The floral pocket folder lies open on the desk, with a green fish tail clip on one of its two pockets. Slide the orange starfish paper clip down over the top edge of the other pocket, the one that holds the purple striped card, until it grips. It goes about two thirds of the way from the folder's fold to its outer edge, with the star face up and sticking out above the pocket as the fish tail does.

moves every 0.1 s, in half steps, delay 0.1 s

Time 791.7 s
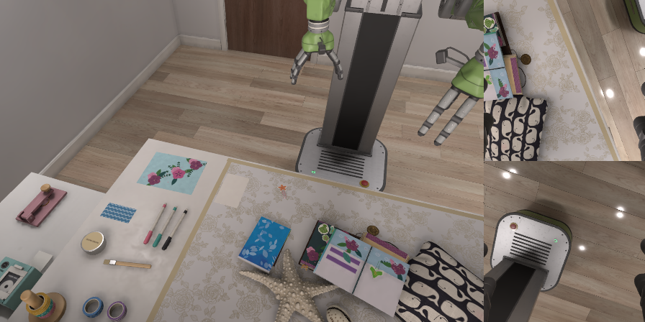C548 R555647477508599493400508499126t518426647i518574647m482574647r482426647e573613549 L609621388483599500569511572126t518574647i518426647m482426647r482574647e645582457

R501500503 L501498503
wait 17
R500498500497500501500 L500498500t500499500i500501500m500501500r500499500
R497498492492500503500t500506500i500494500m500494500r500506500 L494496493493502502500t500494500i500506500m500506500r500494500
R493498484484500507500t500512500i500489500m500489500r500511500 L485492483485504505500t500488500i500512500m500512500r500488500
R488500470482498508500t500511500i500489500m500489500r500511500 L472488472476506508500t500489500i500511500m500511500r500489500
R483502457482498508500t500509499i500490499m500490499r500510499 L465484463469506509500t500491500i500511500m500511500r500489500
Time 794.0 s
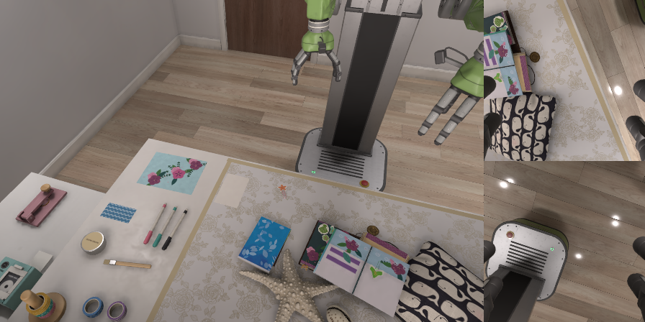C548 R554646474504599485400504498113t518435647i518565647m482565647r482435647e573616550 L607620385481598494570518569113t518565647i518435647m482435647r482565647e644584457

R480502447482498508500t500506500i500489500m500489500r500511500 L461482457464506510500t500494500i500511500m500511500r500489500
R478502442484498509500t500505500i500489500m500489500r500511500 L462482453462506509500t500495500i500511500m500511500r500489500
R476500439486498509500t500505500i500488500m500488500r500512500 L462482455463508507500t500495500i500511500m500511500r500489500
R478500440486498508500t500507500i500489497m500489497r500511497 L461482457463508507500t500493500i500511497m500511497r500489497
R478500440487498506500t500508500i500489492m500489492r500511492 L463482458463506507500t500492499i500511492m500511492r500489492
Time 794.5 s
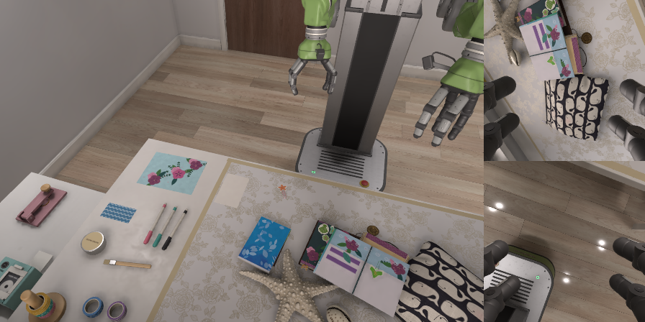C548 R548647458498596472400497496086t518446647i518548647m482548647r482452647e571623542 L597616372473590466572542555086t518554647i518452647m482452647r482548647e642592458

R478500440489498506500t500508500i500487486m500487486r500513486 L464482456461506506500t500492500i500512487m500512487r500488487
R476500439491498507500t500509497i500488487m500488487r500512487 L462482455461506506500t500491496i500512487m500512487r500488487
R476502439493498506500t500509493i500490492m500490492r500510492 L464484456462504504500t500491493i500510492m500510492r500490492
R476500439496500505500t500509490i500497497m500497497r500503497 L468486462466504504500t500491489i500503496m500503496r500497496
R476500439499500504500t500511487i500498499m500498499r500502499 L474488473471508497500t500489488i500503499m500503499r500497499
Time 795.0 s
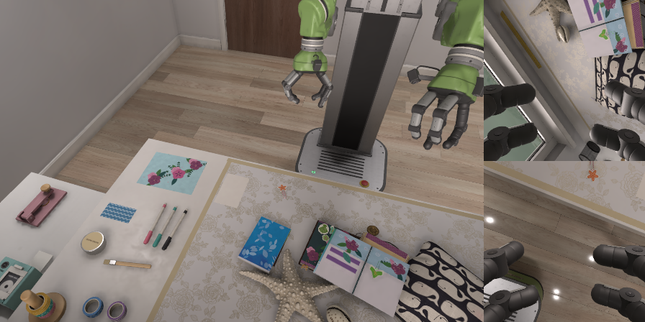C548 R542648441494593465401491495052t518461642i518529631m482529631r482471631e567626530 L586611359467573440572560534052t518539641i518471631m482471631r482529631e638599459

R478500440499498502500t500510491e479502438 L489492485470532473500t500490492i500501499m500501499r500499499e498498506
R478500440501498503500t500506501i500492498m500492498r500508498e478498436 L497496497464560445500t500495502i500508498m500508498r500492498
R478500440506498502500t500494505i500499500m500499500r500501500e479486434 L501500503461574429500t500506505i500501500m500501500r500499500
R476498439508498501500t500498499e478476431 L501498503463574425500t500502498
R476500439508498501500t500502495e477472427 L501500503463574425500t500498495r500503501
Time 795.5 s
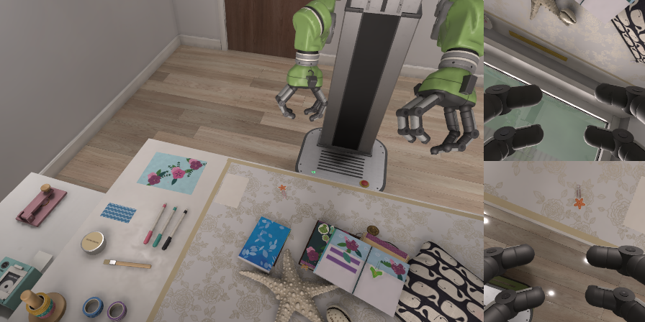C548 R535648425493594468401490493042t518467636i518525630m482525630r482475630e562624513 L584610356466567434594530482042t518533636i518475630m482475630r482525630e638599460

R477500437511498500500t500505495e477468427 L501498503461576425500t500495495
R477500437513498499500 L501498503461576425500
R477500437514498497500t500503499i500499500m500499500r500501500 L501498503463576425500t500497499r500499500
R478500440516500498500t500501500i500501500m500501500r500499500 L501500503463576425500t500499500r500501500
R479500444516500498500 L503498503460574426500
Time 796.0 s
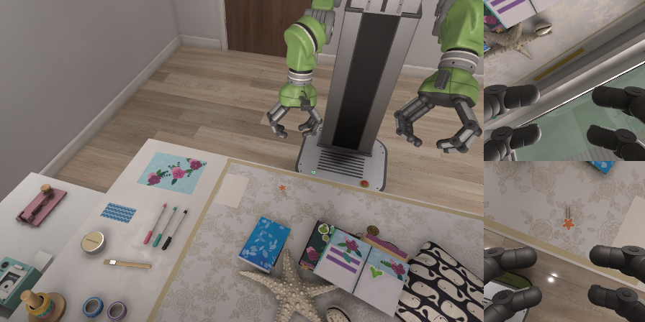C548 R529649408495598479401493490038t518473630i518527630m482527630r482473630e555613493 L584610356466567434555458428038t518528630i518473631m482473631r482527631e638597461

R482498452517498496500i500501500m500501500r500499500 L503498503460574426500r500501500
R487498463519498495500 L501498503461576425500
R491498475519498495500 L501496503463576425500
R493498484517500496500 L501498503463576425500
R498498495510500497500 L501498503461576425500
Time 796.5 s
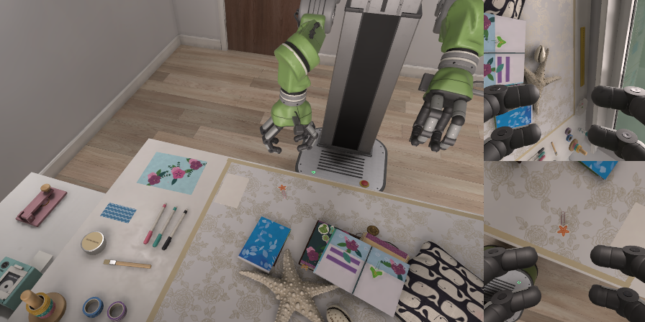C548 R525649397499600497401499488039t518472631i518528631m482528631r482472631e549595474 L584610356466567434464426443038t518528631i518473631m482473631r482528631e639595462

R502496501 L501498503463570430500
L503496503476544456500
L503498503491518484500
R500498504500500500500
R501498503
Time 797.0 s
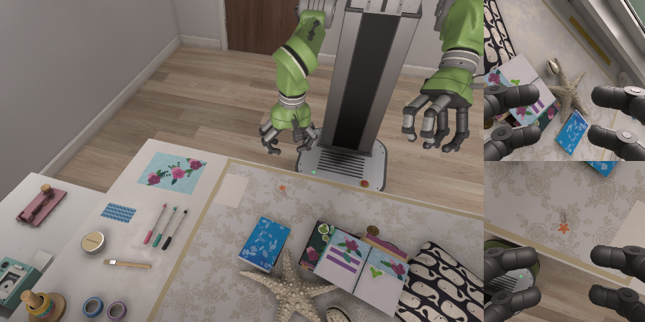C548 R525649397500600500401500488039t518472631i518528631m482528631r482472631e548590471 L584610356466567434421442482038t518528631i518473631m482473631r482528631e639594462

hold
hold
hold
R502498505 L502498505
R503496508 L502496507
hold
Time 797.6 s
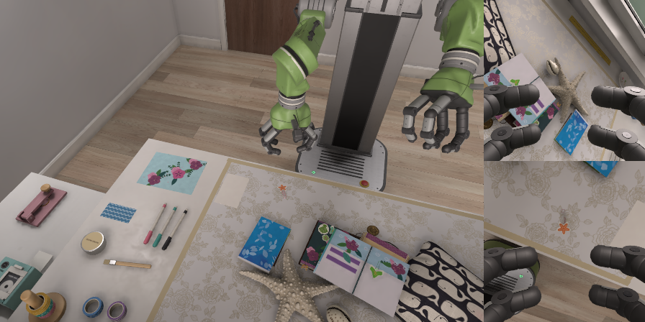C548 R525649397500600500401500488039t518472631i518528631m482528631r482472631e548590471 L584610356466567434421442482038t518528631i518473631m482473631r482528631e639594462

hold
hold
L502500501
R501506503e499508497 L502508501e499502497
R500520504e499522497 L501520503e499516497
R502534505e499534497 L500534504e499532497
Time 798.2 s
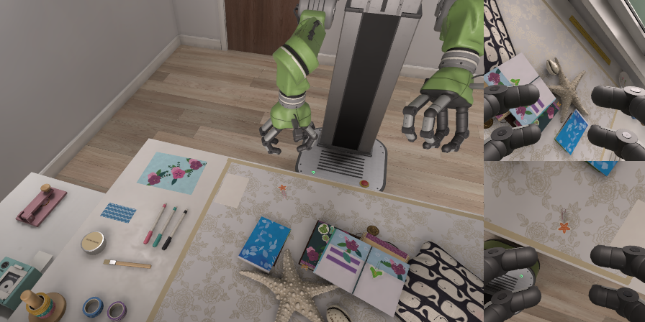C548 R525649397500600500401500488039t518472631i518528631m482528631r482472631e548591471 L584610356466567434421442482038t518528631i518473631m482473631r482528631e639594462

R501544503e499538497 L501546503e499542497
R501548503e500542496 L501550503e499546497
R501548503e499542497 L502548501e499546497
R503542503e499542497 L501540503e497542497
R503542503e499542497 L501540503e497542497
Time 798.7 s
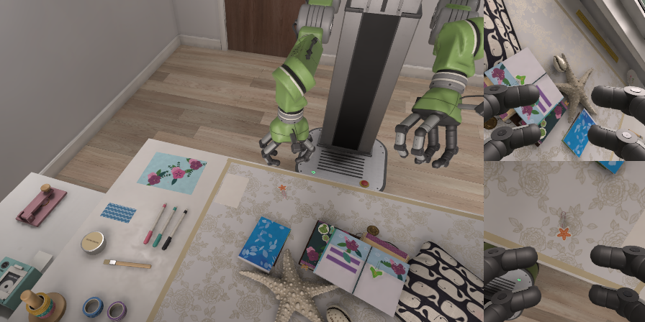C548 R525661397500600500401500488039t518472631i518528631m482528631r482472631e548602471 L584622356466567434421442482038t518528631i518473631m482473631r482528631e639605463

R501542503e499542497 L501542503e497544497
R501544503e497542497 L501544503e497544497
R501542503e499542497 L501544503e497544497
R501542503e499542497 L501542503e497544497
R501542503e499542497 L501544503e497544497
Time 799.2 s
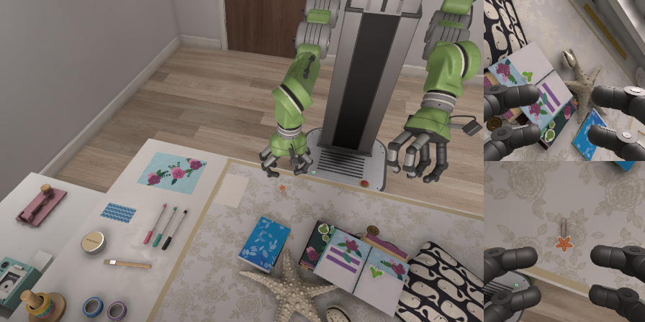C548 R525673397500600500401500488039t518472631i518528631m482528631r482472631e548614471 L584634356466567434421442482038t518528631i518473631m482473631r482528631e639617463

R500542504e499542497 L501542503e497544497
R502536505e499538497 L501536503e498540495
R503524503e499532497 L502524501e496532494
R501510503 L502510501
hold
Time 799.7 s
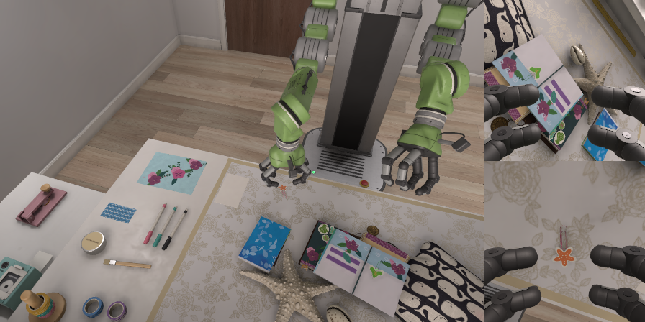C548 R525683397500600500401500488039t518472631i518528631m482528631r482472631e548625471 L584644356466567434421442482038t518528631i518473631m482473631r482528631e639628463

hold
hold
hold
R504520501 L501500503
R504542501
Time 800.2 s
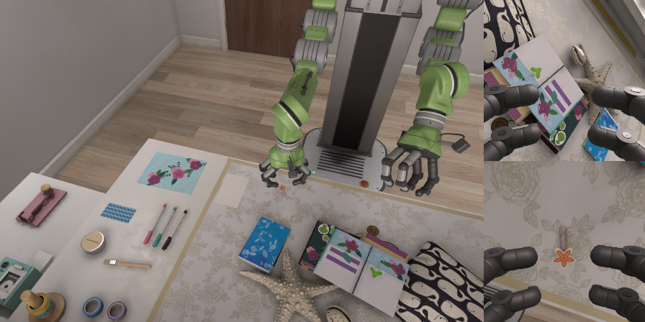C548 R525684397500600500401500488039t518472631i518528631m482528631r482472631e548626471 L584645356466567434421442482038t518528631i518473631m482473631r482528631e639628462

R504552501
R502550501
R502538501
R501524503
R501512503
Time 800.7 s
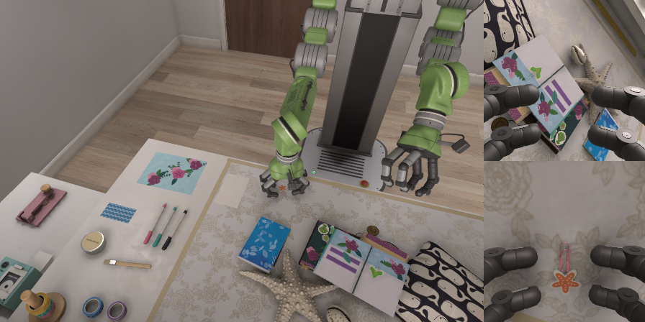C548 R525695397500600500401500488039t518472631i518528631m482528631r482472631e548629471 L584645356466567434421442482038t518528631i518473631m482473631r482528631e639628463

R502504505
R502502505
hold
hold
R503506503m500500501r500500501
R503508503i500500501
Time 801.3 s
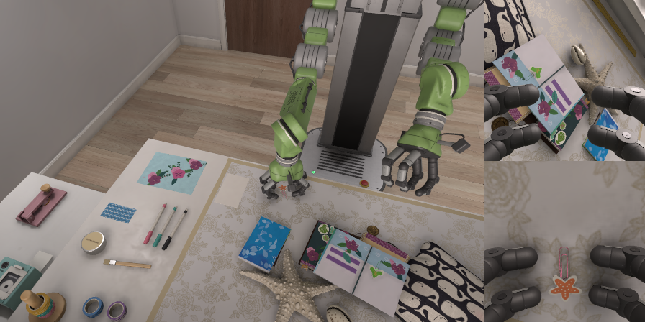C548 R525697397500600500401500488039t518473631i518528630m482528630r482472630e548629471 L584645356466567434421442482038t518528631i518473631m482473631r482528631e639628462

R502510505
Rr500500501
hold
hold
R502506507t500505500i500495500m500495500r500505500
R502504511
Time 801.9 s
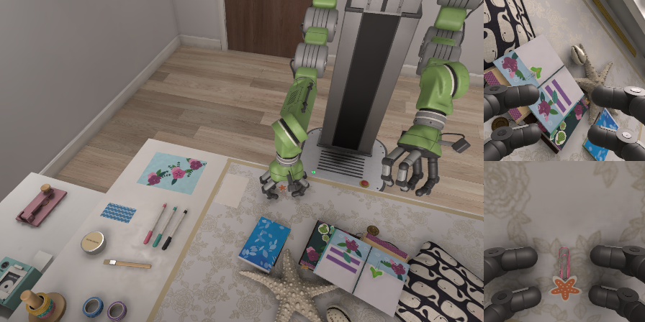C548 R525697397500600500401500488038t518473630i518527630m482527630r482473630e548629471 L584645356466567434421442482038t518528631i518473631m482473631r482528631e639628462

Ri500495500
R501502509t500502500i500495500m500496500r500504500
Rm500496501r500504501
Rt500502501
Rt500500501i500500501m500500501r500500501
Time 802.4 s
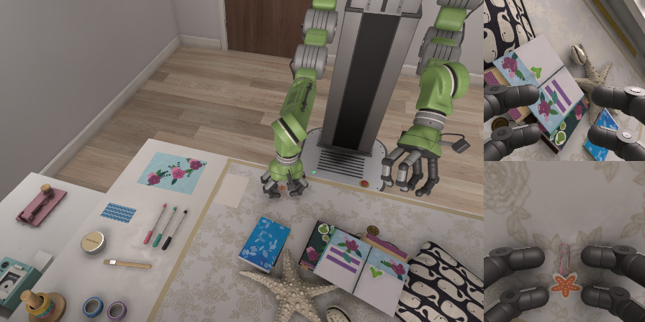C548 R525697398500600500401500488026t518478630i518520630m482521630r482479630e549631472 L584645356466567434421442482038t518528631i518473631m482473631r482528631e639628462

Rt500501499i500497499m500497499r500503499
Rt500501499i500496499r500503499
R502502505500492500500m500496499r500503499
R503502503500456500500t500501500r500503499
R501502503500414500500t500501500i500498500
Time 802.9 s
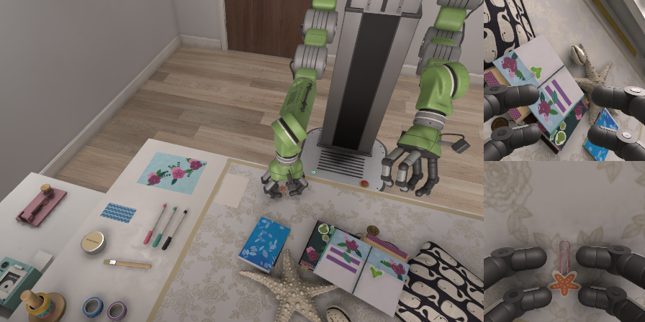C548 R525697398500600500401500483020t518480630i518516629m482518630r482482630e549631472 L584645356466567434421442482038t518528631i518473631m482473631r482528631e639628462

R500500504500392500500t500501500m500498500r500503500
R500500504500388500500i500501500m500500501r500501500e498508499
R500500504500388500500
R503500503500388500500t500500501i500502501m500502501r500499501
R503500503500388500500i500502501
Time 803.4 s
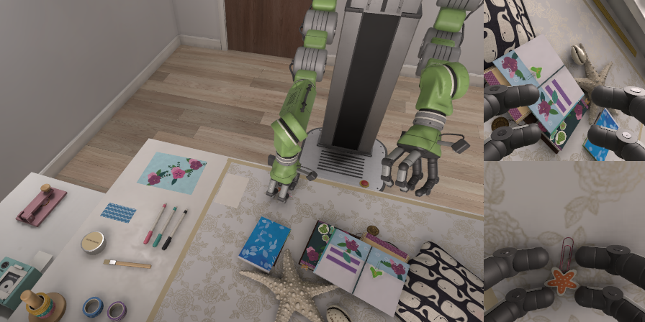C548 R525697398500600500458500409019t518481629i518516629m482516629r482483629e549633472 L584645356466567434421442482038t518528631i518473631m482473631r482528631e639629462

R501500503500388500500
R500502504500388500500r500499501
R500502504500388500500
R500502504502388501500
R501502503502396501500
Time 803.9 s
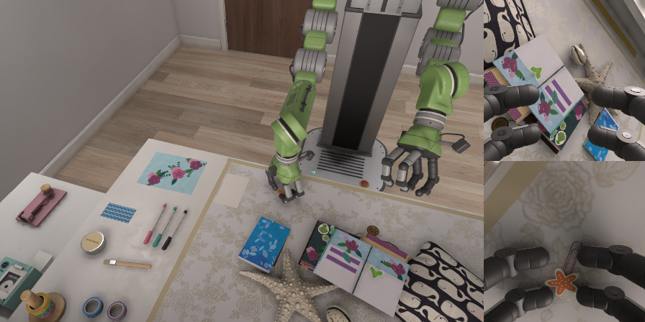C548 R525697398500600500554500416020t518482630i518518630m482517630r482483630e549634472 L584645356466567434421442482038t518528631i518473631m482473631r482528631e639629462

R503502503500434500500
R503502503500474500500m500502501
hold
Rr500499500
Ri500501500
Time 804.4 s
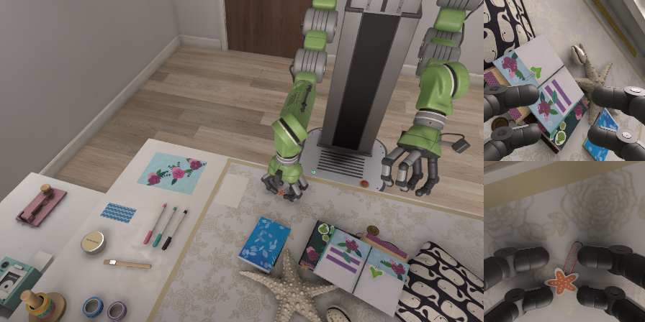C548 R525697398500600500583500444020t518481630i518518630m482518630r482482630e549634472 L584645356466567434421442482038t518528631i518473631m482473631r482528631e639629462

Rt500498501i500503501m500503501r500497501
R500500504t500494501i500507501m500507501r500493501
Rt500491502i500509501m500509501r500491501
Rt500492502i500508501m500509501r500492501
Rt500493501i500507500m500507500r500493500
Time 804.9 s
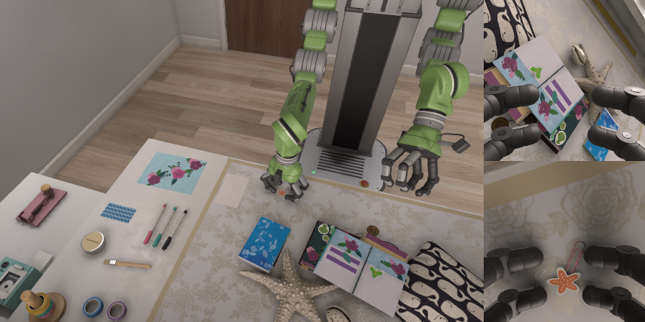C548 R525697398500600500583500444032t518476631i518524630m482524630r482476630e549634472 L584645356466567434421442482038t518528631i518473631m482473631r482528631e639629462

Rt500495501i500505500m500506500r500495500
Rt500496501
Rt500497501
hold
Rt500499500i500501501m500501501
Rt500503500i500498500m500498500r500502500
Rt500506499i500494499m500494499r500506499
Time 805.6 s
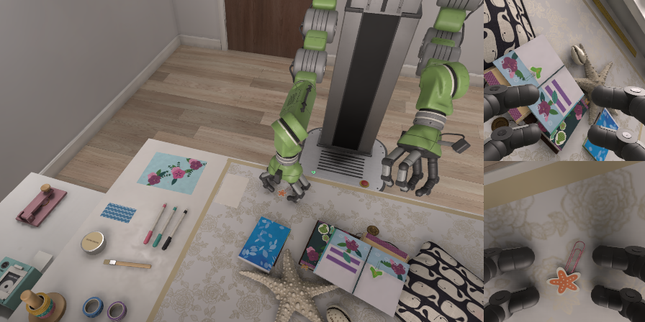C548 R525697398500600500583500444043t518470631i518529630m482530630r482471630e549634472 L584645356466567434421442482038t518528631i518473631m482473631r482528631e639629462

Rt500508498i500491497m500491497r500510497
Rt500506498i500491497m500491497
R503496503t500501499i500497499m500497499r500503499
R503488503t500494502i500506503m500506503r500494503
R501476503r500493503
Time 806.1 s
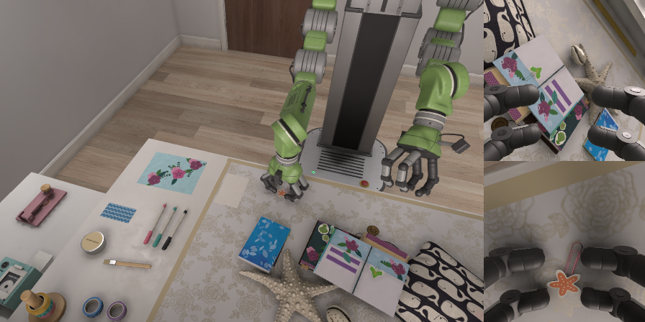C548 R525697398500600500583500444027t518478629i518520628m482521628r482479628e549634472 L584645356466567434421442482038t518528631i518473631m482473631r482528631e639629462

R496464505497502501500
R495472507
hold
hold
R493480506497502503500i500501500r500499500
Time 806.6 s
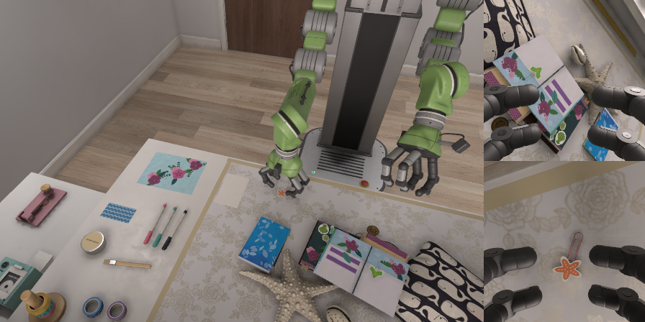C548 R524692398499600499582500443039t518472631i518527631m482527631r482473631e548634473 L584645356466567434421442482038t518528631i518473631m482473631r482528631e639629462

R483456511493504508500t500498500i500503500m500503500r500497500 L499498502
R461432517489508513500 L493496508499504497500
R442420522485512516500m500502500 L483494517498510495500
R427416527485514518500 L466494526495518490500
R420422529485514518500 L453494531492524486500
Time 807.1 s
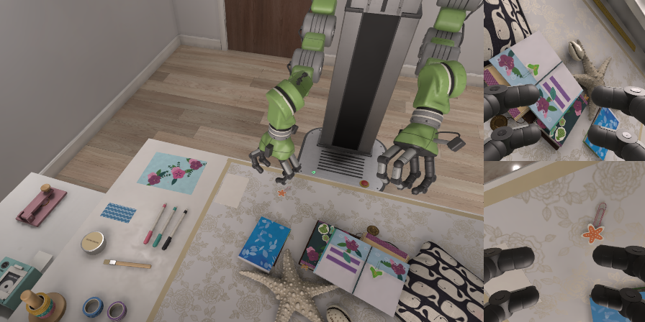C548 R512675402487599489577503437043t518470631i518530631m482530631r482470631e546637478 L580644359464567435417445489038t518528631i518473631m482473631r482528631e638628463

R413428530483512517500 L445492536491528484500
R413432530483512517500 L439492541489530483500
R412434532483512517500 L438490542489530483500
R412436532481512516500 L439490541489530485500
R410438532481512516500 L440488539489530485500
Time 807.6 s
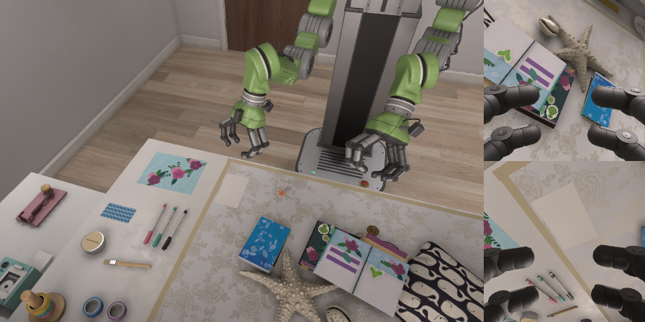C548 R491659409473593477570503429044t518470631i518530631m482530631r482470631e540637483 L566643368458568439411457513038t518528631i518473631m482473631r482528631e634627465

R408442533480512518500 L439490541489532485500
R408442533480512518500 L439490541489532485500
R410444533479512515500 L441492541489532485500
R408444533479510515500 L441490541488532487500
R405448534479510515500 L441492541487530489500
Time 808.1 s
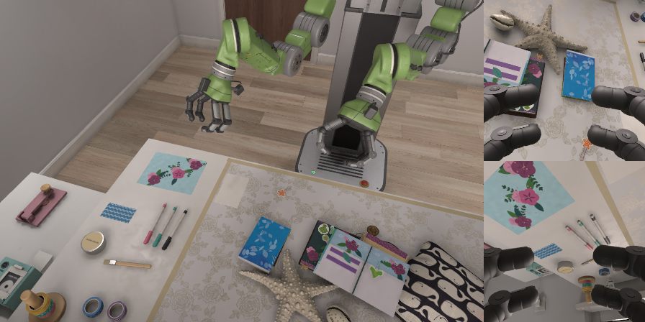C548 R466644416457583464562498422044t518470631i518530631m482530631r482470631e531637488 L549641378451568445414473543038t518528631i518473631m482473631r482528631e628625467

R405448534477510515500 L440490539485530488500e476482506
R407448535477510515500 L439492541486532486500
R412452532480508514500 L439490541485532488500
R419458531483508511500 L443492540485530490500
R441468524489504506500 L450490534487526490500
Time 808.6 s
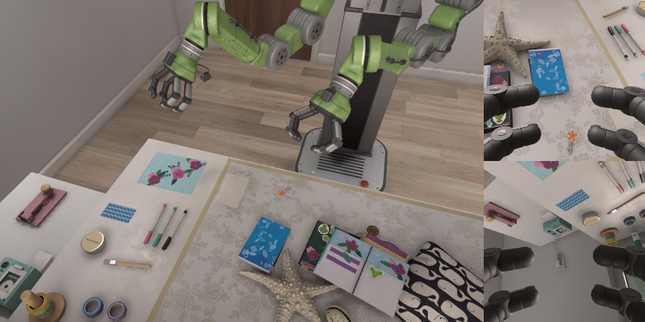C548 R440631425445570454556490418044t518470631i518530631m482530631r482470631e521634495 L532639389445568451427490568038t518528631i518473631m482473631r482528631e621621469

R461478517 L459492529488522491500
R482488508 L470494521491516494500
R497494503e494506493 L481496516494512498500
hold
hold
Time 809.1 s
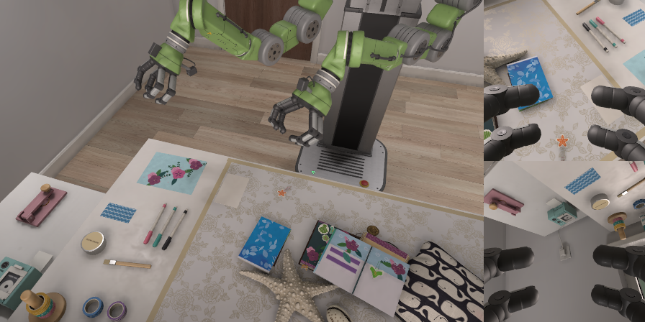C548 R432627427443567452556488418044t518470631i518530631m482530631r482470631e516631497 L522637395441567454439500579038t518528631i518473631m482473631r482528631e616619470

L504500501500500500500
hold
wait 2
R504496500 L504498500
hold
hold
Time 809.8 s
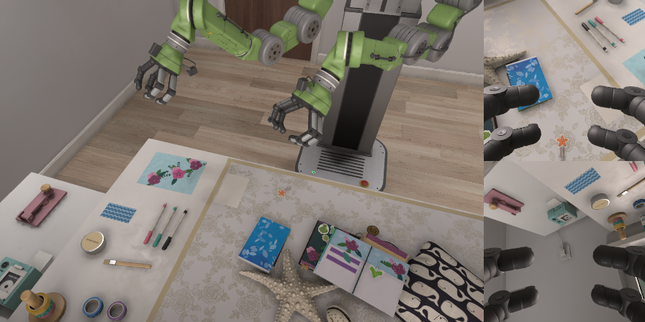C548 R432627427443567452555488418044t518470631i518530631m482530631r482470631e516631497 L522637394441567455439500579038t518528631i518473631m482473631r482528631e616619470

hold
R504500501 L504502501
R504510501e496520494 L504510501e499508497
R504522501e494532493 L504522501e499520497
R502534501e498540495 L502534501e499534497
R502542501e499544497 L502542501e499544497
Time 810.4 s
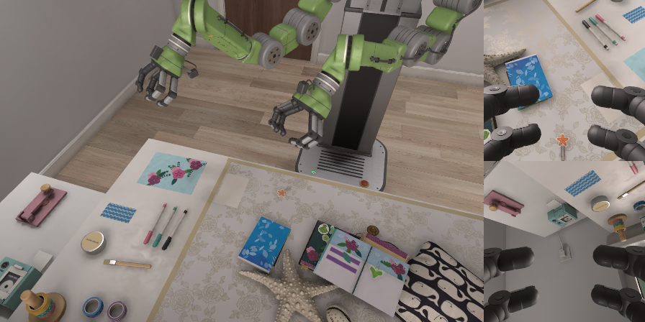C548 R433630427443567452555488418044t518470631i518530631m482530631r482470631e515635496 L523640394441567455439500579038t518528631i518473631m482473631r482528631e616621470

R502554501e503552499 L504554501e498552499
R502552501e502552501 L504554501e498552499
R504550501e503550499 L504550501e499548497
R504544501e501546498 L504544501e499546497
R504542501e501544498 L504542501e497544497
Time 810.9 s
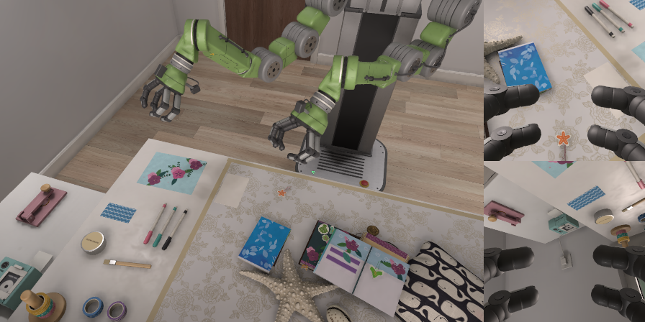C548 R432643427443567452555488418044t518470631i518530631m482530631r482470631e515648497 L523654394441567455439500579038t518528631i518473631m482473631r482528631e617634471

R504540501e501542498 L502542501e497542497
R501540503e501542498 L501540503e496540499
R501542503e501542498 L501540503e498542499
R502540501e501542498 L504540501e499542497
R504538501e501542498 L504540501e499542497
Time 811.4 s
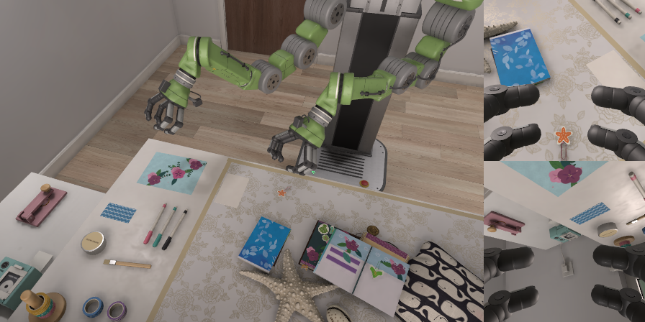C548 R432655427443567452555488418044t518470631i518530631m482530631r482470631e516659497 L522665394441567455439500579038t518528631i518473631m482473631r482528631e616645471

R504538501e501542498 L504540501e499542497
R504540501e501542498 L502540501e498540499
R502536501e499538497 L502536501e497538497
R502528501e497534497 L502528501e497534497
R501514503e497522497 L504518501e497524497
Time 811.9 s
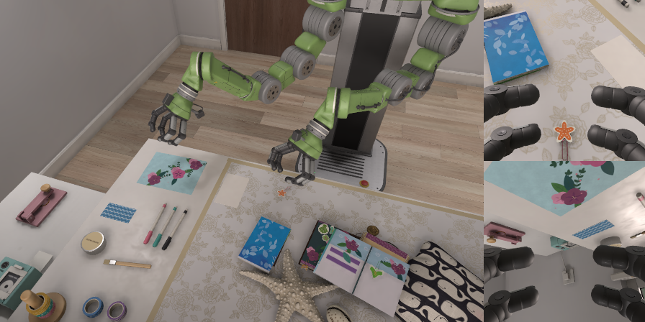C548 R432666427443567452555488418044t518470631i518530631m482530631r482470631e516670497 L523676394441567455439500579038t518528631i518473631m482473631r482528631e616656471

hold
R504496501
R504498501
L501500503
hold
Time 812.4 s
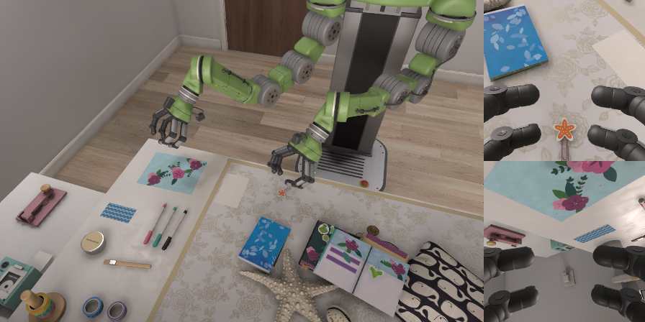C548 R433668427443567452556488418044t518470631i518530631m482530631r482470631e515673496 L523679394441567454439500579038t518528631i518473631m482473631r482528631e616659470

L500506500
L495528496500498500500
L492548493
L490558494500496500500
L493552495
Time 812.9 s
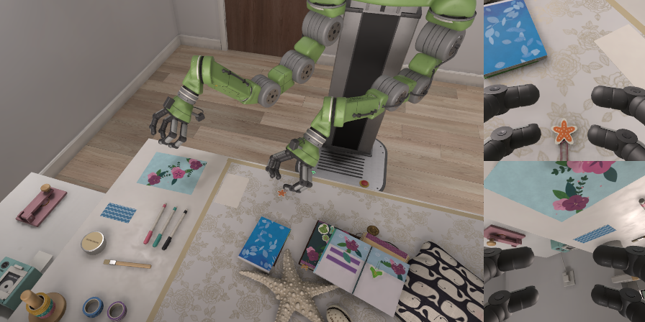C548 R432668427443567452555488418044t518470631i518530631m482530631r482470631e515673496 L521684393442567454438500578038t518528631i518473631m482473631r482528631e616661470

L496540499
L500524500
L501510503
L503508503
hold
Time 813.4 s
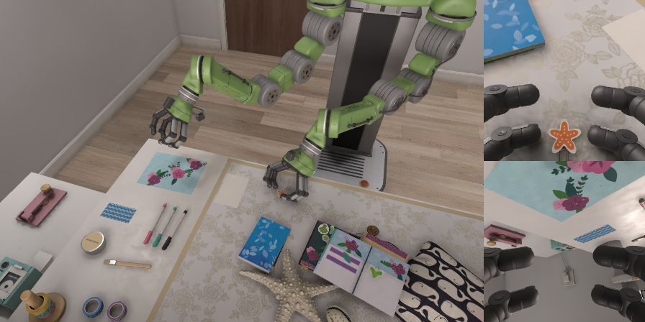C548 R433668427443567452555488418044t518470631i518530631m482530631r482470631e515673496 L520692392442567453437500577038t518528631i518473631m482473630r482528630e615665470

Lm500499501r500500501
Lt500495500i500504500m500504501r500496501
L504506501t500490500i500510500m500510500r500490500
L504506501t500489500i500512500m500512500r500488500
Lt500502500i500501500m500501500r500499500
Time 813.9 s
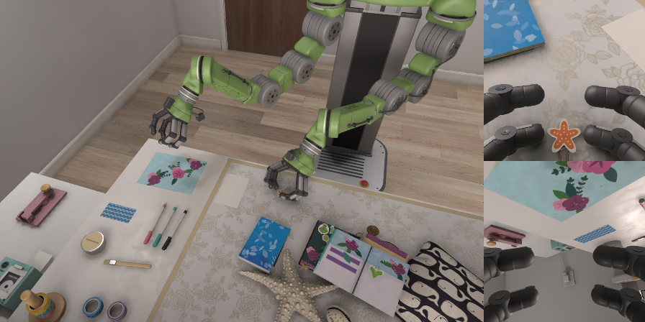C548 R432668427443567452555488418044t518470631i518530631m482530631r482470631e515673496 L520692392442567453437500577025t518520631i518479631m482478630r482522630e615665470

Lt500501499i500502498m500503499r500497499
Li500502498m500504498r500496498
Lt500497498i500504498m500505498r500495498
Lt500497499i500504499
hold
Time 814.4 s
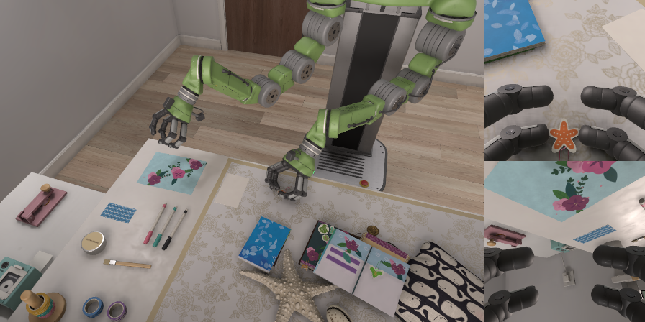C548 R432668427443567452555488418044t518470631i518530631m482530631r482470631e515673496 L520692392442567453437500577019t518519629i518484629m482480630r482520630e615665470

Lt500499500
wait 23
L503494503
L506484502
L509466499500498500500
L516454491499496502500
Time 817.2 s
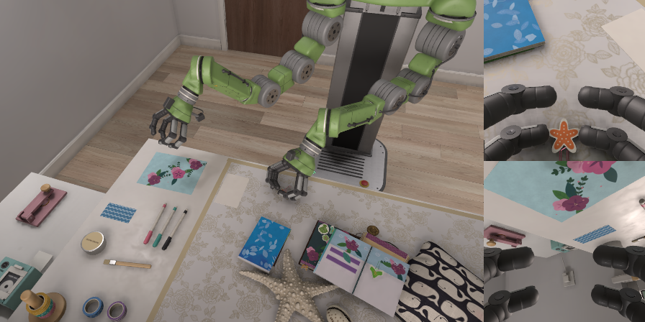C548 R432669427443567452555488418044t518470631i518530631m482530631r482470631e515673496 L520691392443567453437500577015t518517629i518486628m482480630r482520630e615664470

L539450477497490501500
L565452461497484501500
L579464451497480501500
L585474447497480501500
Re500502500 L588486446497480501500e532500489
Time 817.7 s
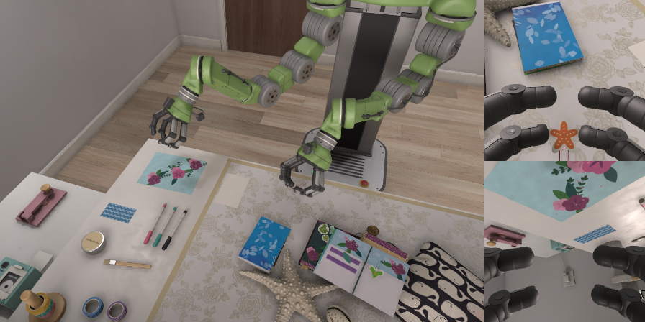C548 R432668427443567452556488418044t518470631i518530631m482530631r482470631e515673496 L532680385447566446429500570015t518517629i518486628m482480630r482520630e619662469

L586490445497480501500
L586496445497480501500
L588498446497480503500
L582502448497480503500
L574504454497482503500
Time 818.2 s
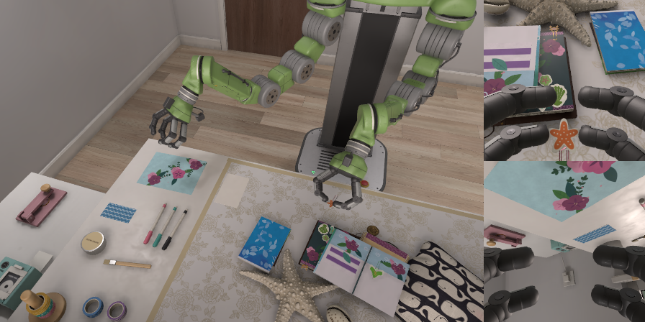C548 R432668427443567452556488418044t518470631i518530631m482530631r482470631e515673496 L557678369457563435417500555015t518517629i518486628m482480630r482520630e630665466

L557502464497488501500
L538502479497492501500
L521500489
hold
hold
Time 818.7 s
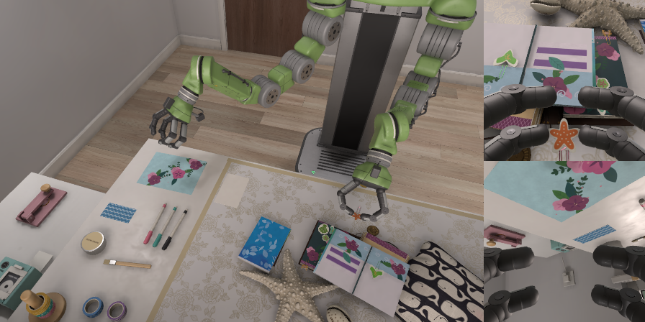C548 R432668427443567452556488418044t518470631i518530631m482530631r482470631e515673496 L568679361462562431412500548015t518517629i518486628m482480630r482520630e633667465

hold
hold
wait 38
L494498489
L484498474497500503500
L474498457494500504500
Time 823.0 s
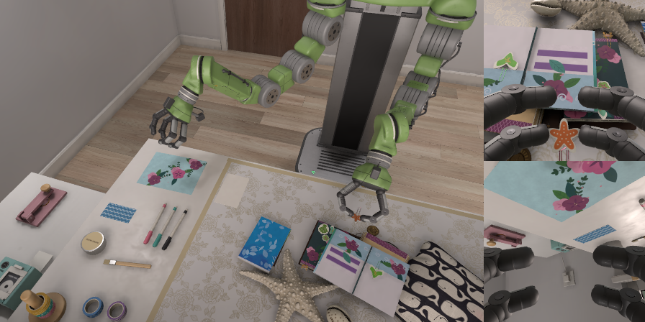C548 R432668427443567452555488418044t518470631i518530631m482530631r482470631e515673496 L566679359462561430412500548015t518517629i518486628m482480630r482520630e631666463

L467500446492502503500
L463498440491502505500
L464500439491502505500
L465502441491502505500
Re501498496 L466504444491500505500e473474455
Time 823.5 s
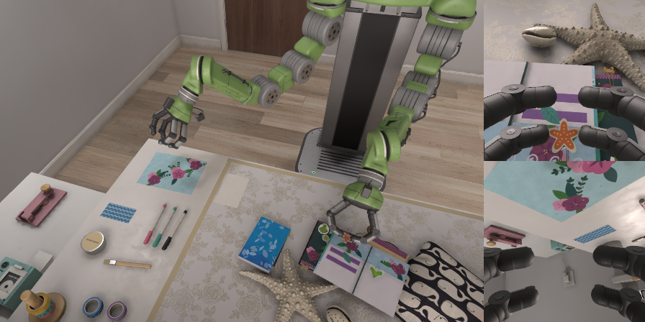C548 R432668427443567452555488418044t518470631i518530631m482530631r482470631e515673496 L557679344459556428413500549015t518517629i518486628m482480630r482520630e626661454

Re501496498 L470510450e474472457
Re500494500 L476514458e476472463
Re500494500 L485518473e483480472
Re500496500 L491520484e490488481
L498518493
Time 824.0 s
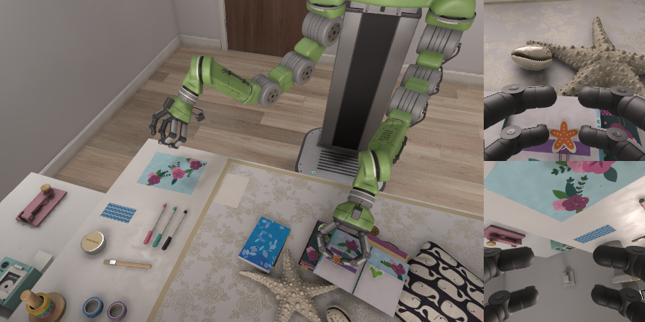C548 R432668427443567452555488418044t518470631i518530631m482530631r482470631e515673497 L550683333458553426413500549015t518517629i518486628m482480630r482520630e620654444

L502512501
L506506507
L507500509
L507498509
L506500511503502499500
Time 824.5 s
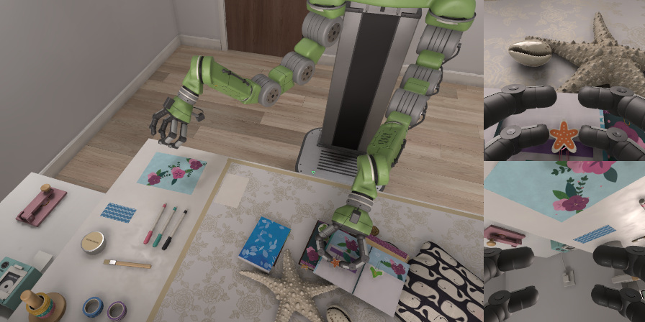C548 R432668427443567452555488418044t518470631i518530631m482530631r482470631e515673497 L550686333458553426413500549015t518517629i518486628m482480630r482520630e619655444

L507500509505502498500
L507498509506500496500
L505500509509500495500
L505500509509500495500
hold
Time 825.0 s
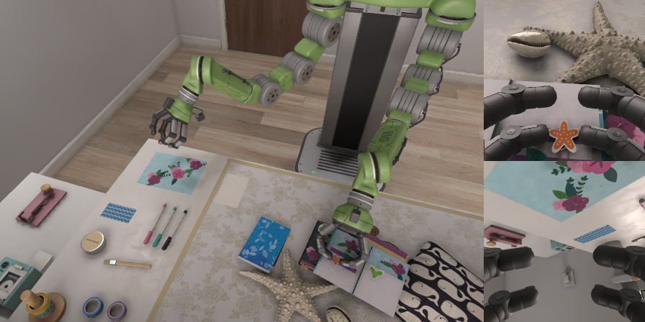C548 R432668427443567452555488418044t518470631i518530631m482530631r482470631e515673497 L550687335459558429413500550015t518517629i518486628m482480630r482520630e619654444

hold
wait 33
Lt500501500i500499500
Lt500503501i500495501m500501499r500499499
Lt500506501i500491502m500497500r500503500
Lt500506501i500491502m500495500r500504500
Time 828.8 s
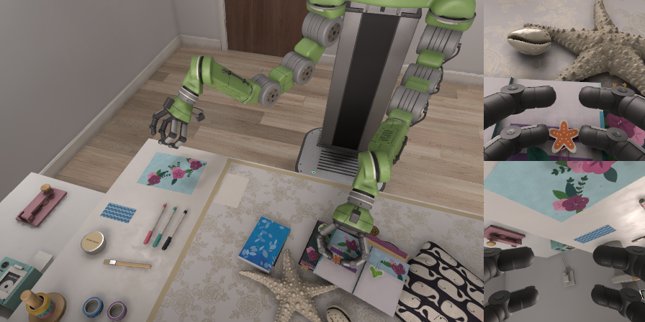C548 R432668427443567452555488418044t518470631i518530631m482530631r482470631e515673497 L551687335460559430413500550018t518519629i518485628m482480630r482520630e619652444

Lt500504501r500504501
hold
hold
hold
L502498501499500502500
L499498497497498503500
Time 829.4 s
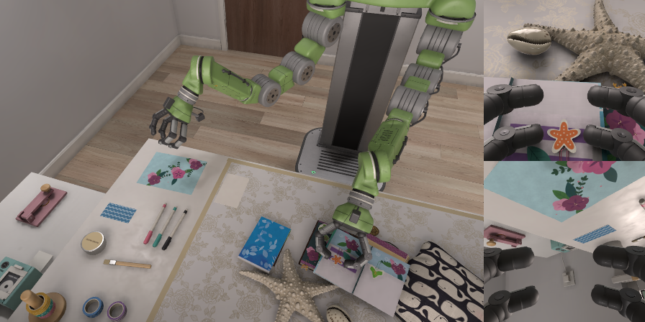C548 R432668427443567452555488418044t518470631i518530631m482530631r482470631e515673497 L551687335460559430413500550032t518525631i518476630m482475630r482524631e619652444

L497498492494498504500
L495496491492498503500
L497496492494498504500
L501496498
hold
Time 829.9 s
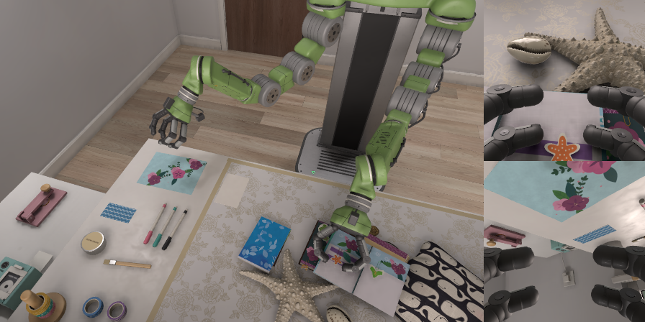C548 R432668427443567452555488418044t518470631i518530631m482530631r482470631e515673497 L549686333459555427412500548032t518525631i518476630m482475630r482524631e618652443

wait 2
L503498503
Lt500496500i500502500m500502500r500498500
L505498504501500498500t500493500i500505500m500507500r500495500
L506498502503500497500m500504500
L506498502i500505500m500504500r500495500
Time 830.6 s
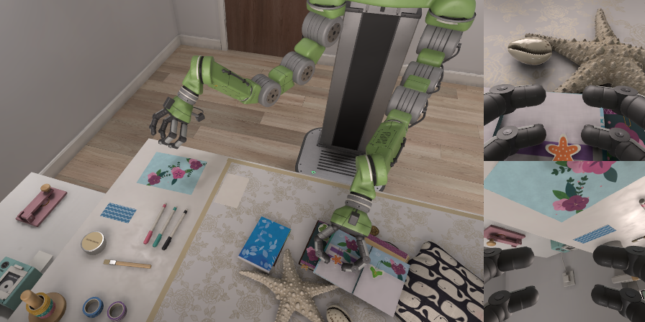C548 R432668427443567452555488418044t518470631i518530631m482530631r482470631e515673497 L549686333460555427412500548024t518520631i518479630m482479630r482521631e618652443

L505498504503500499500i500505500m500504500r500495500
L505502504505500498500t500498500m500504500
Re499496497 L503500503505500498500t500498500m500504500e495484491
L503504503t500499499i500504499m500503499r500496499
L505512504t500500499i500501500m500501500r500499500
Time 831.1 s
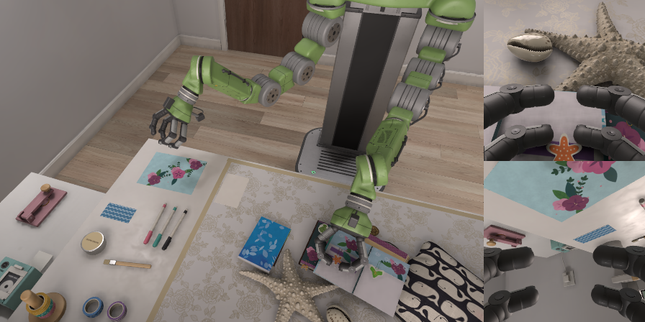C548 R432668427443567452555488418044t518470631i518530631m482530631r482470631e515673497 L549687333461559429412500548015t518516631i518485630m482484630r482516630e618648442

L505516504t500499499i500503499m500503499r500497499
L507520505t500499501i500499501m500500501r500501501
L508522507503500499500
L509520510m500498502r500503502e502520505
Re500496500 L510522513505500498500i500499500m500498502e502526505
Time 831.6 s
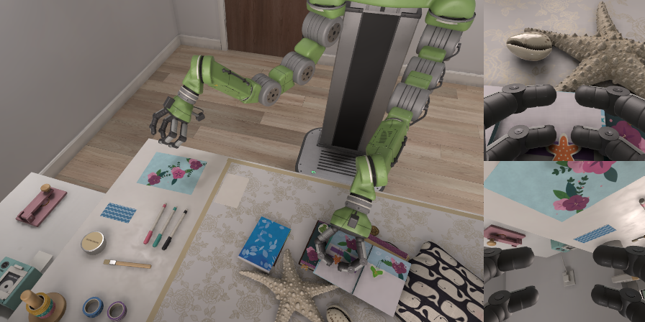C548 R432668427443567452555488418044t518470631i518530631m482530631r482470631e516673497 L549687333461558429412500548013t518515631i518486631m482486629r482514629e617648441

L511522515506500496500
L511522515m500497502r500503502
Re497510497 L510522513505500498500
L509522510m500497502r500502502
hold
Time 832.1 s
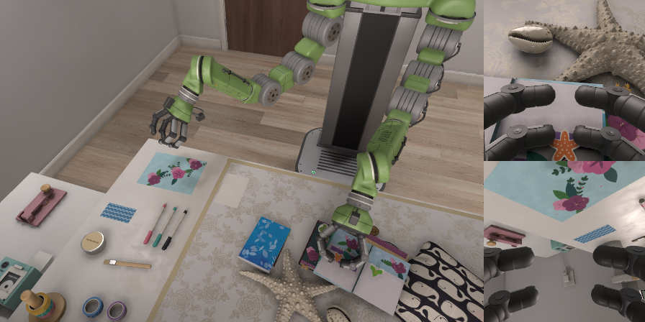C548 R432668427443567452556488418044t518470631i518530631m482530631r482470631e516673497 L551687335462561430412500548014t518515631i518485631m482485630r482515630e618653442

Lm500498503
Lr500502503
L505520504
L504508501
L503494499m500497502
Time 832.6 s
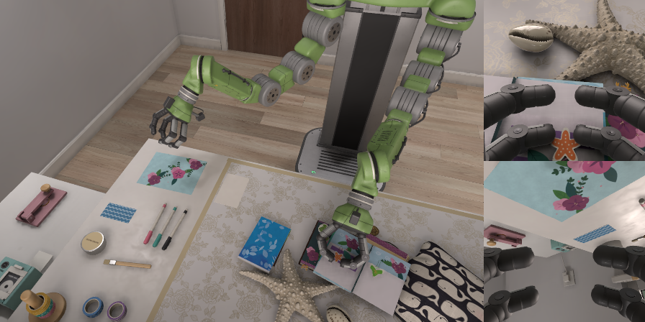C548 R433668427443567452556488418044t518470631i518530631m482530631r482470631e515673497 L551687335462561431412500548014t518515631i518485631m482485631r482516631e618653443

L501492498
L498496499500502500500r500501501
Lm500501499r500499499
Lm500502498r500499498
hold
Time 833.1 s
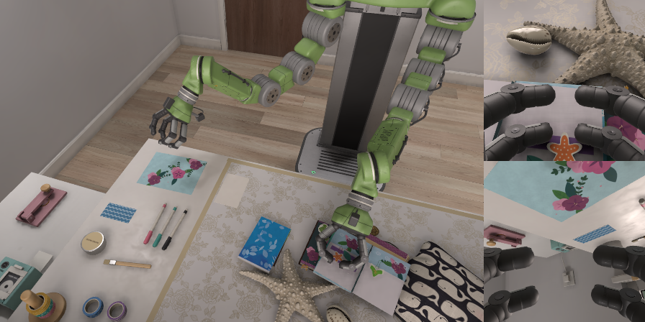C548 R432668427443567452555488418044t518470631i518530631m482530631r482470631e515673497 L550687334462562432413500549014t518515631i518485631m482483632r482517632e618649442

Lr500499499
hold
hold
L504496506
hold
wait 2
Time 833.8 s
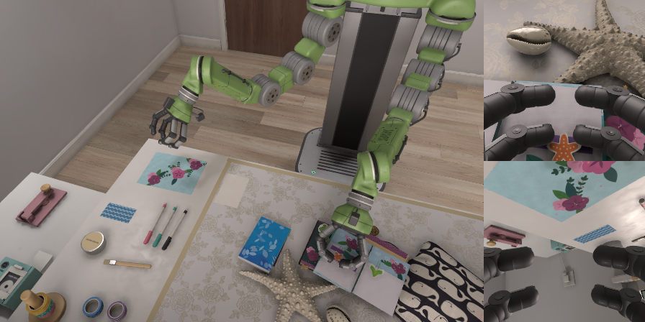C548 R432668427443567452555488418044t518470631i518530631m482530631r482470631e515673497 L550687335461562432413500549014t518515631i518485631m482484631r482515631e618650442

L502498505
L502500505
L505506504
L505514504
L505516504
L504520506500502500500
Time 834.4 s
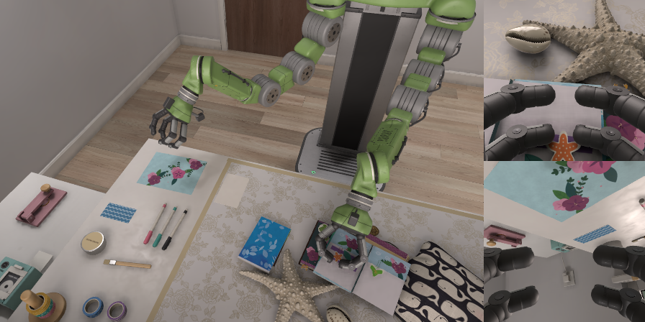C548 R432668427443567452555488418044t518470631i518530631m482530631r482470631e515673497 L550687335461562431413500549014t518515631i518485631m482485630r482515630e618651442

L506522507
L509522510
L512520513
L511520515
Lm500499502r500501502
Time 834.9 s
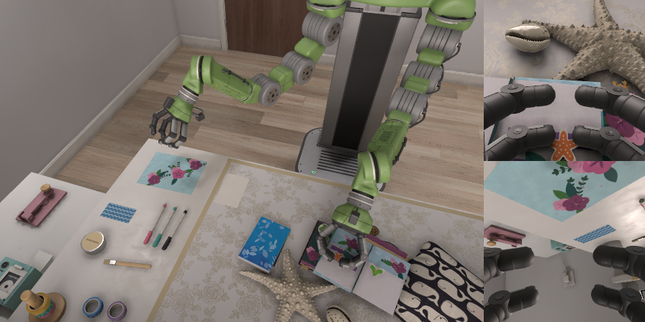C548 R432668427443567452555488418044t518470631i518530631m482530631r482470631e515673497 L551687336460561431413500550014t518515631i518485631m482485630r482514630e619654443

hold
Lr500502502
hold
L505518504m500498502
L504506501r500502502
L504494501
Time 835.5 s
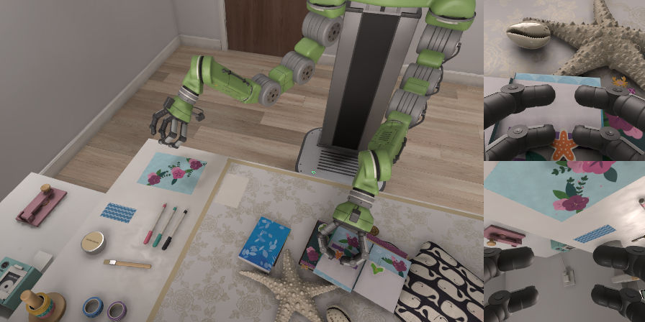C548 R432668427443567452555488418044t518470631i518530631m482530631r482470631e515673497 L551687337461561431413500550014t518515631i518485631m482485630r482515630e619656444

L503492499503500499500r500502502
L503494499503500499500
L502504501m500500499r500500499
L503516503m500501499r500499499
L503524503r500499499
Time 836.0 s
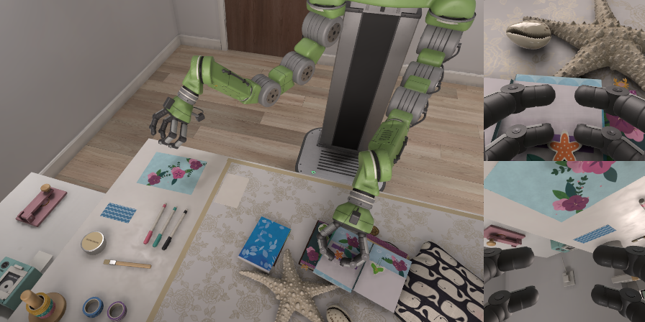C548 R432668427443567452555488418044t518470631i518530631m482530631r482470631e515673497 L551687336461563432413500550014t518515631i518485631m482484631r482516631e619652443

L505536504
L506536507
L509536510
L512536513
L512536513r500501502
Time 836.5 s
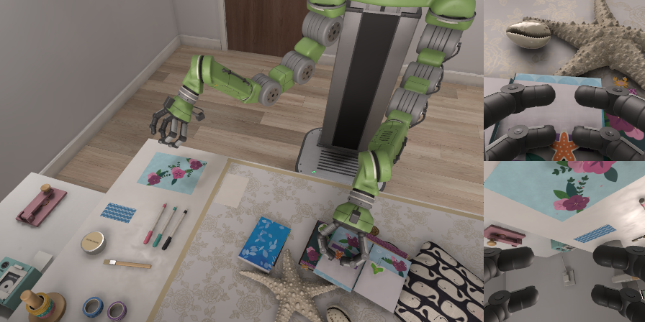C548 R432668427443567452555488418044t518470631i518530631m482530631r482470631e515673497 L551688337461561432413500550014t518515631i518485631m482486629r482514629e619654443

L511536511m500498503
Lr500502503
L505536504m500497503
Lr500502503
Ri500501500
Rt500491505i500510506m500509506r500490506 Lm500496504r500503504
Rt500470509i500533511m500533511r500467511
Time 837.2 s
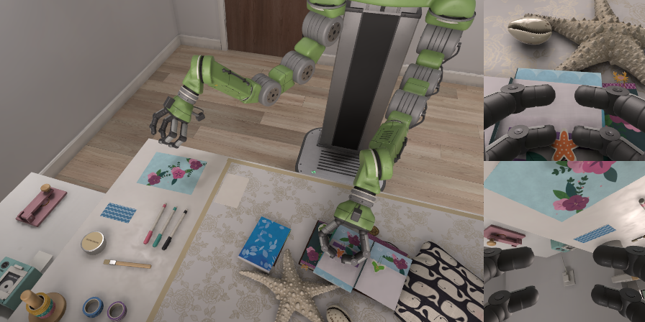C548 R433668427443567452556488418044t518470631i518530631m482530631r482470631e515673496 L552687338461562432413500550014t518515631i518485631m482486629r482514629e620657444

Rt500448503i500557504m500557504r500443504
Rt500444492i500558492m500558492r500442492 Lm500496504r500504504
Rt500462488i500536488r500463488 Lm500495504
Rt500482491i500518490m500518490r500482490
Rt500494496m500507495 Lr500504504
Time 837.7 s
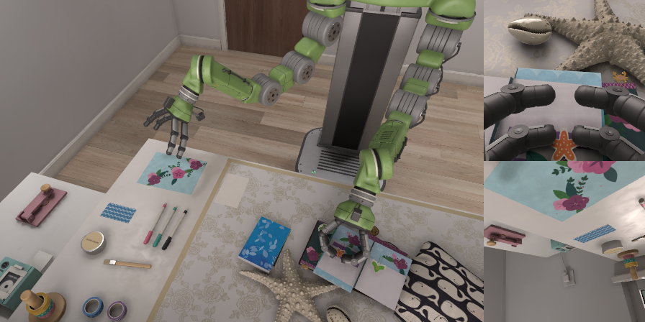C548 R433668427443567452556488418126t518405631i518595633m482595633r482404633e515673496 L552687338461562432413500550014t518515631i518485631m482486630r482514630e620657444

Lm500494504r500505505
Rt500505506
Rt500515513
Rt500519514 Lm500494504
Rt500513509 Lr500506505
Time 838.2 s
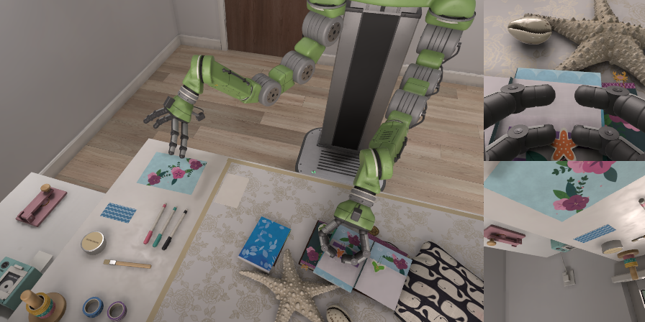C548 R433668427443567452556488418126t518406634i518603629m482600630r482398629e515673496 L552687338461562432413500550014t518515631i518485631m482486630r482514630e620657444

Rt500519510
Rt500522510 Lm500493504r500507505
Rt500522509
Rt500523507
Rt500524505 Lr500508505
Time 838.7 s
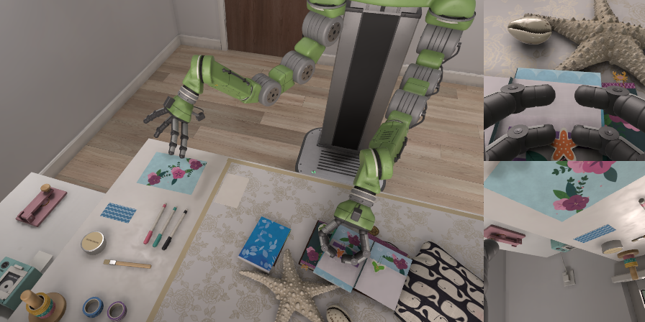C548 R433668427443567452556488418126t518438651i518603629m482600630r482398629e515673496 L552687338461562432413500550014t518515631i518485631m482486630r482514630e620657444

Rt500524503
Rt500524501 Lm500492505
Rt500524499 Lr500509505
Rt500517499
Rt500510499 Lm500494504
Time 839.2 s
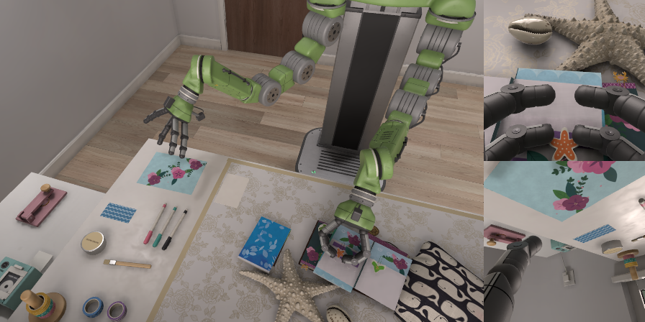C548 R433668427443567452556488418110t518476656i518603629m482600630r482398629e515673496 L552687338461562432413500550014t518515631i518485631m482484631r482515630e620657444

hold
R499502497 Lm500495504
hold
R499502497t500501500 Lm500496504
hold
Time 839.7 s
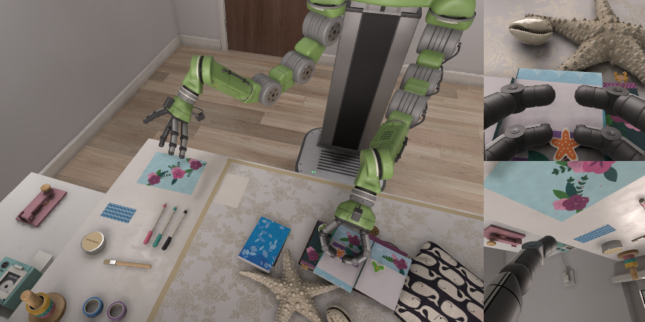C548 R432668427443567452556488418100t518486655i518603629m482600630r482398629e515673496 L553687338461562432413500550014t518515631i518485631m482483631r482516631e620657444

Lm500497503
hold
R501500498488514491500 L503530503r500507505
R501500498464544471500 L501514503
R503500499445566453500 L501502503m500498503
R503500499437574447500 L501496503
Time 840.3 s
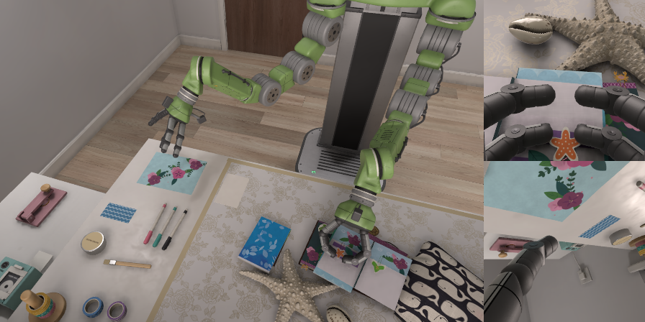C548 R432669427443567452535467412100t518487655i518603629m482600630r482398629e515672496 L552687338461563433413500550014t518515631i518485631m482483632r482517632e620656444

R502496501435576447500 L502492501m500499501r500504502
R503496503435574447500 L502492501497498501500m500500499r500502501
R503496503435574447500 L503494499495498502500m500502498r500499499
R503500503435576447500 Lm500503498r500495497
R511496498445564455500 L502498501m500502498r500495497
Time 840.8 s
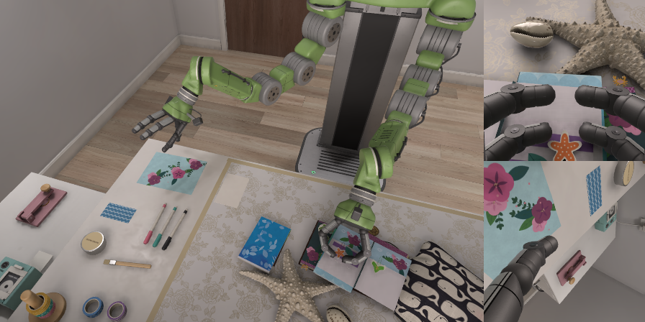C548 R432669427443567452455426450100t518487655i518603629m482600630r482398629e516671497 L552686337461562431413500549014t518515631i518485631m482483632r482520634e620656444

R527488491463536473500 Lr500496497
R550484483474514483500 Lm500501499
R573480473474508485500
R588482466468510483500
R595486460466510482500
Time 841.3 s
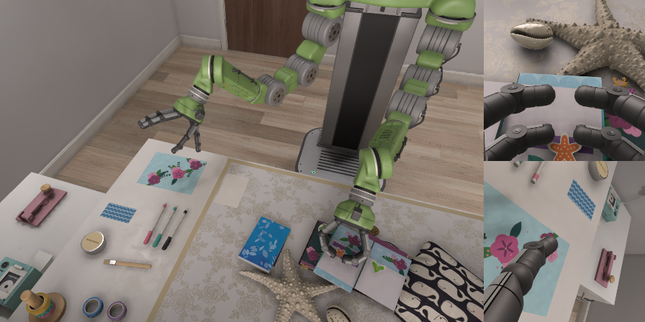C548 R444665422445563445429430490100t518487655i518603629m482600630r482398629e521674497 L552686337461562431413500549014t518515631i518485631m482485631r482516631e620656444

R594494457467508481500
R593502455468508479500 L503498503
R591506454468508477500
R592510452468506477500
R590514451468506477500
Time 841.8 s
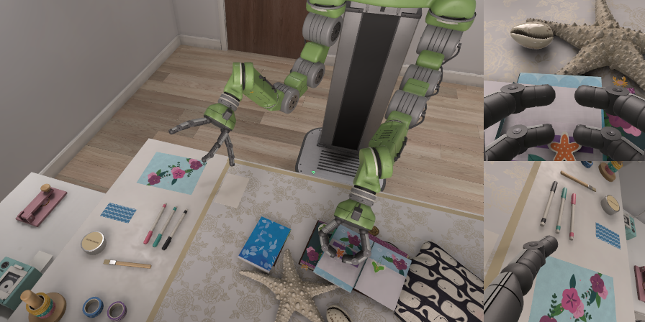C548 R468665410451555432417446515100t518487655i518603629m482600630r482398629e533682497 L552686337461562431413500549014t518515631i518485631m482485631r482516630e620656444

R588518451469504475500
R588520451469504475500
R588522451472504474500
R586522450472504474500
R585524447470502473500
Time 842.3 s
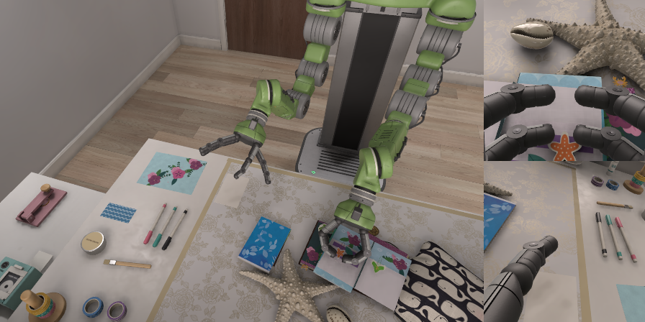C548 R491670396459545420409472531099t518487655i518603629m482600630r482398629e545691498 L552686337461562431413500549014t518515631i518485631m482485631r482516630e619656444

R585528447473500475500
R585528447480500479500
R585526447486500486500
R586528445
R581526446
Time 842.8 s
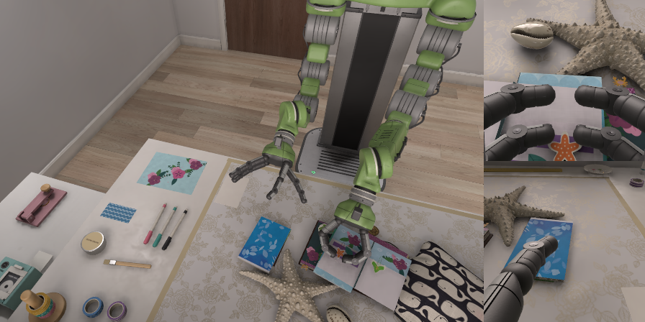C548 R513678381466536413407496535099t518487655i518603629m482600630r482398629e555696498 L552686337461562431413500549014t518515631i518485631m482485631r482516630e619656444

R575524450
R565520459
R548514471
R535510477
R530506473
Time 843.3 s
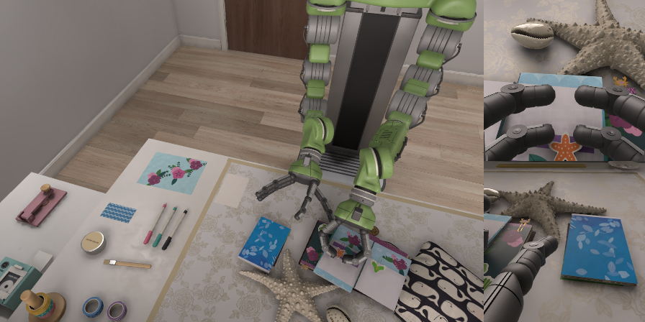C548 R530683370466536413407496535099t518487655i518603629m482600630r482398629e562695493 L552686337461562431413500549014t518515631i518485631m482485631r482516630e619657444

R525508473
R518510481
R509512493
R504512500
R501516503
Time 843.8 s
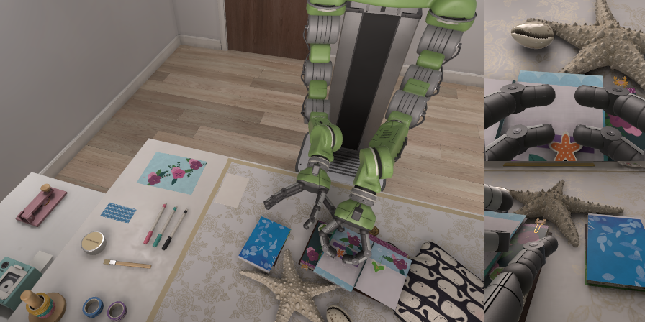C548 R534685365466536413406496535099t518487655i518603629m482600630r482398629e564694490 L552686337461562431413500549014t518515631i518485631m482485631r482516630e619657444

R499520502
R499522502
hold
hold
R502518501504500506500
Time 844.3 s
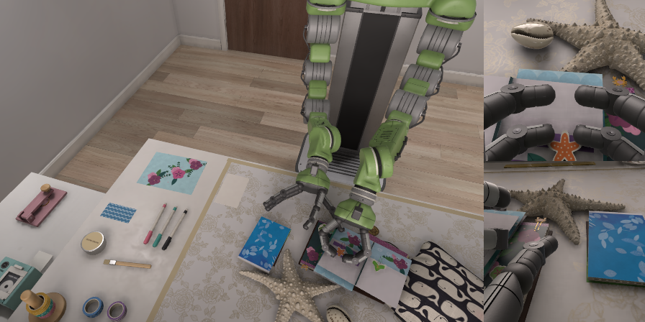C548 R534687365467535413406499535099t518487655i518603629m482600630r482398628e564695490 L552686338461561431413500549014t518515631i518485631m482485631r482516630e619656444

hold
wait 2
L502500501
L501502498
hold
hold
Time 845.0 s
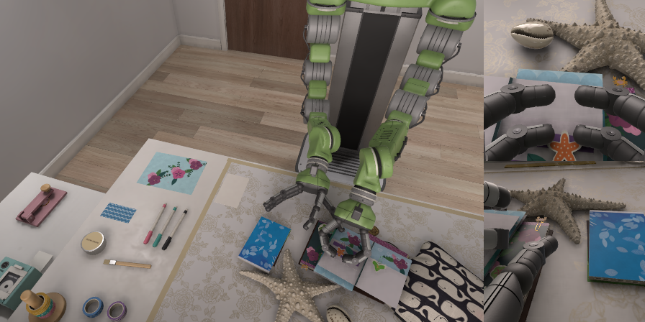C548 R534687365467535412406500535099t518487655i518603629m482600630r482398629e564695490 L552686337461561431413500549014t518515631i518485631m482485631r482516630e619656444

hold
L500504500
L500512500
L500514500
L501516503
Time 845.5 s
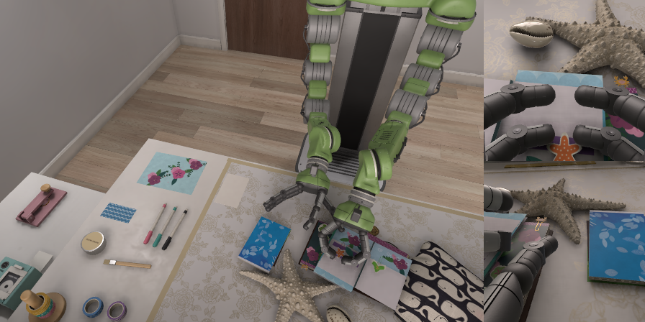C548 R534687365467535412406500535099t518487655i518603629m482600630r482398629e564695490 L552687337461561431413500549014t518515631i518485631m482485630r482515630e619656444

L501522503r500500501
L503526503
L505526504m500499501
L508526507m500499502r500501502
L509524510
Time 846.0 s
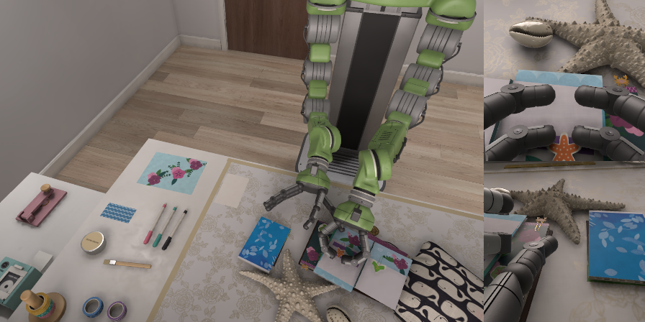C548 R534687365467535412407500536099t518487655i518603629m482600630r482398629e564695490 L552687337461561431413500549014t518515631i518485631m482486629r482514629e619657444

L509526510
L509526510r500502502
L509526510m500498502
R500516500
hold
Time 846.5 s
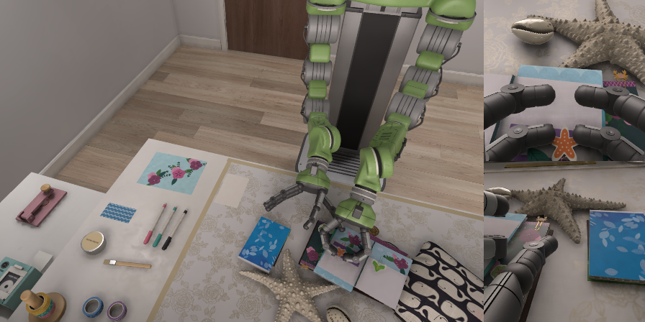C548 R534687365467535412406500535099t518487655i518603629m482600630r482397628e564695490 L553687339461560430413500549014t518515631i518485631m482485631r482515631e620660446

L504528506r500501501
hold
L504526506
L503522503505502498500
L502516501508502497500
L502512501509502495500m500498501
L504508501509500495500
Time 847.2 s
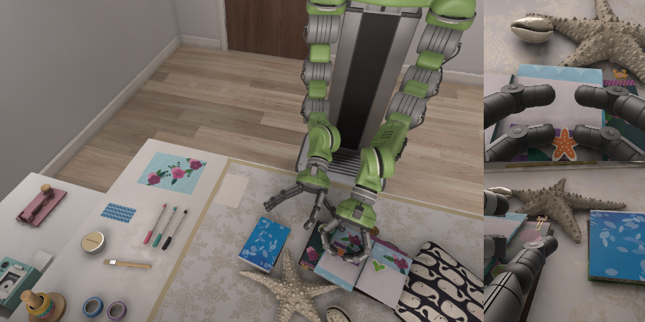C548 R535687365467535412406500535100t518487655i518603629m482600630r482397628e564695490 L553687339461562432413500550014t518515631i518485631m482485631r482515631e620659445

L505508504509500495500
L506508507508500497500m500498500r500501500
L507510509506500496500m500500499
L508510512m500501499r500500499
L508510514
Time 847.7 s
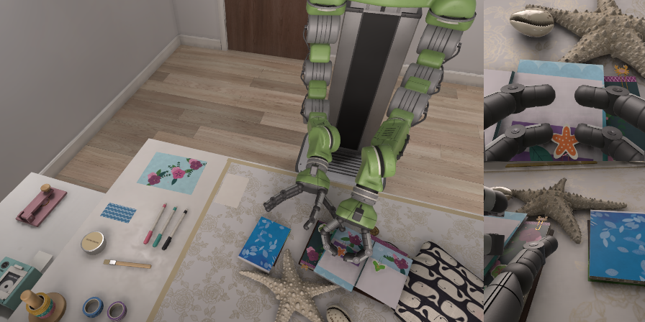C548 R535687365468536412406500534100t518487655i518603629m482600630r482397628e564695490 L554687339463567436413500550014t518515631i518485631m482483631r482517632e620654443

L506510511r500498498
hold
L503508503m500501500r500498499
hold
hold
L505508504r500498500
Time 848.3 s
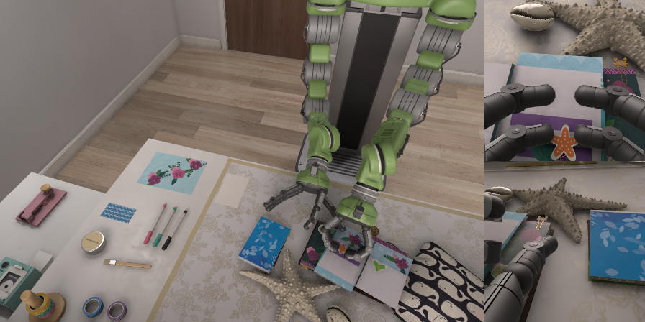C548 R535687365468536412406500534100t518487655i518603629m482600630r482396628e564695490 L555687341464568436413500550014t518515631i518485631m482484631r482516631e620656445

L506508507m500502500
L506508507r500497500
L506508507r500498499
Lm500501499r500497499
hold
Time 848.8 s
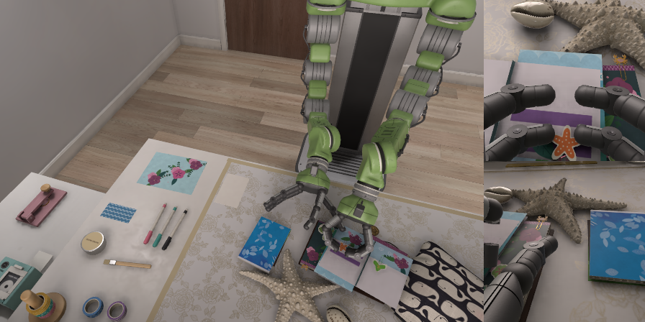C548 R535687365468535412406500535100t518487655i518603629m482600630r482396628e564695490 L555687342463568436413500550014t518515631i518485631m482485631r482516631e621658445

hold
R498498499 L502498501t500506500i500494500m500495500r500503499
R497482503 L500486500t500512501i500489500m500488500r500510499
R490476513 L499472497t500515500i500484500m500482500r500518499
R482476529 L500460500t500514504i500482507m500482507r500520507
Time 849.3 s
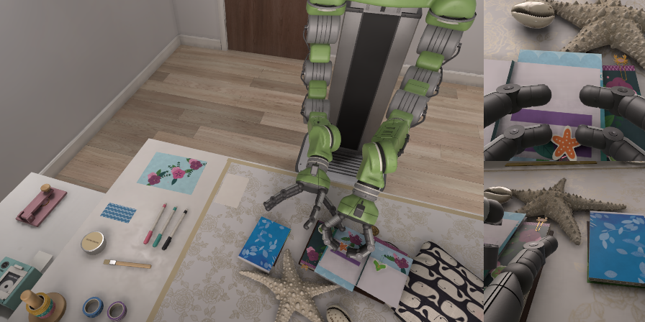C548 R534686365467536413406498535100t518487655i518603629m482600630r482397628e564694490 L555687342464568437413500550025t518521631i518480631m482480631r482519630e620657445

R475476542501502503500 L505446509505500498500t500512507i500487508m500487508r500513508
R468476548506502500500 L515440521514500492500t500507506
R460464558517506496500 L536432540520500488500m500498502
R451452565524510492500 L554432555522500487500t500502501r500500501
R450442568529512492500 L558436561525500486500t500501501
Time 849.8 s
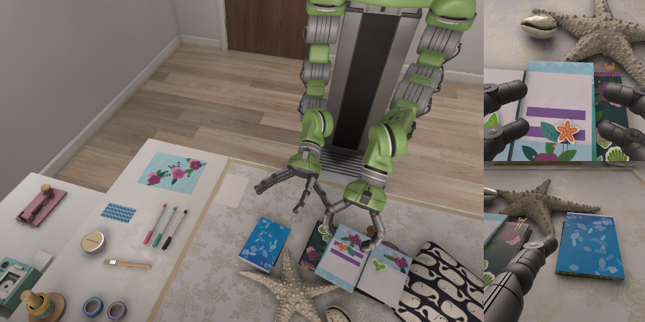C548 R527679376465541416407496537100t518487655i518603629m482600630r482398629e561694493 L558673345467575442413500550060t518538638i518462639m482461638r482538638e621646444

R449436566531512491500e484462485 L554442560522500487500t500499500e511460504
R450438562530510490500e481466477 L541456548519500490500t500499499e508470501
R455444555527510491500 L528472532514500492500
R464456542524508494500 L516484515
R478470530517506496500 L506494507503500497500
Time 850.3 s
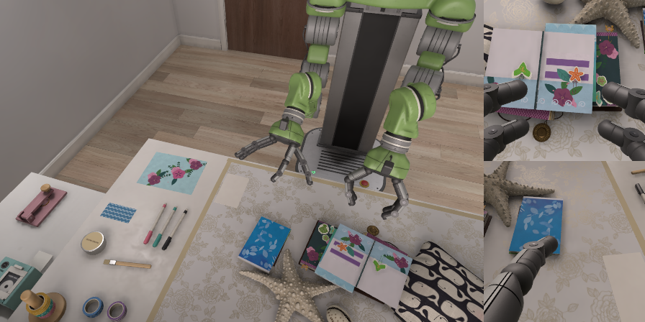C548 R514665393462562432410493544100t518487655i518603629m482600630r482398629e554681487 L570661358474586455413500550059t518538638i518462639m482461638r482538639e624639446

R492486516
R498494506
hold
hold
hold
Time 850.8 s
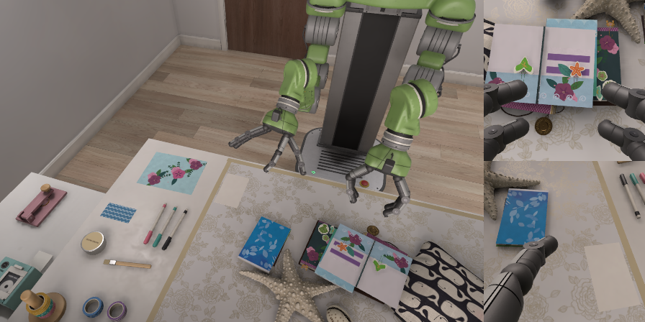C548 R511662396461568437411491546100t518487655i518603629m482600630r482398629e552675486 L571660359475587457413500550060t518538638i518462639m482461638r482538639e624637446

hold
R501498503 L503498503
R503498503
hold
Re503486508
hold
R501498503
R501498503500500500500
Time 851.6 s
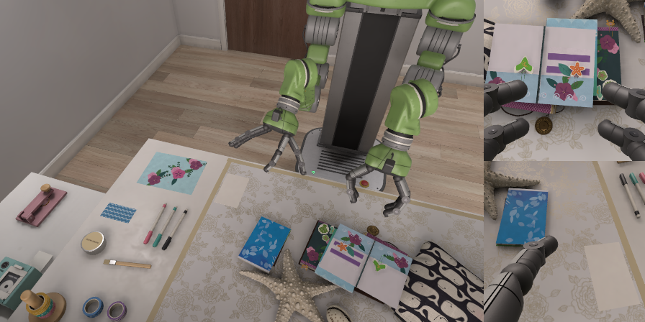C548 R511662397461568437411491546100t518487655i518603629m482600630r482398629e552675487 L571660359475587457413500550060t518538638i518462639m482461638r482538639e624637446

hold
hold
hold
hold
hold
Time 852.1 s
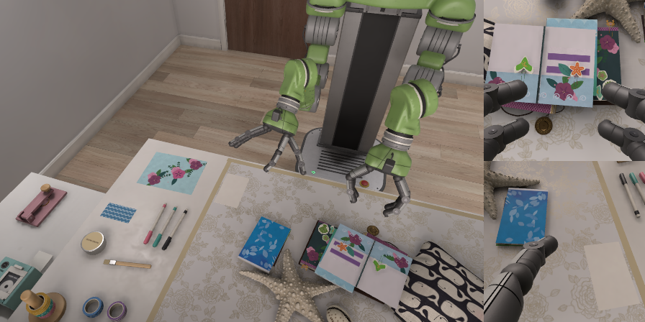C548 R511662397461568438411491546100t518487655i518603629m482600630r482398629e552675487 L571660359475587457413500550060t518538638i518462639m482461638r482538639e624637446

hold
hold
hold
hold
hold
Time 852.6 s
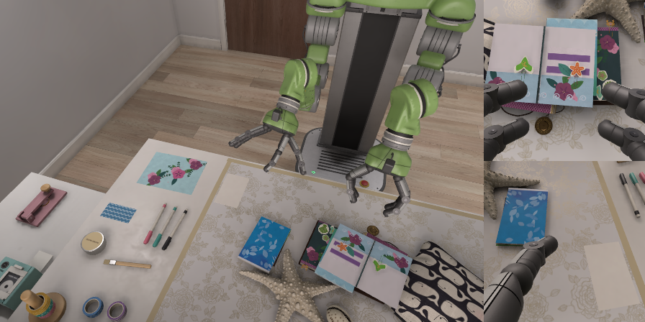C548 R511662397461568438411491546100t518487655i518603629m482600630r482398629e552675487 L571660359475587457413500550060t518538638i518462639m482461638r482538639e624637446

done
